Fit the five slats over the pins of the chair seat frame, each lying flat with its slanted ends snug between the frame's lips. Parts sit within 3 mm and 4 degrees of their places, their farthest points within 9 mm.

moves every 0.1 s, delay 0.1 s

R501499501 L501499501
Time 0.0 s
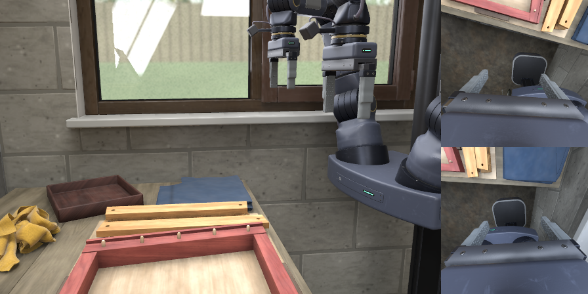C511 R545507510500600500476500597110e593443571 L561517427500600500476500597110e638444426

B501502500
B502507499
B505515498
R501500498 B508522496
B511529495
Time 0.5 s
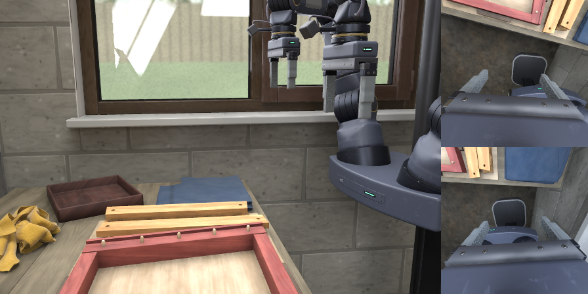C511 R544507506500600500476500597110e593443568 L561517423500600500477500597110e638444423

B512535495
L501500499 B514541494
B517548493
B519553492
B520556491
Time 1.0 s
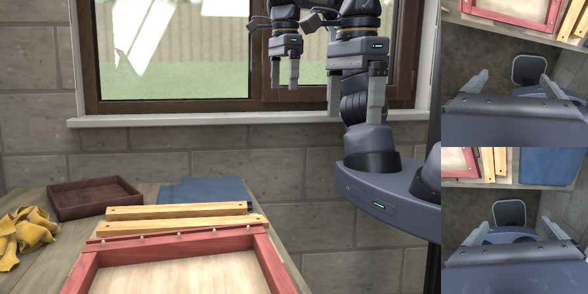C511 R542507488500600500478500598110e592443547 L557517405500600500479500598110e633444401

B521560491
B523563490
B523565490
B524567490
B524568490
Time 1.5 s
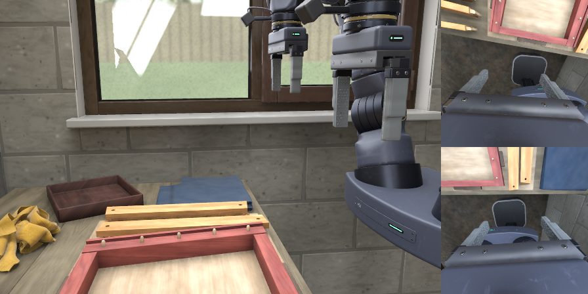C511 R537507453500600500482500598110e590443514 L548517369500600500482500598110e626444367

B524568490
B523565490
B523564490
B522562490
B521559491
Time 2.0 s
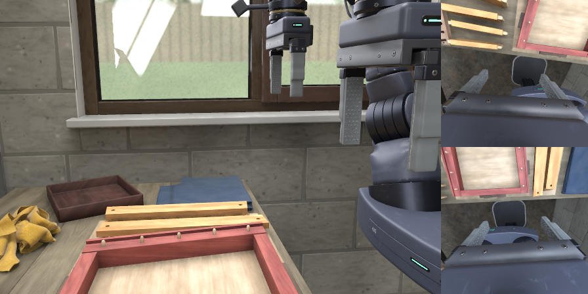C511 R531507419500600500486500599110e586443478 L539517335500600500486500599110e616444330

B519554492
B518549493
B516545493
B513538494
B511531495
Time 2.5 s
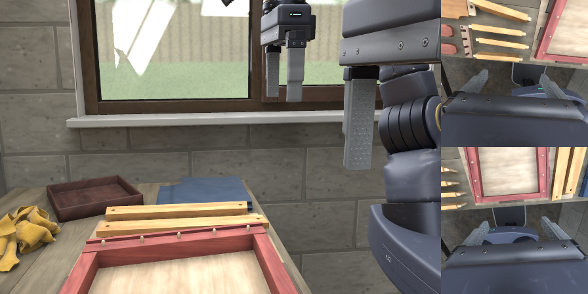C511 R525507393500600500489500599110e582443449 L531517308500600500489500599110e608444300

B509525496
B506517497
B503510499
hold
hold
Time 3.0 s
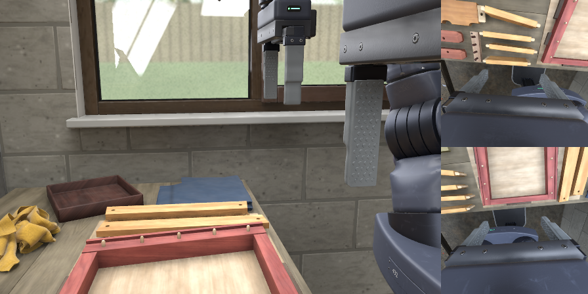C511 R523507383500600500490500599110e580443438 L528517299500600500490500600110e604444288

hold
hold
hold
hold
hold
R497502507500500500494 L501497503
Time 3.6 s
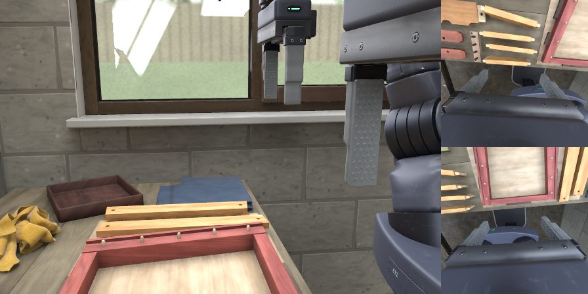C511 R523507384500600500490500599110e580443437 L528517299500600500490500600110e604444288

R493505514500500500481 L502494507
R488510524 L502491511500499500500
R484514530500500500467 L503489513
R480519535 L503488515500499500500
R478523537500500501470 L502488515
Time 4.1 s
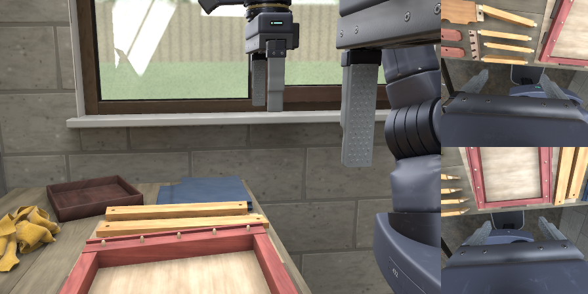C511 R518511393501600500490500599093e580444439 L528514303500600500489500599110e604444288

R479526537 L502488514500499500500
R480528537 L503488514
R479530537 L503488514500499500500
R479533537 L503488514500498500500
R479534536 L503489514
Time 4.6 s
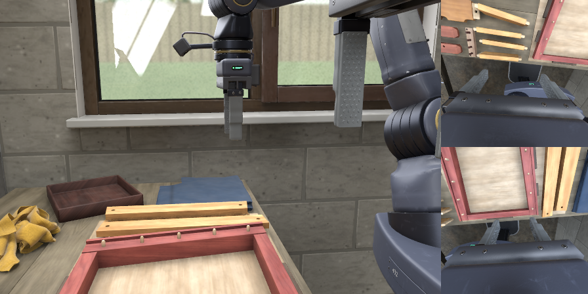C511 R505526413500600500490500599063e575445440 L529508311500600500487500599110e604444288

R479536538 L502488514
R479535537 L502488514500499500500
R479535537 L503489514
R478535537 L503488514500499500500
R479534537 L503488514500499500500
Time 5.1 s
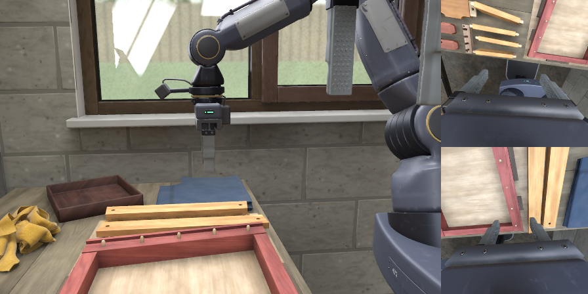C511 R493546433500600500490500599063e562451442 L530502319500600500485500599110e602444289

R479531536 L503489513500499500500
R479529537 L503488513
R480526535 L503488514500499500500
R481523533 L503488514
R483520529 L503489513501499500500
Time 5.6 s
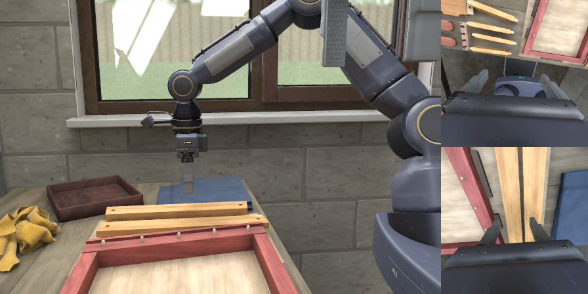C511 R481563453500600500490500599063e547462447 L531495326500600500483500599110e600444290

R486516523501501500500 L502489513501499500500
R492510515 L502491510500499500500
R496506509 L502493507500499500500
R499502503 L502496503
hold
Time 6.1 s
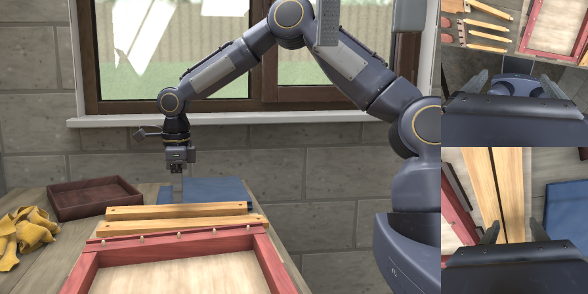C511 R475571464501600500491500600063e540471451 L531491332500600500482500598110e597443291

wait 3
L502500499
R501498499
L502499499
hold
hold
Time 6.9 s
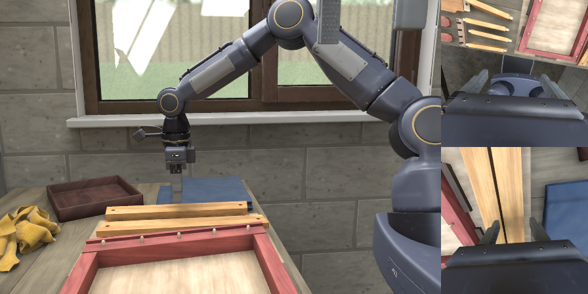C511 R474571464500600500491500600063e540471451 L532490333500600500481500598110e597443291

hold
R501504499
R501510499
R501515499
R501516499
R501514499
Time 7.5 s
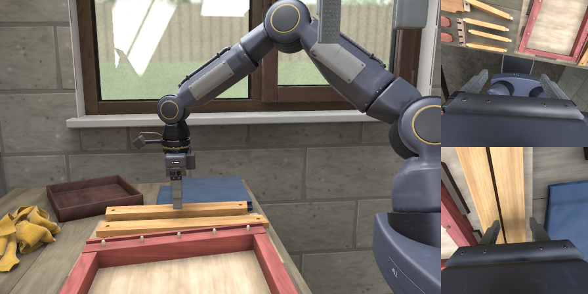C511 R474575464500600500491500600063e538473451 L531490333500600500481500598110e597443291

R501510500
R501505500
R501501499
hold
R501499499500499500460
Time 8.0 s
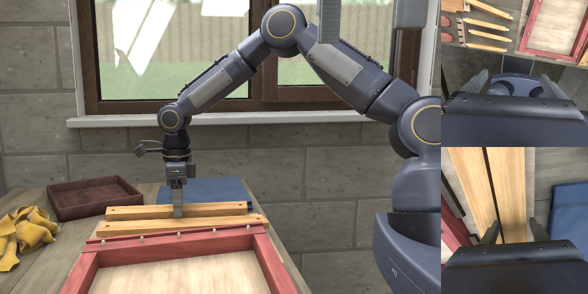C511 R474580464500600500491500600063e536475452 L531490333500600500481500598110e597443291

R501499500500499500460
R501499500500500500460
R501499499500500501460
R501499499500500501490
R501499499500500500490
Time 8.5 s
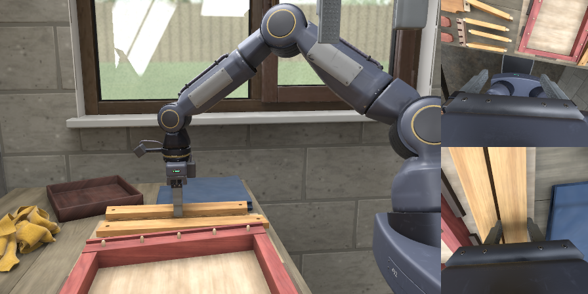C511 R475580464500600500490500599050e537475452 L531490333500600500481500598110e597443291

R501499500500500500490
hold
hold
hold
hold
hold
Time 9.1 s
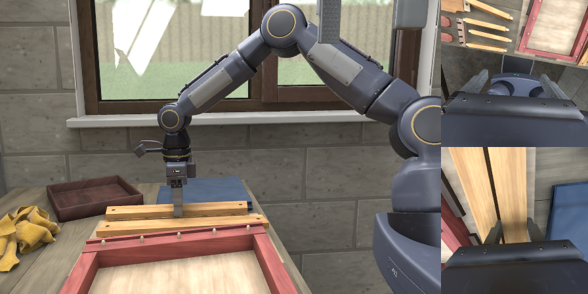C511 R475580464500600500490500599050e537475452 L531490333500600500481500598110e597443291

R500495499
R500490499
R501484499
R501480499500501501500
R502477495500503500500
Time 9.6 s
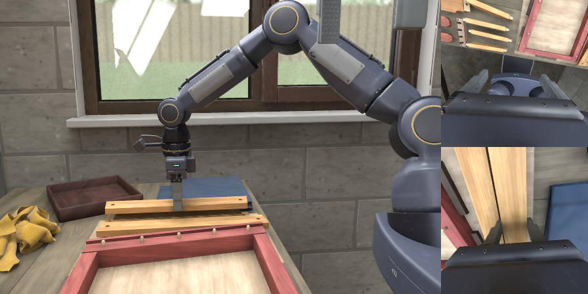C511 R474576464500600500490500600050e538473452 L531490333500600500481500598110e597443291

R502478490500505500500
R503482482500509500500
R504488476500514500500
R504493471500517500500
R504497467500518500500
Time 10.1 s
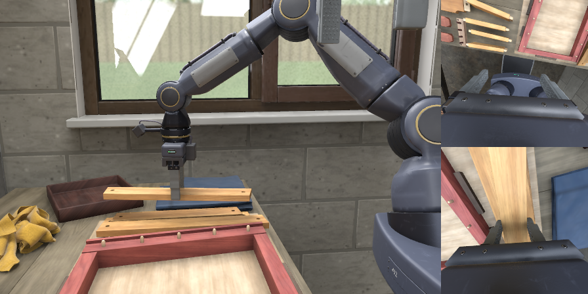C511 R475568457500600500505500600050e541467447 L532490333500600500481500598110e597443291

R505499464500519500500
R505499465500519500500
R505499465499519500500
R504499465499519500500
R505499465500520500500
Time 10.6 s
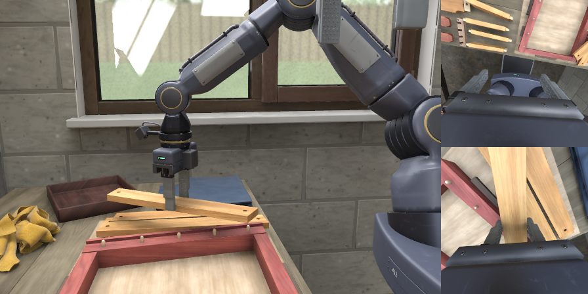C511 R478567437500600500542500591050e541463438 L531490333500600500481500598110e597443291

R505498465500520500500
R505498467500519500500
R505499465500520500500
R505499465500520500500
R505499466500519500500
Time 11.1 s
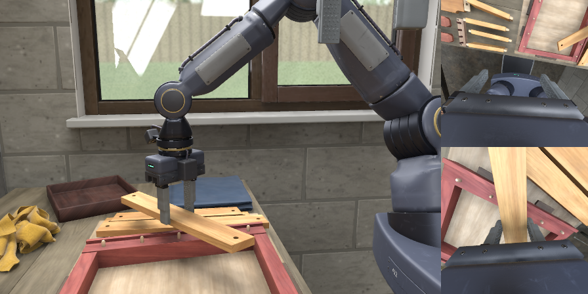C511 R480567418500600500573500569050e541460426 L531490333500600500481500598110e597443291

R505499466500519500500
R505499466500519500500
R504498465500519501500
R505499466500519501500
R505499468500518500500
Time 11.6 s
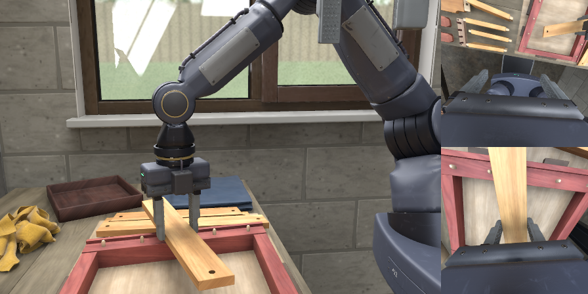C511 R482567400500600500592500538050e541459414 L531490333500600500481500598110e597443291

R504500472499517500500
R503504476499514500500e498504485
R503510482500511500500e495506487
R502513488500507500500e494507490
R502512493500504500500
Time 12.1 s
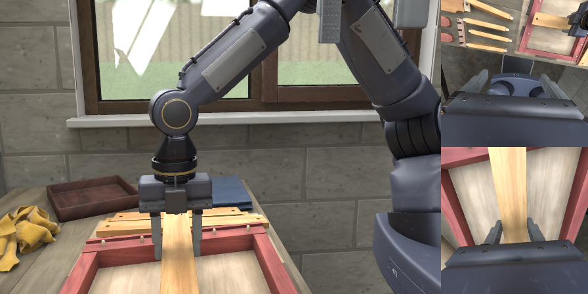C511 R483570387500600500599500512050e541461404 L531490332500600500481500598110e597443291

R501506497
R501501500
hold
hold
R501499500
hold
hold
R501499501
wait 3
R501500500
R501502500
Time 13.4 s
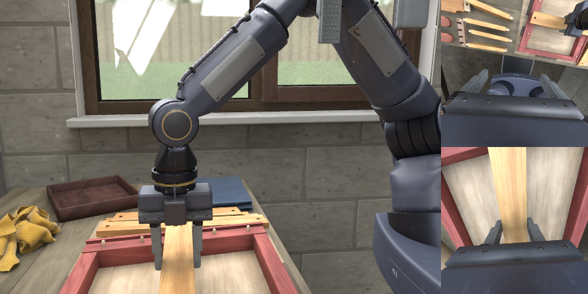C511 R483573385500600500599500510050e539462402 L532490332500600500481500598110e597443291

R501504500
R500504500
R500505500
R501505500
R501506500
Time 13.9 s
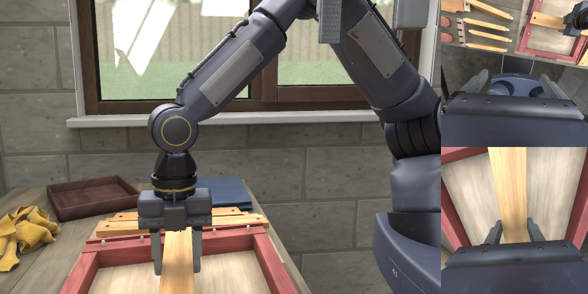C511 R483576385500600500599499510050e538464401 L532490332500600500481500598110e597443291

R502507500
R501507500
R501506500
R501504500
hold
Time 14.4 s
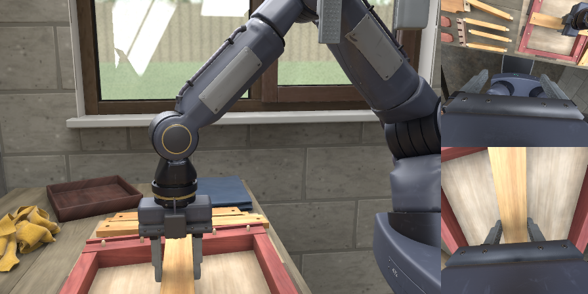C511 R483579385500600500599500510050e537465401 L532490332500600500481500598110e597443291

hold
R501503500500500500510
R501503500500500500507
hold
hold
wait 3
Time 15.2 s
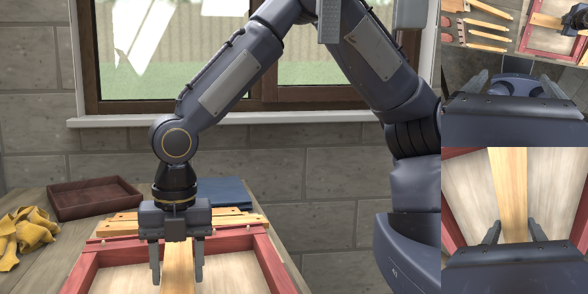C511 R483580385500600500599500510057e537466400 L531490332500600500481500598110e597443291

hold
hold
R501493501
R501486501
R501480504500498500500
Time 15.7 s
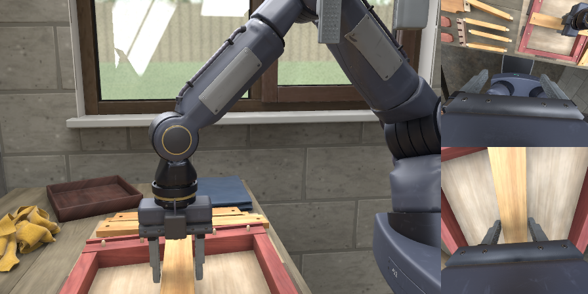C511 R483578385500600500599500510057e537465401 L531490332500600500481500598110e597443291

R501476508500495500500
R500479514500490500500
R500484519500486500500
R499491524500483500500
R499497527500481500500
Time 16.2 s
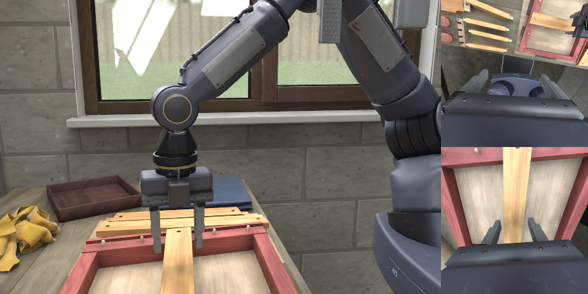C511 R483568392500600500596500527057e541460407 L532490332500600500481500598110e597443291

R499500529500480500500
R499500529500480500500
R499499529500481500500
R500499528500481500500
R500499528500481500500
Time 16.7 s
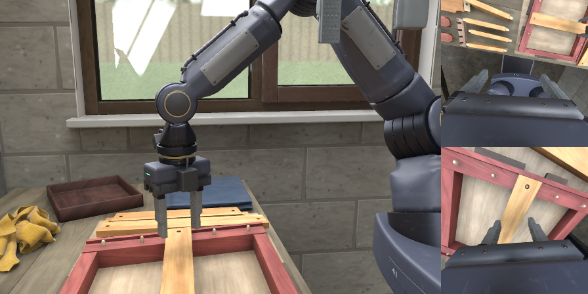C511 R482568407500600500580500560057e541459419 L531490333500600500481500598110e597443291

R499499528500480500500
R499500528500481500500
R499499528500481500500
R500499528500480500500
R500499527500480501500
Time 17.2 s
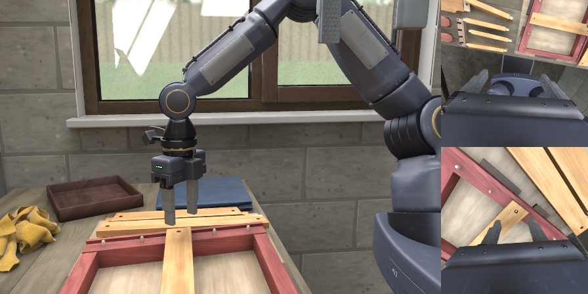C511 R481568423500600500553500585057e542460429 L531490333500600500481500598110e597443291

R499499527500481501500
R499499527500481500500
R499500529501480500500
R499500527501481500500
R500503525500482500500
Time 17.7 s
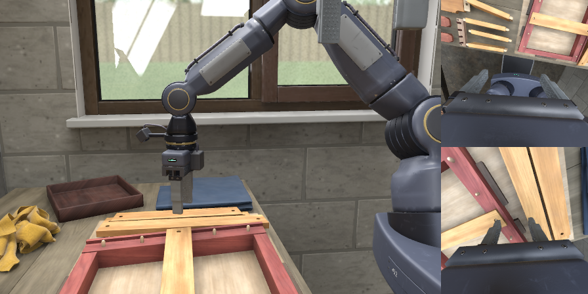C511 R480568438500600500518500598057e543461439 L531490333500600500481500598110e597443291

R500507523500483500500
R500512520500486500500
R500514515500490500500
R500512510500493500500
R501509505500496500500
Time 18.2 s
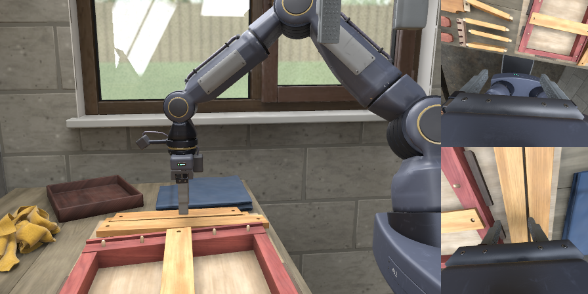C511 R480573449500600500493500600057e542466446 L531490333500600500481500598110e597443291

R501504502
hold
hold
R501499499
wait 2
R501503500
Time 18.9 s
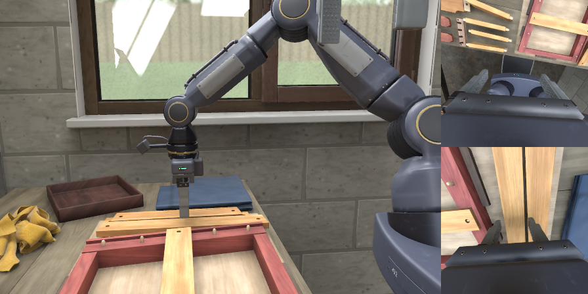C511 R480575450500600500490500600057e541467447 L532490333500600500481500598110e597443291

R501508499
R501512499
R501513499
R501510500
R501505500500499501522
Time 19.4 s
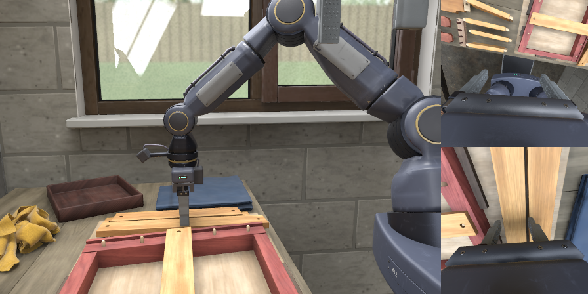C511 R480580449501600500490500600057e538469447 L531490333500600500481500598110e597443291

hold
R501500499500500500500
hold
hold
hold
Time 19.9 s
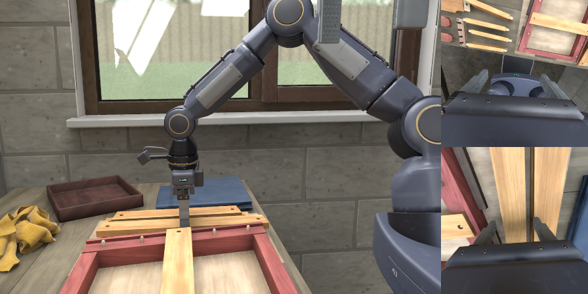C511 R480581449500600500490500599079e538470447 L532490333500600500481500598110e597443291

R501499500500500500500
R501497500
R501494500
R501494499
hold
hold
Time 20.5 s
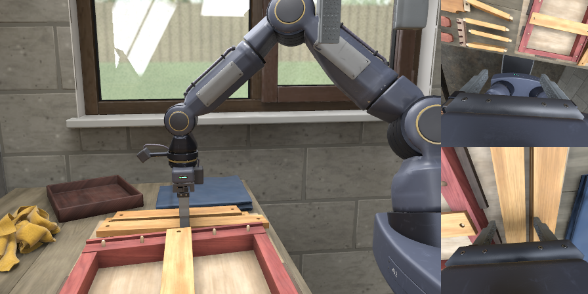C511 R480580450500600500490500599079e539469447 L532490333500600500481500598110e597443291

R501499500500500500480
hold
hold
hold
hold
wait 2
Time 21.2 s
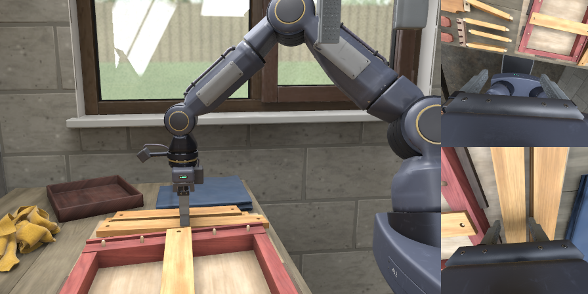C511 R480580450500600500490500599059e539469447 L531490333500600500481500598110e597443291

hold
R500500500
R500501500
R501505499
R501508499
R501509500
R501507500
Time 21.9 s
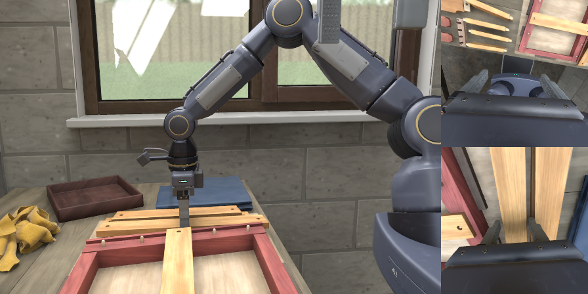C511 R480583449500600500490500599059e538471447 L531490333500600500481500598110e597443291

R501503500
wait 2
R501499499500500500460
R501499499500500500460
R501499499500500500460
R501499500
hold
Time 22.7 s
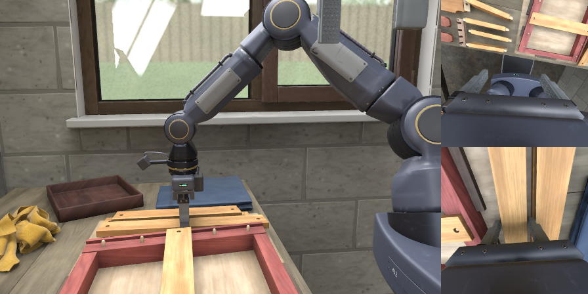C511 R480584449500600500490500599054e537472447 L531490333500600500481500598110e597443291

R501499500500500501460
R501499500500500501490
R501499500500500500490
R500499500500500500490
hold
R501499499
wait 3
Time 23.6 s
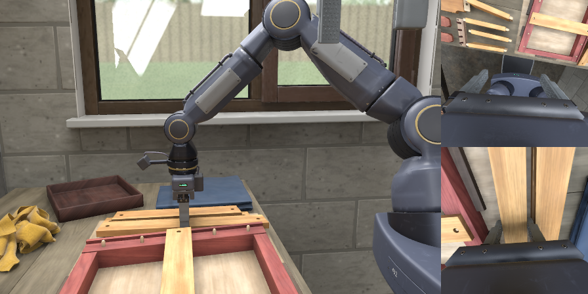C511 R480584450500600500490500599050e537472447 L531490333500600500481500598110e597443291

hold
R501494500
R501488500
R501480499
R501474498
R503472496500498500500
R505473493500494500500
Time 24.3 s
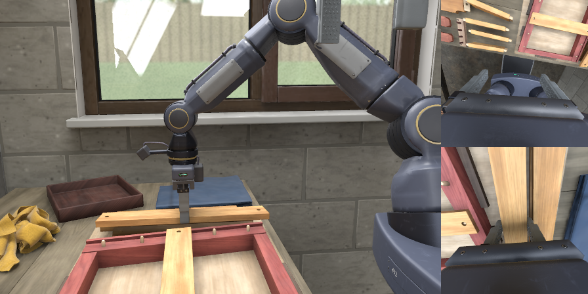C511 R480577449500600500490500599050e540468446 L531490333500600500481500598110e597443291

R509478487500490500500
R513485482500487500500
R516492477500484500500
R518496474500481500500
R518498474500480500500
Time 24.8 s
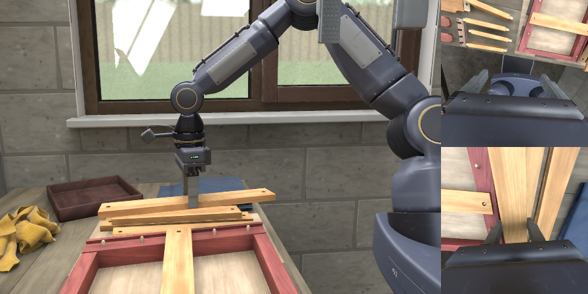C511 R485568442500600500470500595050e547461445 L532490333500600500481500598110e597443291

R518499474500481500500
R518499474500481500500
R519499474500481500500
R518499473500481500500
R518499474500481500500
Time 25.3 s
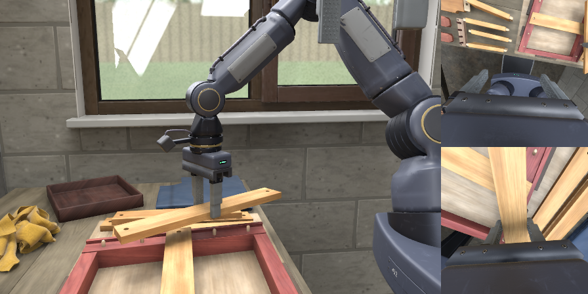C511 R494568429500600500440500580050e551457443 L531490333500600500481500598110e597443291

R519499473500480500500
R519499473499480500500
R519498473500480500500
R518499475500482499500
R518499474500481499500
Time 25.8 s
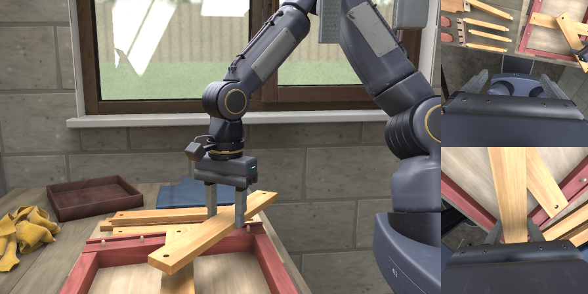C511 R504567413500600500413500549050e554454440 L532490333500600500481500598110e597443291

R518499474500481500500
R519499473500480501500
R519499474499481500500
R517499476499482499500
R515500478500484500500
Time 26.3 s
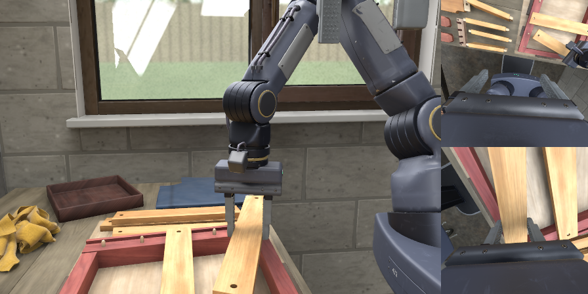C511 R514567399500600500401500515050e554453437 L532490333500600500481500598110e597443291

R513505482500486500500
R511510485500489500500
R508513491500493500500
R505512495500496500500e489507497
R502506497
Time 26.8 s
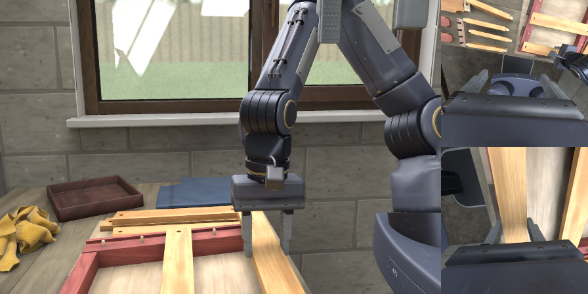C511 R520572390500600500400500491050e550454432 L531490332500600500481500598110e597443291

R501501500
hold
hold
R500500500
R500502499
R500503499
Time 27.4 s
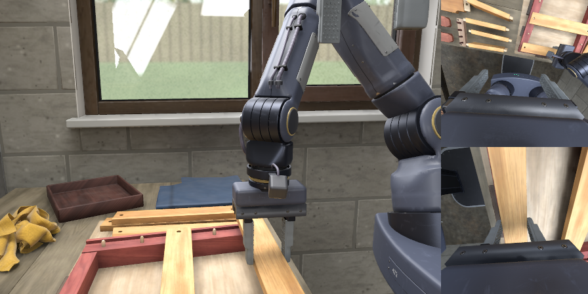C511 R520574389500600500400500490050e548456432 L532490333500600500481500598110e597443291

R501504500
R501505500
R501505500
R501505500
R501506500
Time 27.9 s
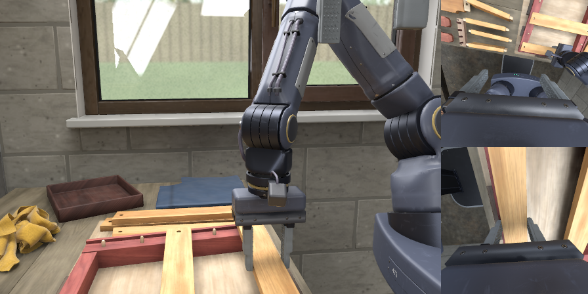C511 R520576389500600500400500490050e546457431 L532490333500600500481500598110e597443291

R501507500
R501506500
hold
R501502500
hold
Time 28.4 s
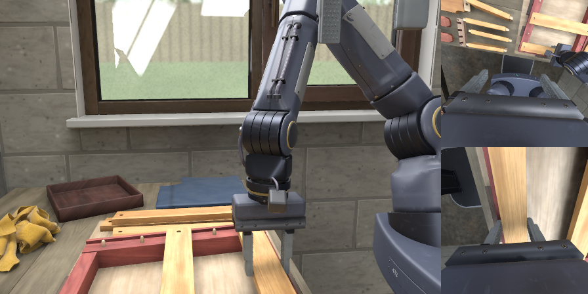C511 R520579389500600500401500490050e544458430 L532490333500600500481500598110e597443291

R501502500500500500500
R501502500500500500512
hold
hold
hold
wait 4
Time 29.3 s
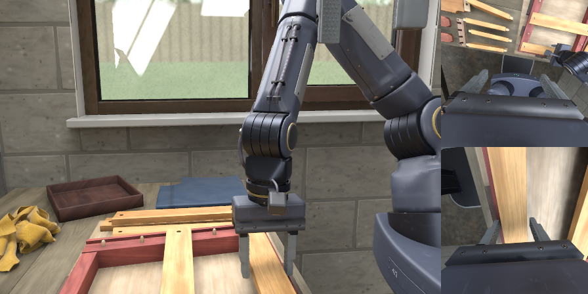C511 R520579389500600500401500490062e544458430 L532490332500600500481500598110e597443291

hold
R501494500
R501487501
R499480505500502500500
R495476509500505500500
R490479516500509500500
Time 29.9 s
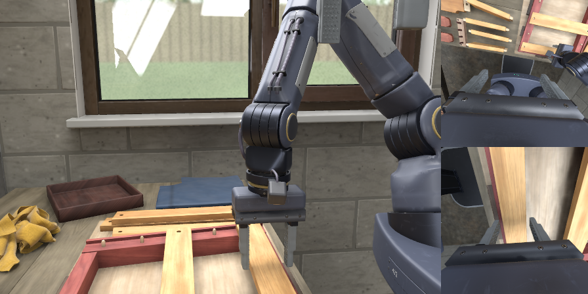C511 R520574390500600500400500491062e548456432 L532490332500600500481500598110e597443291

R487485523500513500500
R484492529500517500500
R481497533500519500500
R481499533500519501500
R481499534500520501500
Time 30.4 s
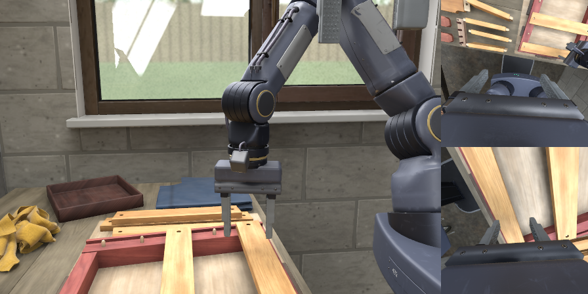C511 R512568403501600500401501517062e554454439 L532490333500600500481500598110e597443291

R481499534500520500500
R481500533500519500500
R481500533501519500500
R482500532501519500500
R481499534500520500500
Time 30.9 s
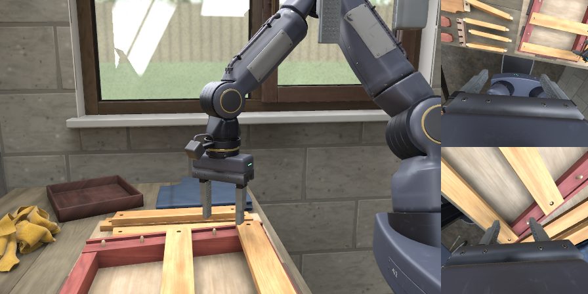C511 R501568421500600500414500551062e554456444 L531490333500600500481500598110e597443291

R481499533500519501500
R481499533501519501500
R481499533501519500500
R482500532500519500500
R481500534500520500500
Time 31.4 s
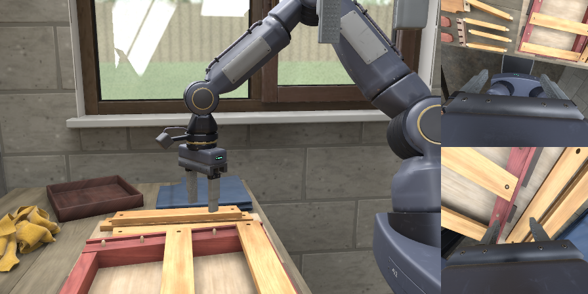C511 R490568439500600500438500579062e550459447 L532490333500600500481500598110e597443291

R481499533500519500500
R481499532500518501500
R483503531500518501500
R484507528500517500500
R487511523501513500500
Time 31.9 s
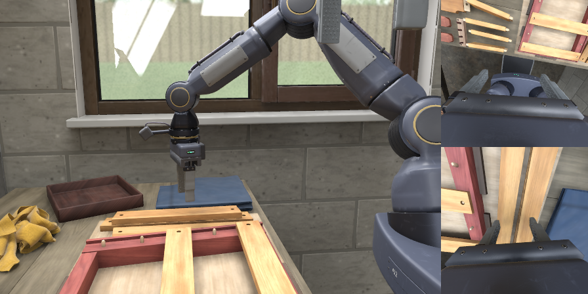C511 R480568456500600500467500594062e544466450 L531490333500600500481500598110e597443291

R490514518501510501500
R494512511500507501500
R497509506500504500500
R499505502
hold
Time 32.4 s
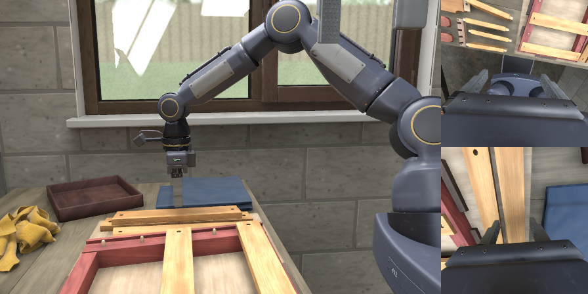C511 R474575466500600500487500599062e539473453 L532490333500600500481500598110e597443291

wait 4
R501498499
hold
hold
hold
R501504500
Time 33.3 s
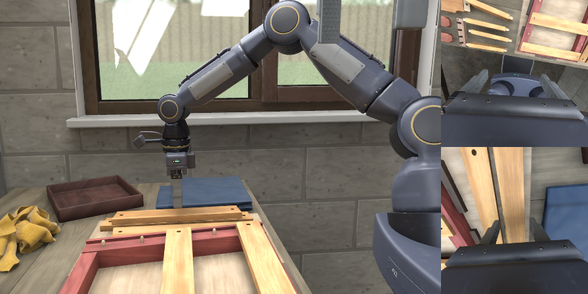C511 R474575466500600500487500599062e538473452 L531490333500600500481500598110e597443291

R501510500
R501515500
R501516499
R501514500
R501511500
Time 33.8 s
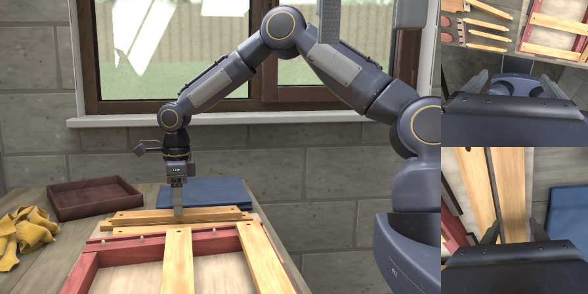C511 R474581466500600500487500599062e536476453 L531490333500600500481500598110e597443291

hold
hold
R501499499500501501460
R501499499500500500460
R501499500500500500460
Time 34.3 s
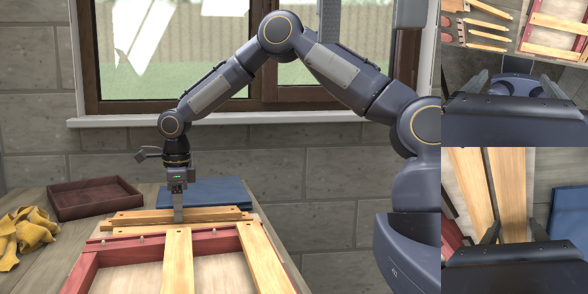C511 R474584466500600500488500599062e535478453 L532490333500600500481500598110e597443291

hold
R501499499500500500460
R500499499500500500490
R500499499500500500490
R501499499500500500490
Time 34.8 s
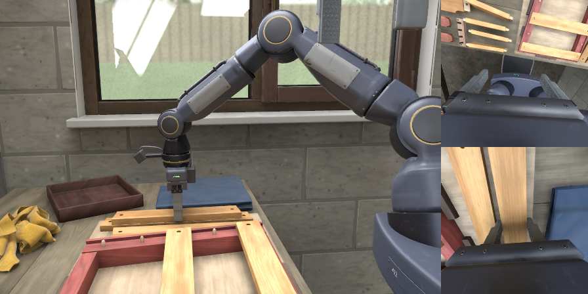C511 R474584466500600500488500599050e535478453 L532490333500600500481500598110e597443291

hold
hold
R501499500
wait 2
R501494500
R501488500
R501480499
R501474498
R499471495500498500500
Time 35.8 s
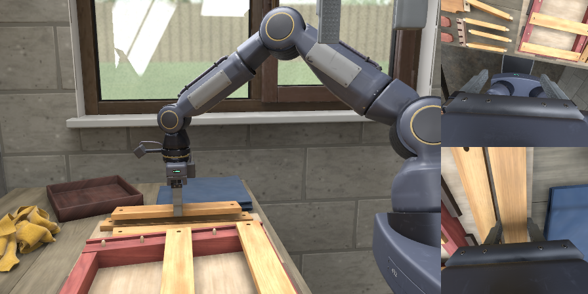C511 R474580466500600500488500599050e537476453 L531490333500600500481500598110e597443291

R497472489500495500500
R495478481500490500500
R493484474500486500500
R491492468500483500500
R490497465500482500500
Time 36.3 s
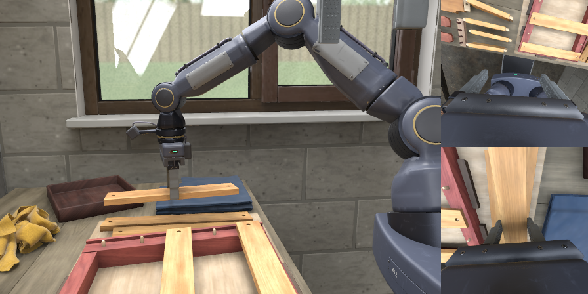C511 R472568458500600500474500596050e539470450 L532490333500600500481500598110e597443291

R489499463500481500500
R489499463500481501500
R489499464500481501500
R489499463500481500500
R489499463500481500500
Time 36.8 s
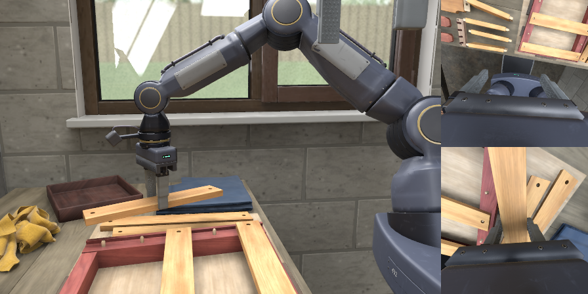C511 R465567439500600500442500581050e535472443 L531490333500600500481500598110e597443291

R489498462500481500500
R489498463500481501500
R489499462500480501500
R490499464500481500500
R489499464500481500500
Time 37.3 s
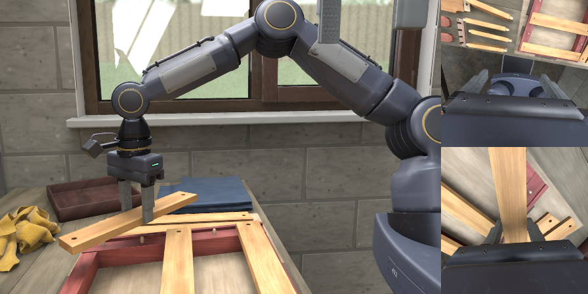C511 R459567419500600500416500555050e529476435 L532490333500600500481500598110e597443291

R489499463500481500500
R489499463500481500500
R490499464500481500500
R490499464499481501500
R490499466500482501500
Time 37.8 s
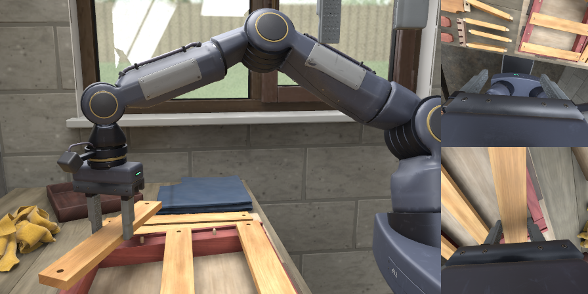C511 R453567401500600501403500525050e522483424 L531490333500600500481500598110e597443291

R491500469500484500500
R493505474500487500500
R495510481500490500500
R497512487500493500500
R498512493500496501500
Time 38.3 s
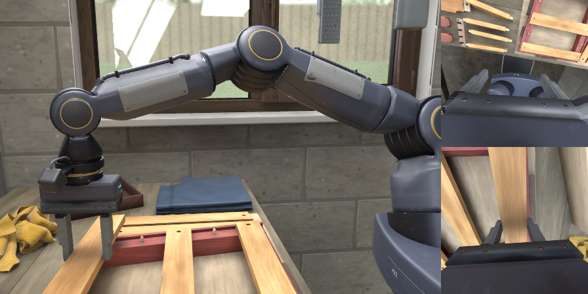C511 R448570384500600500400500494050e517492414 L531490332500600500481500598110e597443291

R499507497
hold
hold
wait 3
R502499501
R502499502
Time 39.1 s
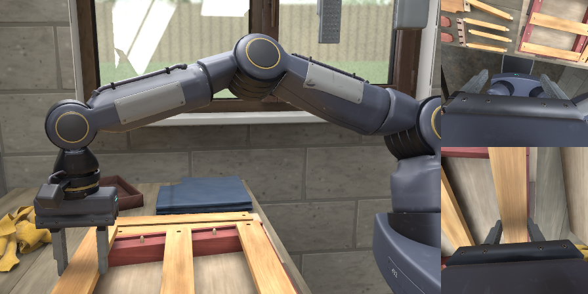C511 R447573382500600500401500490050e517495412 L532490332500600500481500598110e597443291

hold
hold
hold
R500500500
R500501499
R500503499500499500500
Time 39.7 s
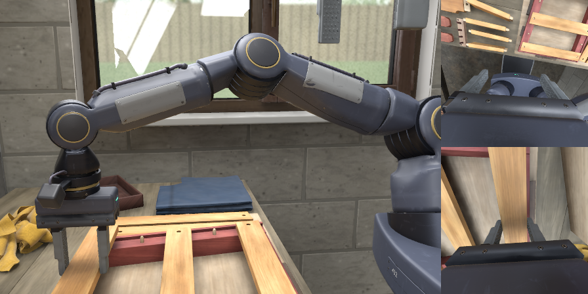C511 R447573382500600500400500490050e517495413 L532490332500600500481500598110e597443291

R501504500
R501505501
R501506501
R501506500
R501507500500500500500
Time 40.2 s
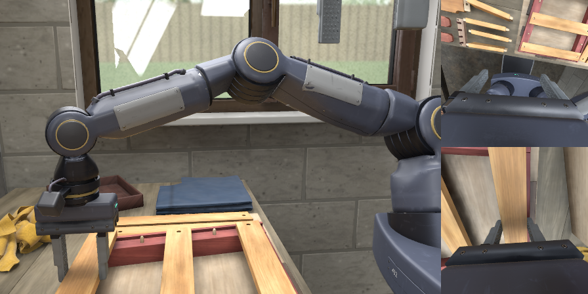C511 R447576382500600500401500489050e516496412 L532490332500600500481500598110e597443291

R501508500
R501508500
hold
hold
hold
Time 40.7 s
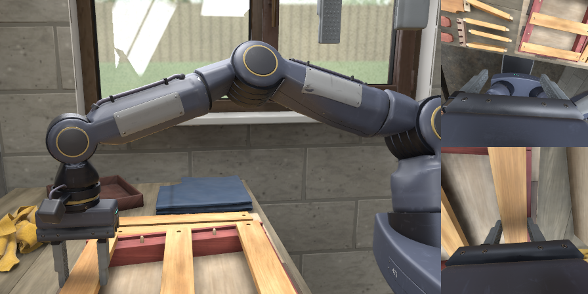C511 R447578382500600500401500490050e516498412 L532490332500600500481500598110e597443291

hold
R501502500500500500510
R501502500500500500508
hold
hold
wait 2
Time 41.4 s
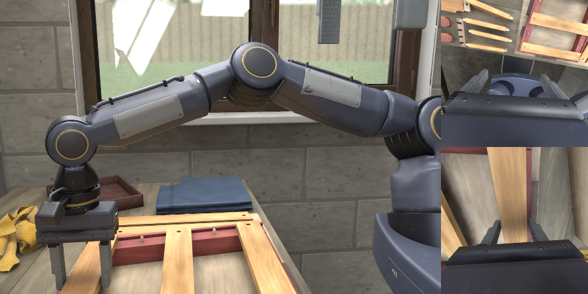C511 R446579382500600500401500490058e515498412 L531490332500600500481500598110e597443291

hold
hold
R501493500
R502487501
R503480504500502500500
R505476508500505500500
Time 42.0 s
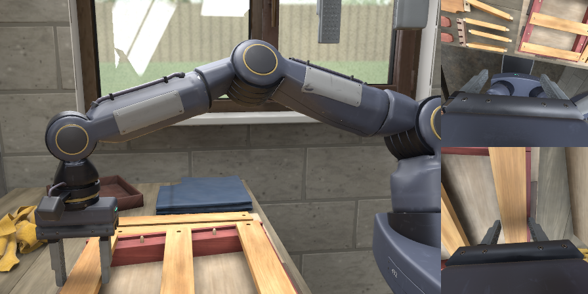C511 R447577382500600500401500490058e516496412 L531490332500600500481500598110e597443291

R508479515500510500500
R511484522500514500500
R513491526500517500500
R515496528500519500500e510483523
R515499529500519500500
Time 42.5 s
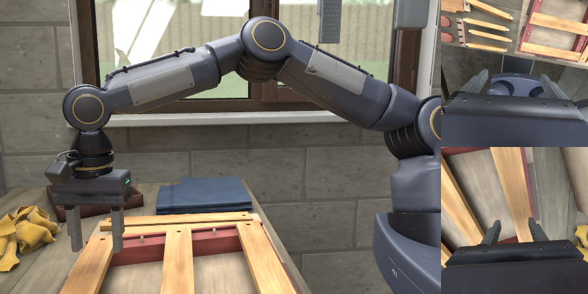C511 R451568391500600500401500510058e520486420 L532490332500600500481500598110e597443291

R515499530500519500500
R515499530500520500500
R515499529500520500500
R516499529500520500500
R516499530500520500500
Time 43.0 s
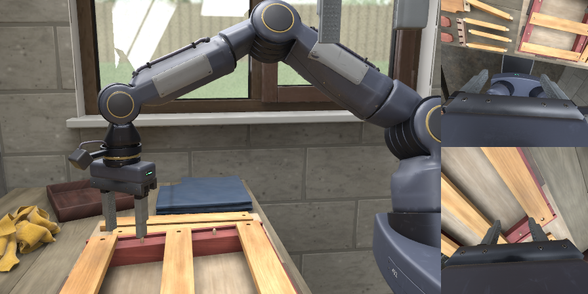C511 R459568407500600500411500546058e527477430 L532490333500600500481500598110e597443291

R515499529500519500500
R515499529500519500500
R515499530500519500500
R515499530500519500500
R515499529500519499500
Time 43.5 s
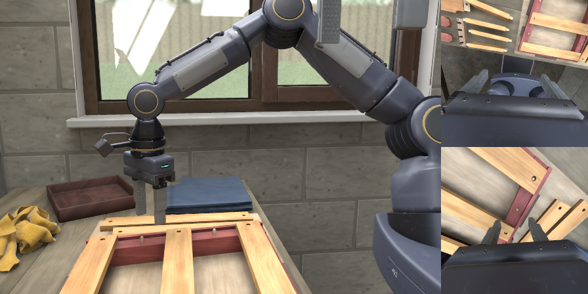C511 R467567423499600500434500575058e534470438 L532490333500600500481500598110e597443291

R515499529500519499500
R515499529500520500500
R516499529500520500500
R515499527500518500500
R513500525500517500500
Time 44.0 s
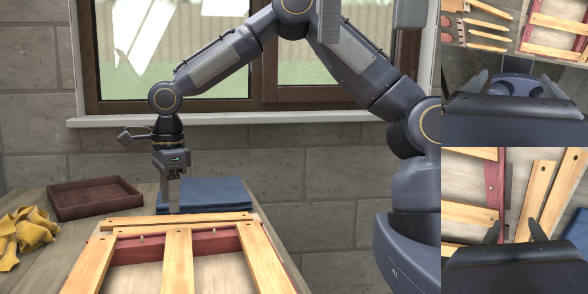C511 R474567439500600500465500594058e540466443 L532490333500600500481500598110e597443291

R510505520500514500500
R508511516500510500500
R506518511501507500500
R505521506501504500500
R503519501
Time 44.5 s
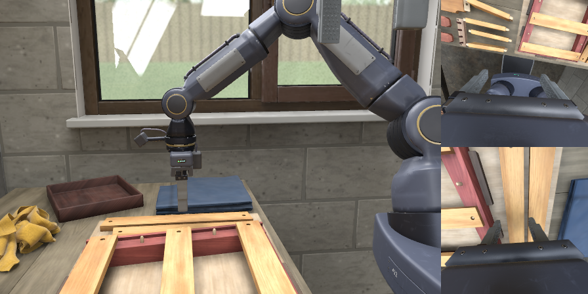C511 R479572449500600500488500599058e542466446 L532490333500600500481500598110e597443291

R501514500
R501507500
hold
hold
hold
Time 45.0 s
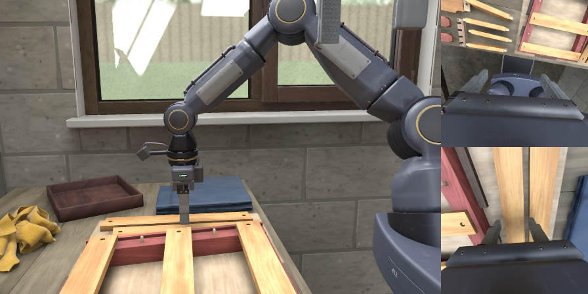C511 R480579450500600500489500599058e539469446 L531490333500600500481500598110e597443291

hold
hold
R500499499
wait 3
R501503500
R501508501
R501512501
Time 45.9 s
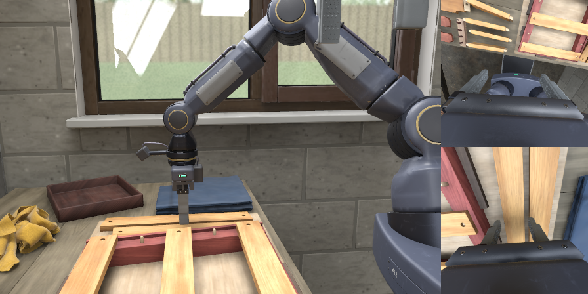C511 R479579450500600500489500599058e539469446 L532490333500600500481500598110e597443291

R501512501
R501509500
R501505500500500500511
hold
hold
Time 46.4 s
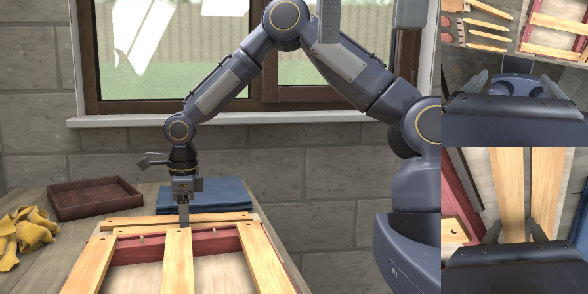C511 R479585450500600500489500599058e536472447 L531490333500600500481500598110e597443291

hold
hold
hold
hold
R501496499
R501493499500500500490
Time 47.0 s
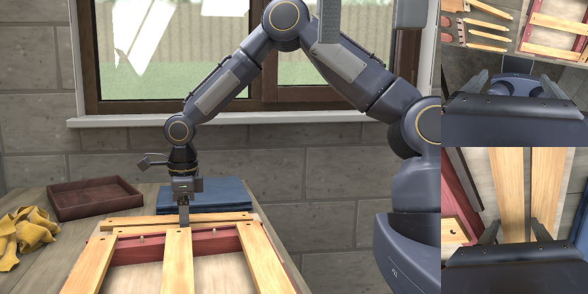C511 R480585450500600500489500599069e536472447 L531490333500600500481500598110e597443291

hold
hold
R501499500
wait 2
R501500498
R501501496
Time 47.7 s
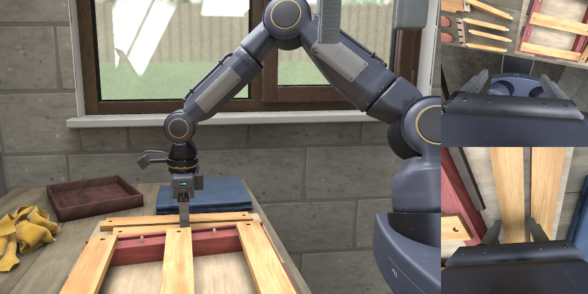C511 R480584450501600500489500599059e537471447 L531490333500600500481500598110e597443291

R501504496
R501508498
R501509499
R501507500
R501504500
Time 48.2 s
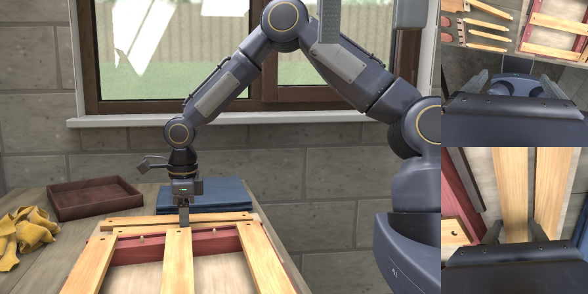C511 R480587449501600500489500599059e535473446 L531490333500600500481500598110e597443291

hold
hold
hold
R501499500500500501460
R501499500500500501460
R501499500500500500460
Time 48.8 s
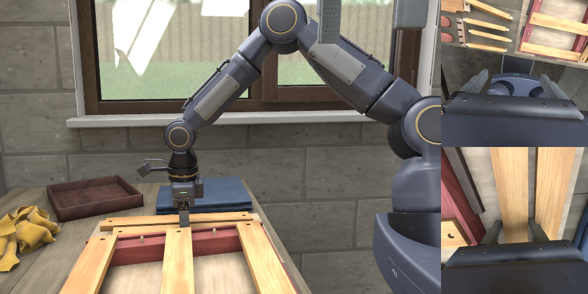C511 R480588449500600500489500599059e535473446 L531490333500600500481500598110e597443291

hold
R501499499500500500460
R501499499500500500490
R501499499500500500490
R501499500500500500490
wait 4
R501495499
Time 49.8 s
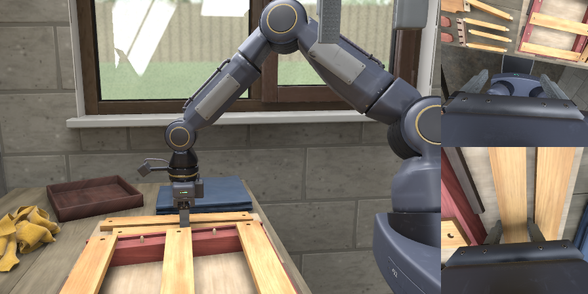C511 R480588449500600500489500599050e535473446 L531490333500600500481500598110e597443291

R501489499
R501482499
R501477500
R501473500
R500472499500501500500
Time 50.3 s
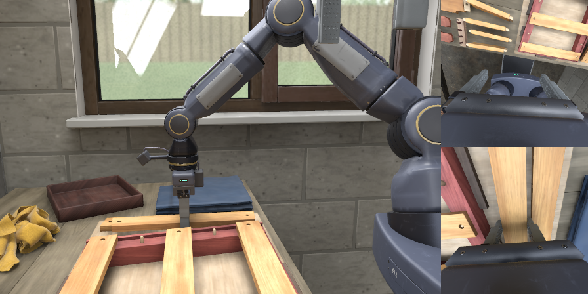C511 R480580449500600500489500599050e538470446 L532490333500600500481500598110e597443291

R500473496500503500500
R499476492500505500500
R498481486500509500500
R496487479500514500500
R495493474500517500500
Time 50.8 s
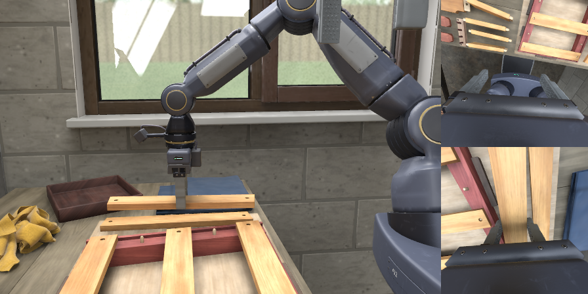C511 R479568445500600500500500600050e543464444 L532490333500600500481500598110e597443291

R494497472500518500500
R494499473500519500500
R495499472500519500500
R495499472500519501500
R495499471500519501500
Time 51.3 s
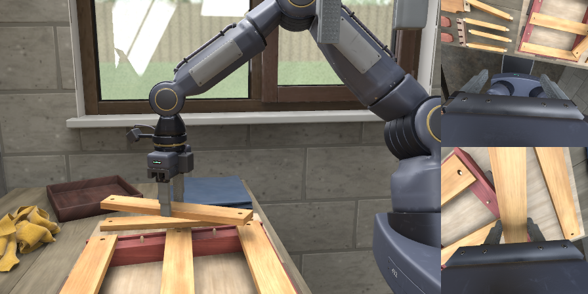C511 R475567429500600500535500594050e539463434 L531490333500600500481500598110e597443291

R495499472500519500500
R494499471500520500500
R494499471499520500500
R495499471499519500500
R495498472500519501500
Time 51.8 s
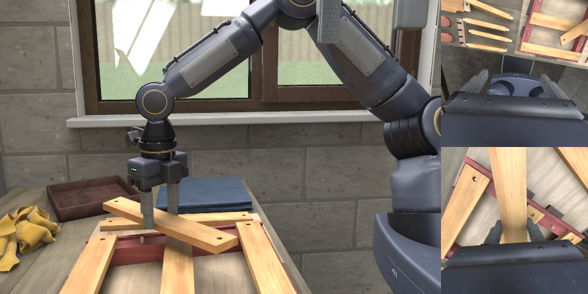C511 R472567414500600500567500574050e536464424 L531490333500600500481500598110e597443291

R494498471500520501500
R494499471500520500500
R494499471500519500500
R495499472500519500500
R495499472500519500500
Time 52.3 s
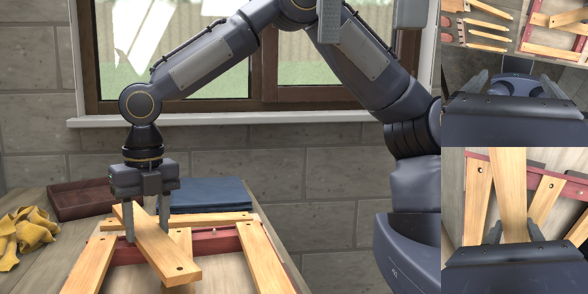C511 R468567399500600500589500545050e534466412 L531490333500600500481500598110e597443291

R495499475500518501500
R495500477500517501500
R497505480500514500500
R498510485500510500500
R498512490499506500500
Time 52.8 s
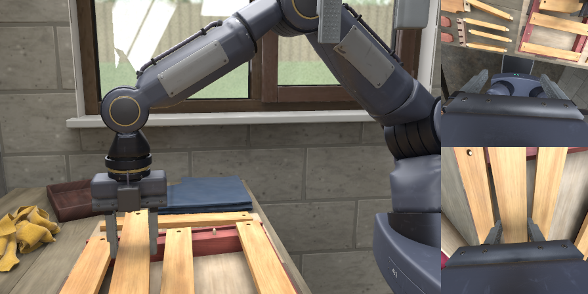C511 R466568387500600501598500518050e532470401 L532490332500600500481500598110e597443291

R499512495499504500500
R500506498
R501501500
hold
hold
R501499500
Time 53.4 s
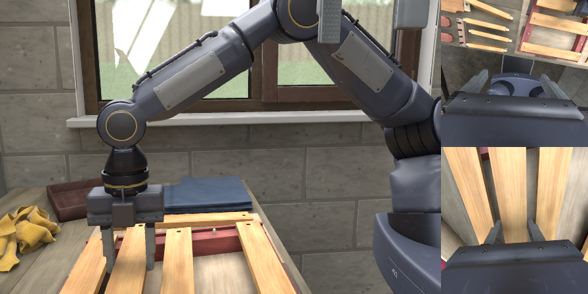C511 R465573384500600500599500511050e530473399 L532490332500600500481500598110e597443291

R501499500501501500500
R501500500
R501501500
R501503500
R501505500
R501505500
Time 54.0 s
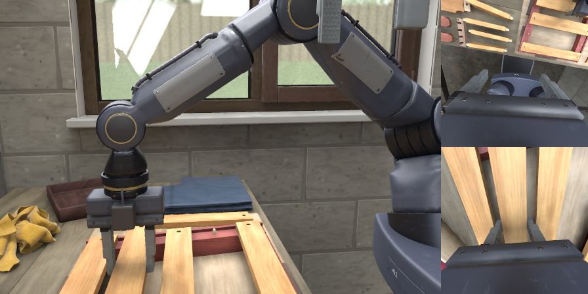C511 R465574384500600501599500510050e530474398 L532490332500600500481500598110e597443291

R501505500
R501506500
R501507501
R502508501
R502507501
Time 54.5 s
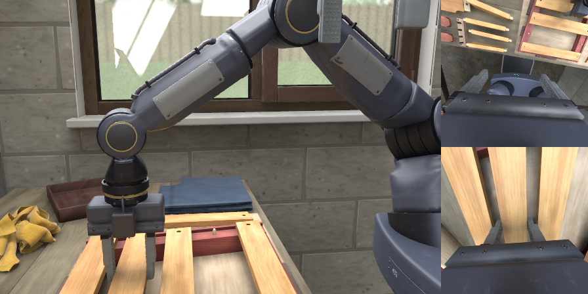C511 R465577383500600500599500510050e529476398 L532490332500600500481500598110e597443291

R501505501
hold
hold
hold
R501502501500500500512
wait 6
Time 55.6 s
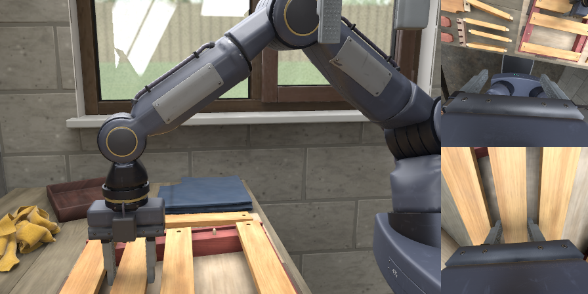C511 R465579383500600500599500510050e528476398 L532490332500600500481500598110e597443291

hold
hold
hold
hold
hold
R501500500
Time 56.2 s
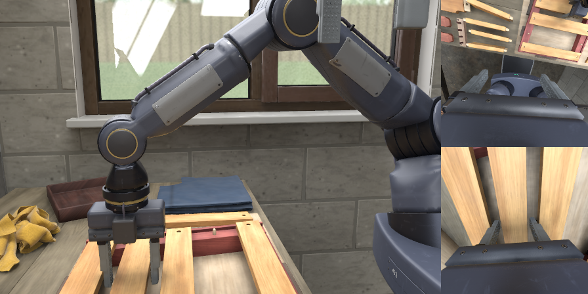C511 R465579384500600500599500510062e528476398 L532490332500600500481500598110e597443291

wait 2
R501499500
R501498500
R501493500
R501487501
R501480505500498500500
R502476510500495500500
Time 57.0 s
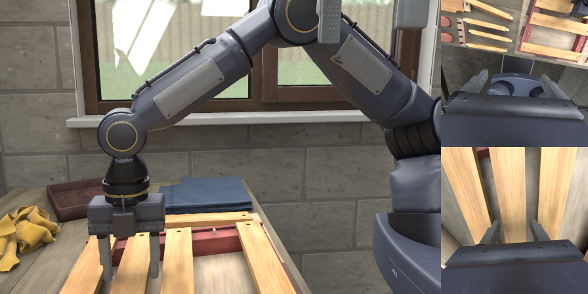C511 R465576384500600500599500511062e529475398 L532490332500600500481500598110e597443291

R503479518500491500500
R504484526500486500500
R504491531500483500500e502491527
R505497534500481500500e501494528
R505500536500481500500
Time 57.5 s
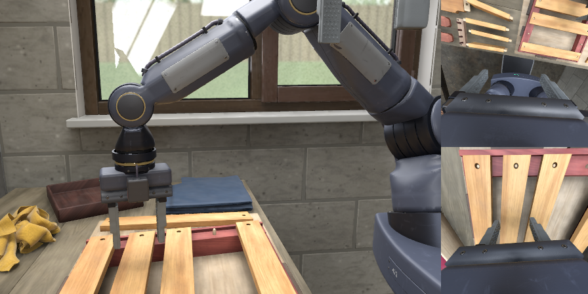C511 R466567396500600500594500534062e532468407 L532490332500600500481500598110e597443291

R505499535500481500500
R504499536500480500500
R505499536500480500500
R505499535500481500500
R505499536500480500500
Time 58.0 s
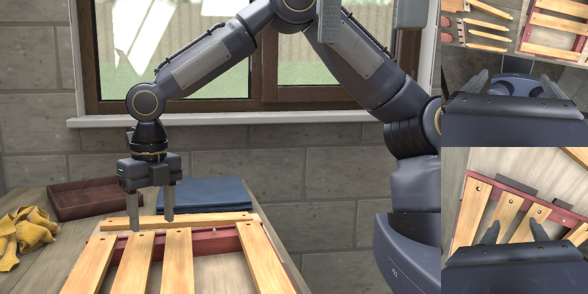C511 R469568415500600500576500565062e534466421 L531490333500600500481500598110e597443291

R505499535500480500500
R505499535500481500500
R505500536500480500500
R505500535500480500500
R504499535500480500500
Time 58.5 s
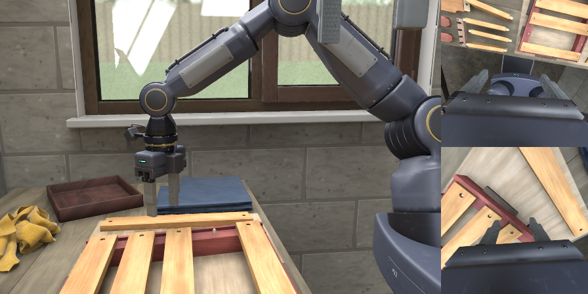C511 R471568435500600500546500589062e536466434 L532490333500600500481500598110e597443291

R504499535501481500500
R505499535501481500500
R505499534500481500500
R505499533500481500500
R504500531500483500500
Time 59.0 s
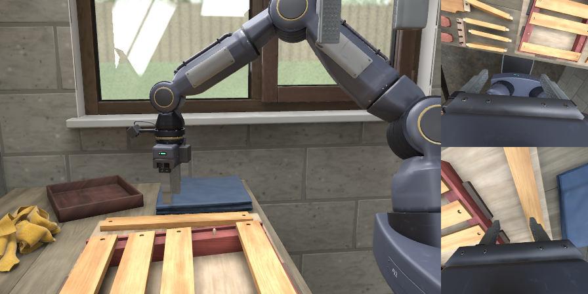C511 R473568454500600500512500599062e539468445 L532490333500600500481500598110e597443291

R503504524500486500500
R503511518500489500500
R502518512500493500500
R502521507501496500500
R502519503
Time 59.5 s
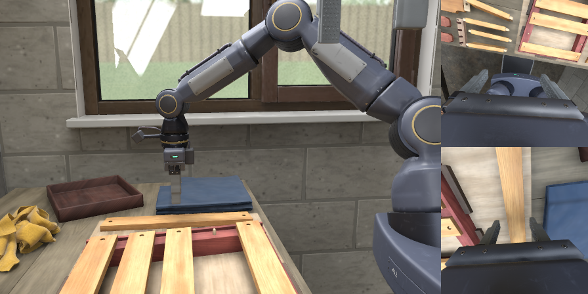C511 R474572464500600500491500600062e539472451 L532490333500600500481500598110e597443291

R502514500
R501507499
hold
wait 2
R501504500
R502510500
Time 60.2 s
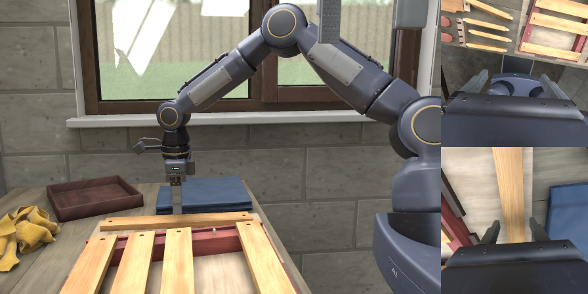C511 R474579465500600500490500599062e537475452 L532490333500600500481500598110e597443291

R502515500
R501516499
R501514499
R501510500
R501505500
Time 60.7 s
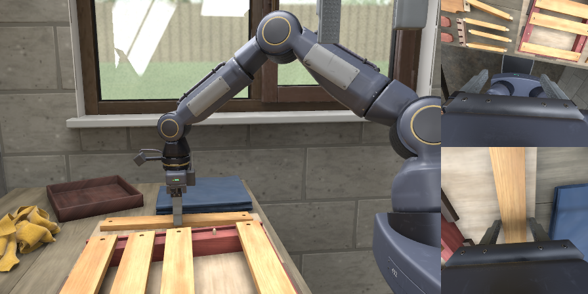C511 R474586465500600500490500599062e534479453 L531490333500600500481500598110e597443291

hold
hold
R501499499500500500460
R501499499500500500460
R501499499500500501460
hold
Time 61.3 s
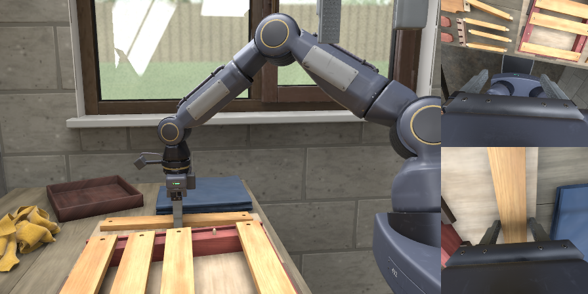C511 R474588465500600500490500599056e534480453 L531490333500600500481500598110e597443291

R501499500500500500460
R501499500500500500490
R501499500500500500490
R501499500500500500490
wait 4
R501495499
R501489499
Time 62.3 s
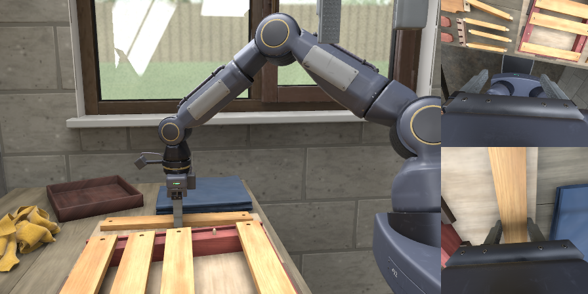C511 R474588465500600500490500599050e534479453 L531490333500600500481500598110e597443291

R500482499
R501477499
R501473500
R501471499
R502471495500498500500
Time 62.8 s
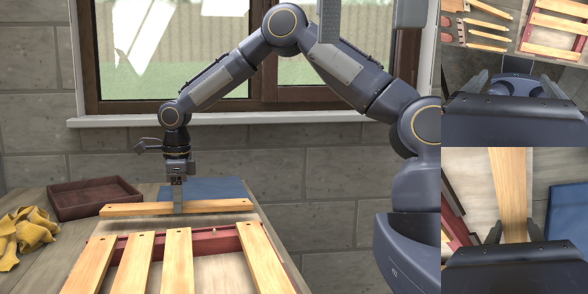C511 R474577465500600500490500599050e537475452 L531490333500600500481500598110e597443291

R504475490500494500500
R507482483500490500500
R509487476500487500500
R511493470500483500500
R512497467500481500500
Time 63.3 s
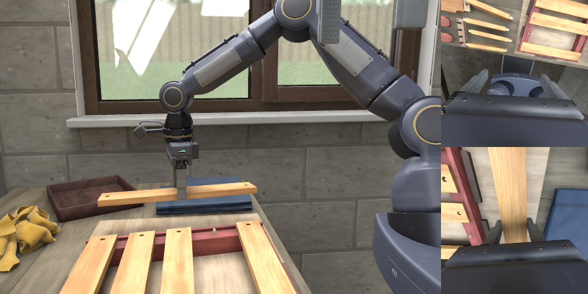C511 R477567457500600500473500596050e543467450 L531490333500600500481500598110e597443291

R513498466500481500500
R513499466500481500500
R513499465500480500500
R513499465500480499500
R513498466500481499500
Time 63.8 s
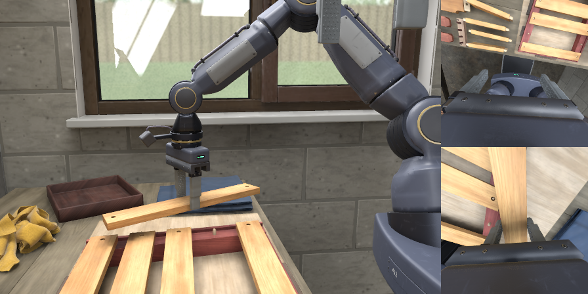C511 R484567438500600500440500580050e546462446 L532490333500600500481500598110e597443291

R513498466499481500500
R513499466499480500500
R513499466500481500500
R513499466500481500500
R513499467500481500500
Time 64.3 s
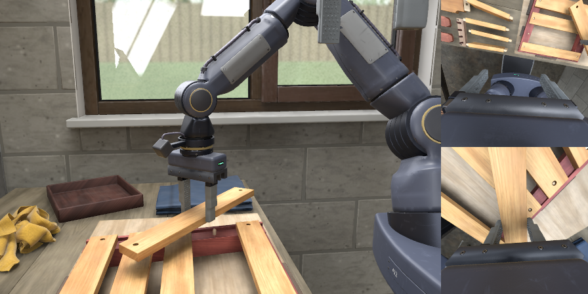C511 R490567420500600500415500553050e547459442 L531490333500600500481500598110e597443291

R512499466500480500500
R512499466500481500500
R513499467499481500500
R513499467499481500500
R512498469500482500500
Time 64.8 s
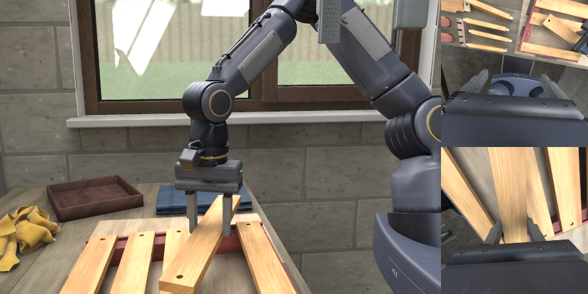C511 R497567402500600500402500518050e546459437 L531490333500600500481500598110e597443291

R511499472500484500500
R509505477500487500500
R507510481500489500500
R505512488500493500500
R504512493500496500500
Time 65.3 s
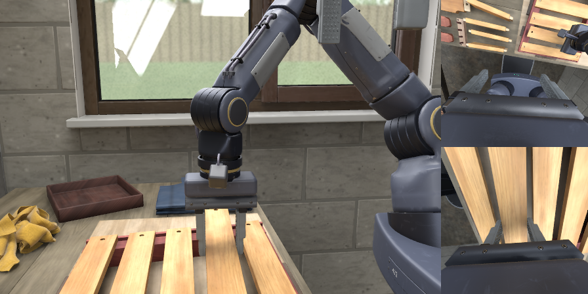C511 R501570389500600500400500492050e543460432 L531490332500600500481500598110e597443291

R502507497
R501502499
hold
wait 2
R501500500500499500500
R501501500
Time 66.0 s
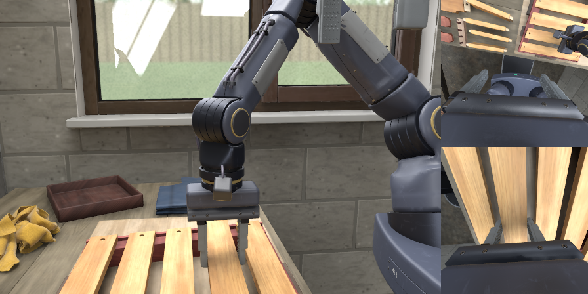C511 R502573387500600500401500490050e540461430 L532490332500600500481500598110e597443291

R501503500
R501504500
R501505500
R501506500
R501506500
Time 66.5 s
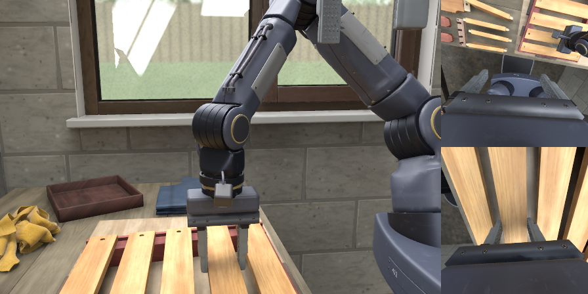C511 R502576387501600500401501489050e539462429 L532490332500600500481500598110e597443291

R501506501
R501507501
R501506501
R501504501
hold
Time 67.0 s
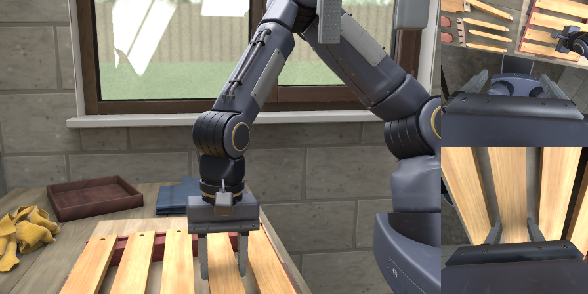C511 R502579387500600500401500489050e537464429 L532490332500600500481500598110e597443291

hold
R501502501500500500510
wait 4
R501499500
hold
hold
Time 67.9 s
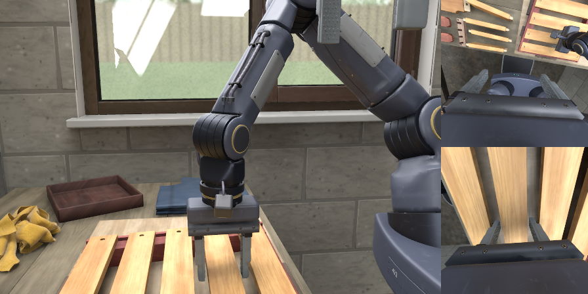C511 R502579387500600500401500489060e537464428 L532490332500600500481500598110e597443291

R501493500
R501486500
R502476500
R502467501
R506460504
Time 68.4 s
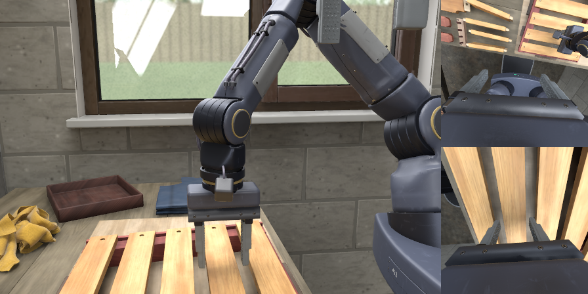C511 R502572387500600500401500489060e540461430 L531490332500600500481500598110e597443291

R511457508
R517461511
R520467513
R517476512
R513485509500500500500
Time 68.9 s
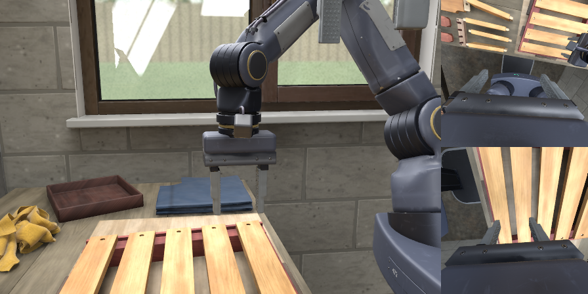C511 R509552392500600500401500489060e556452437 L532490333500600500481500598110e597443291

R507493505
hold
R501500500
hold
hold
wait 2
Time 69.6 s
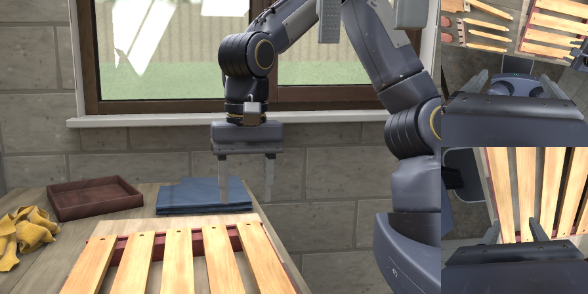C511 R511549394500600500401500489060e561450439 L532490333500600500481500598110e597443291

R501500501
hold
hold
hold
hold
hold
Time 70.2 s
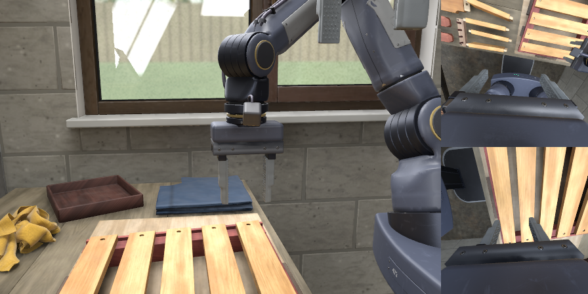C511 R511549395500600500401500489060e561450439 L532490333500600500481500598110e597443291

hold
hold
hold
hold
hold
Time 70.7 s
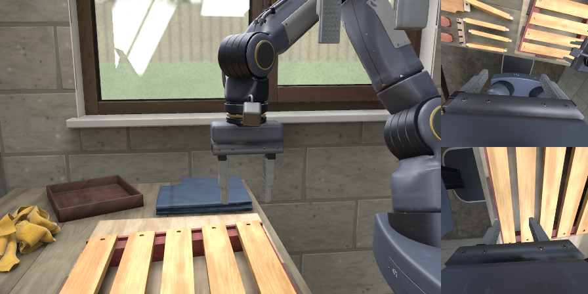C511 R511549395500600500401500489060e561450439 L532490333500600500481500598110e597443291

done
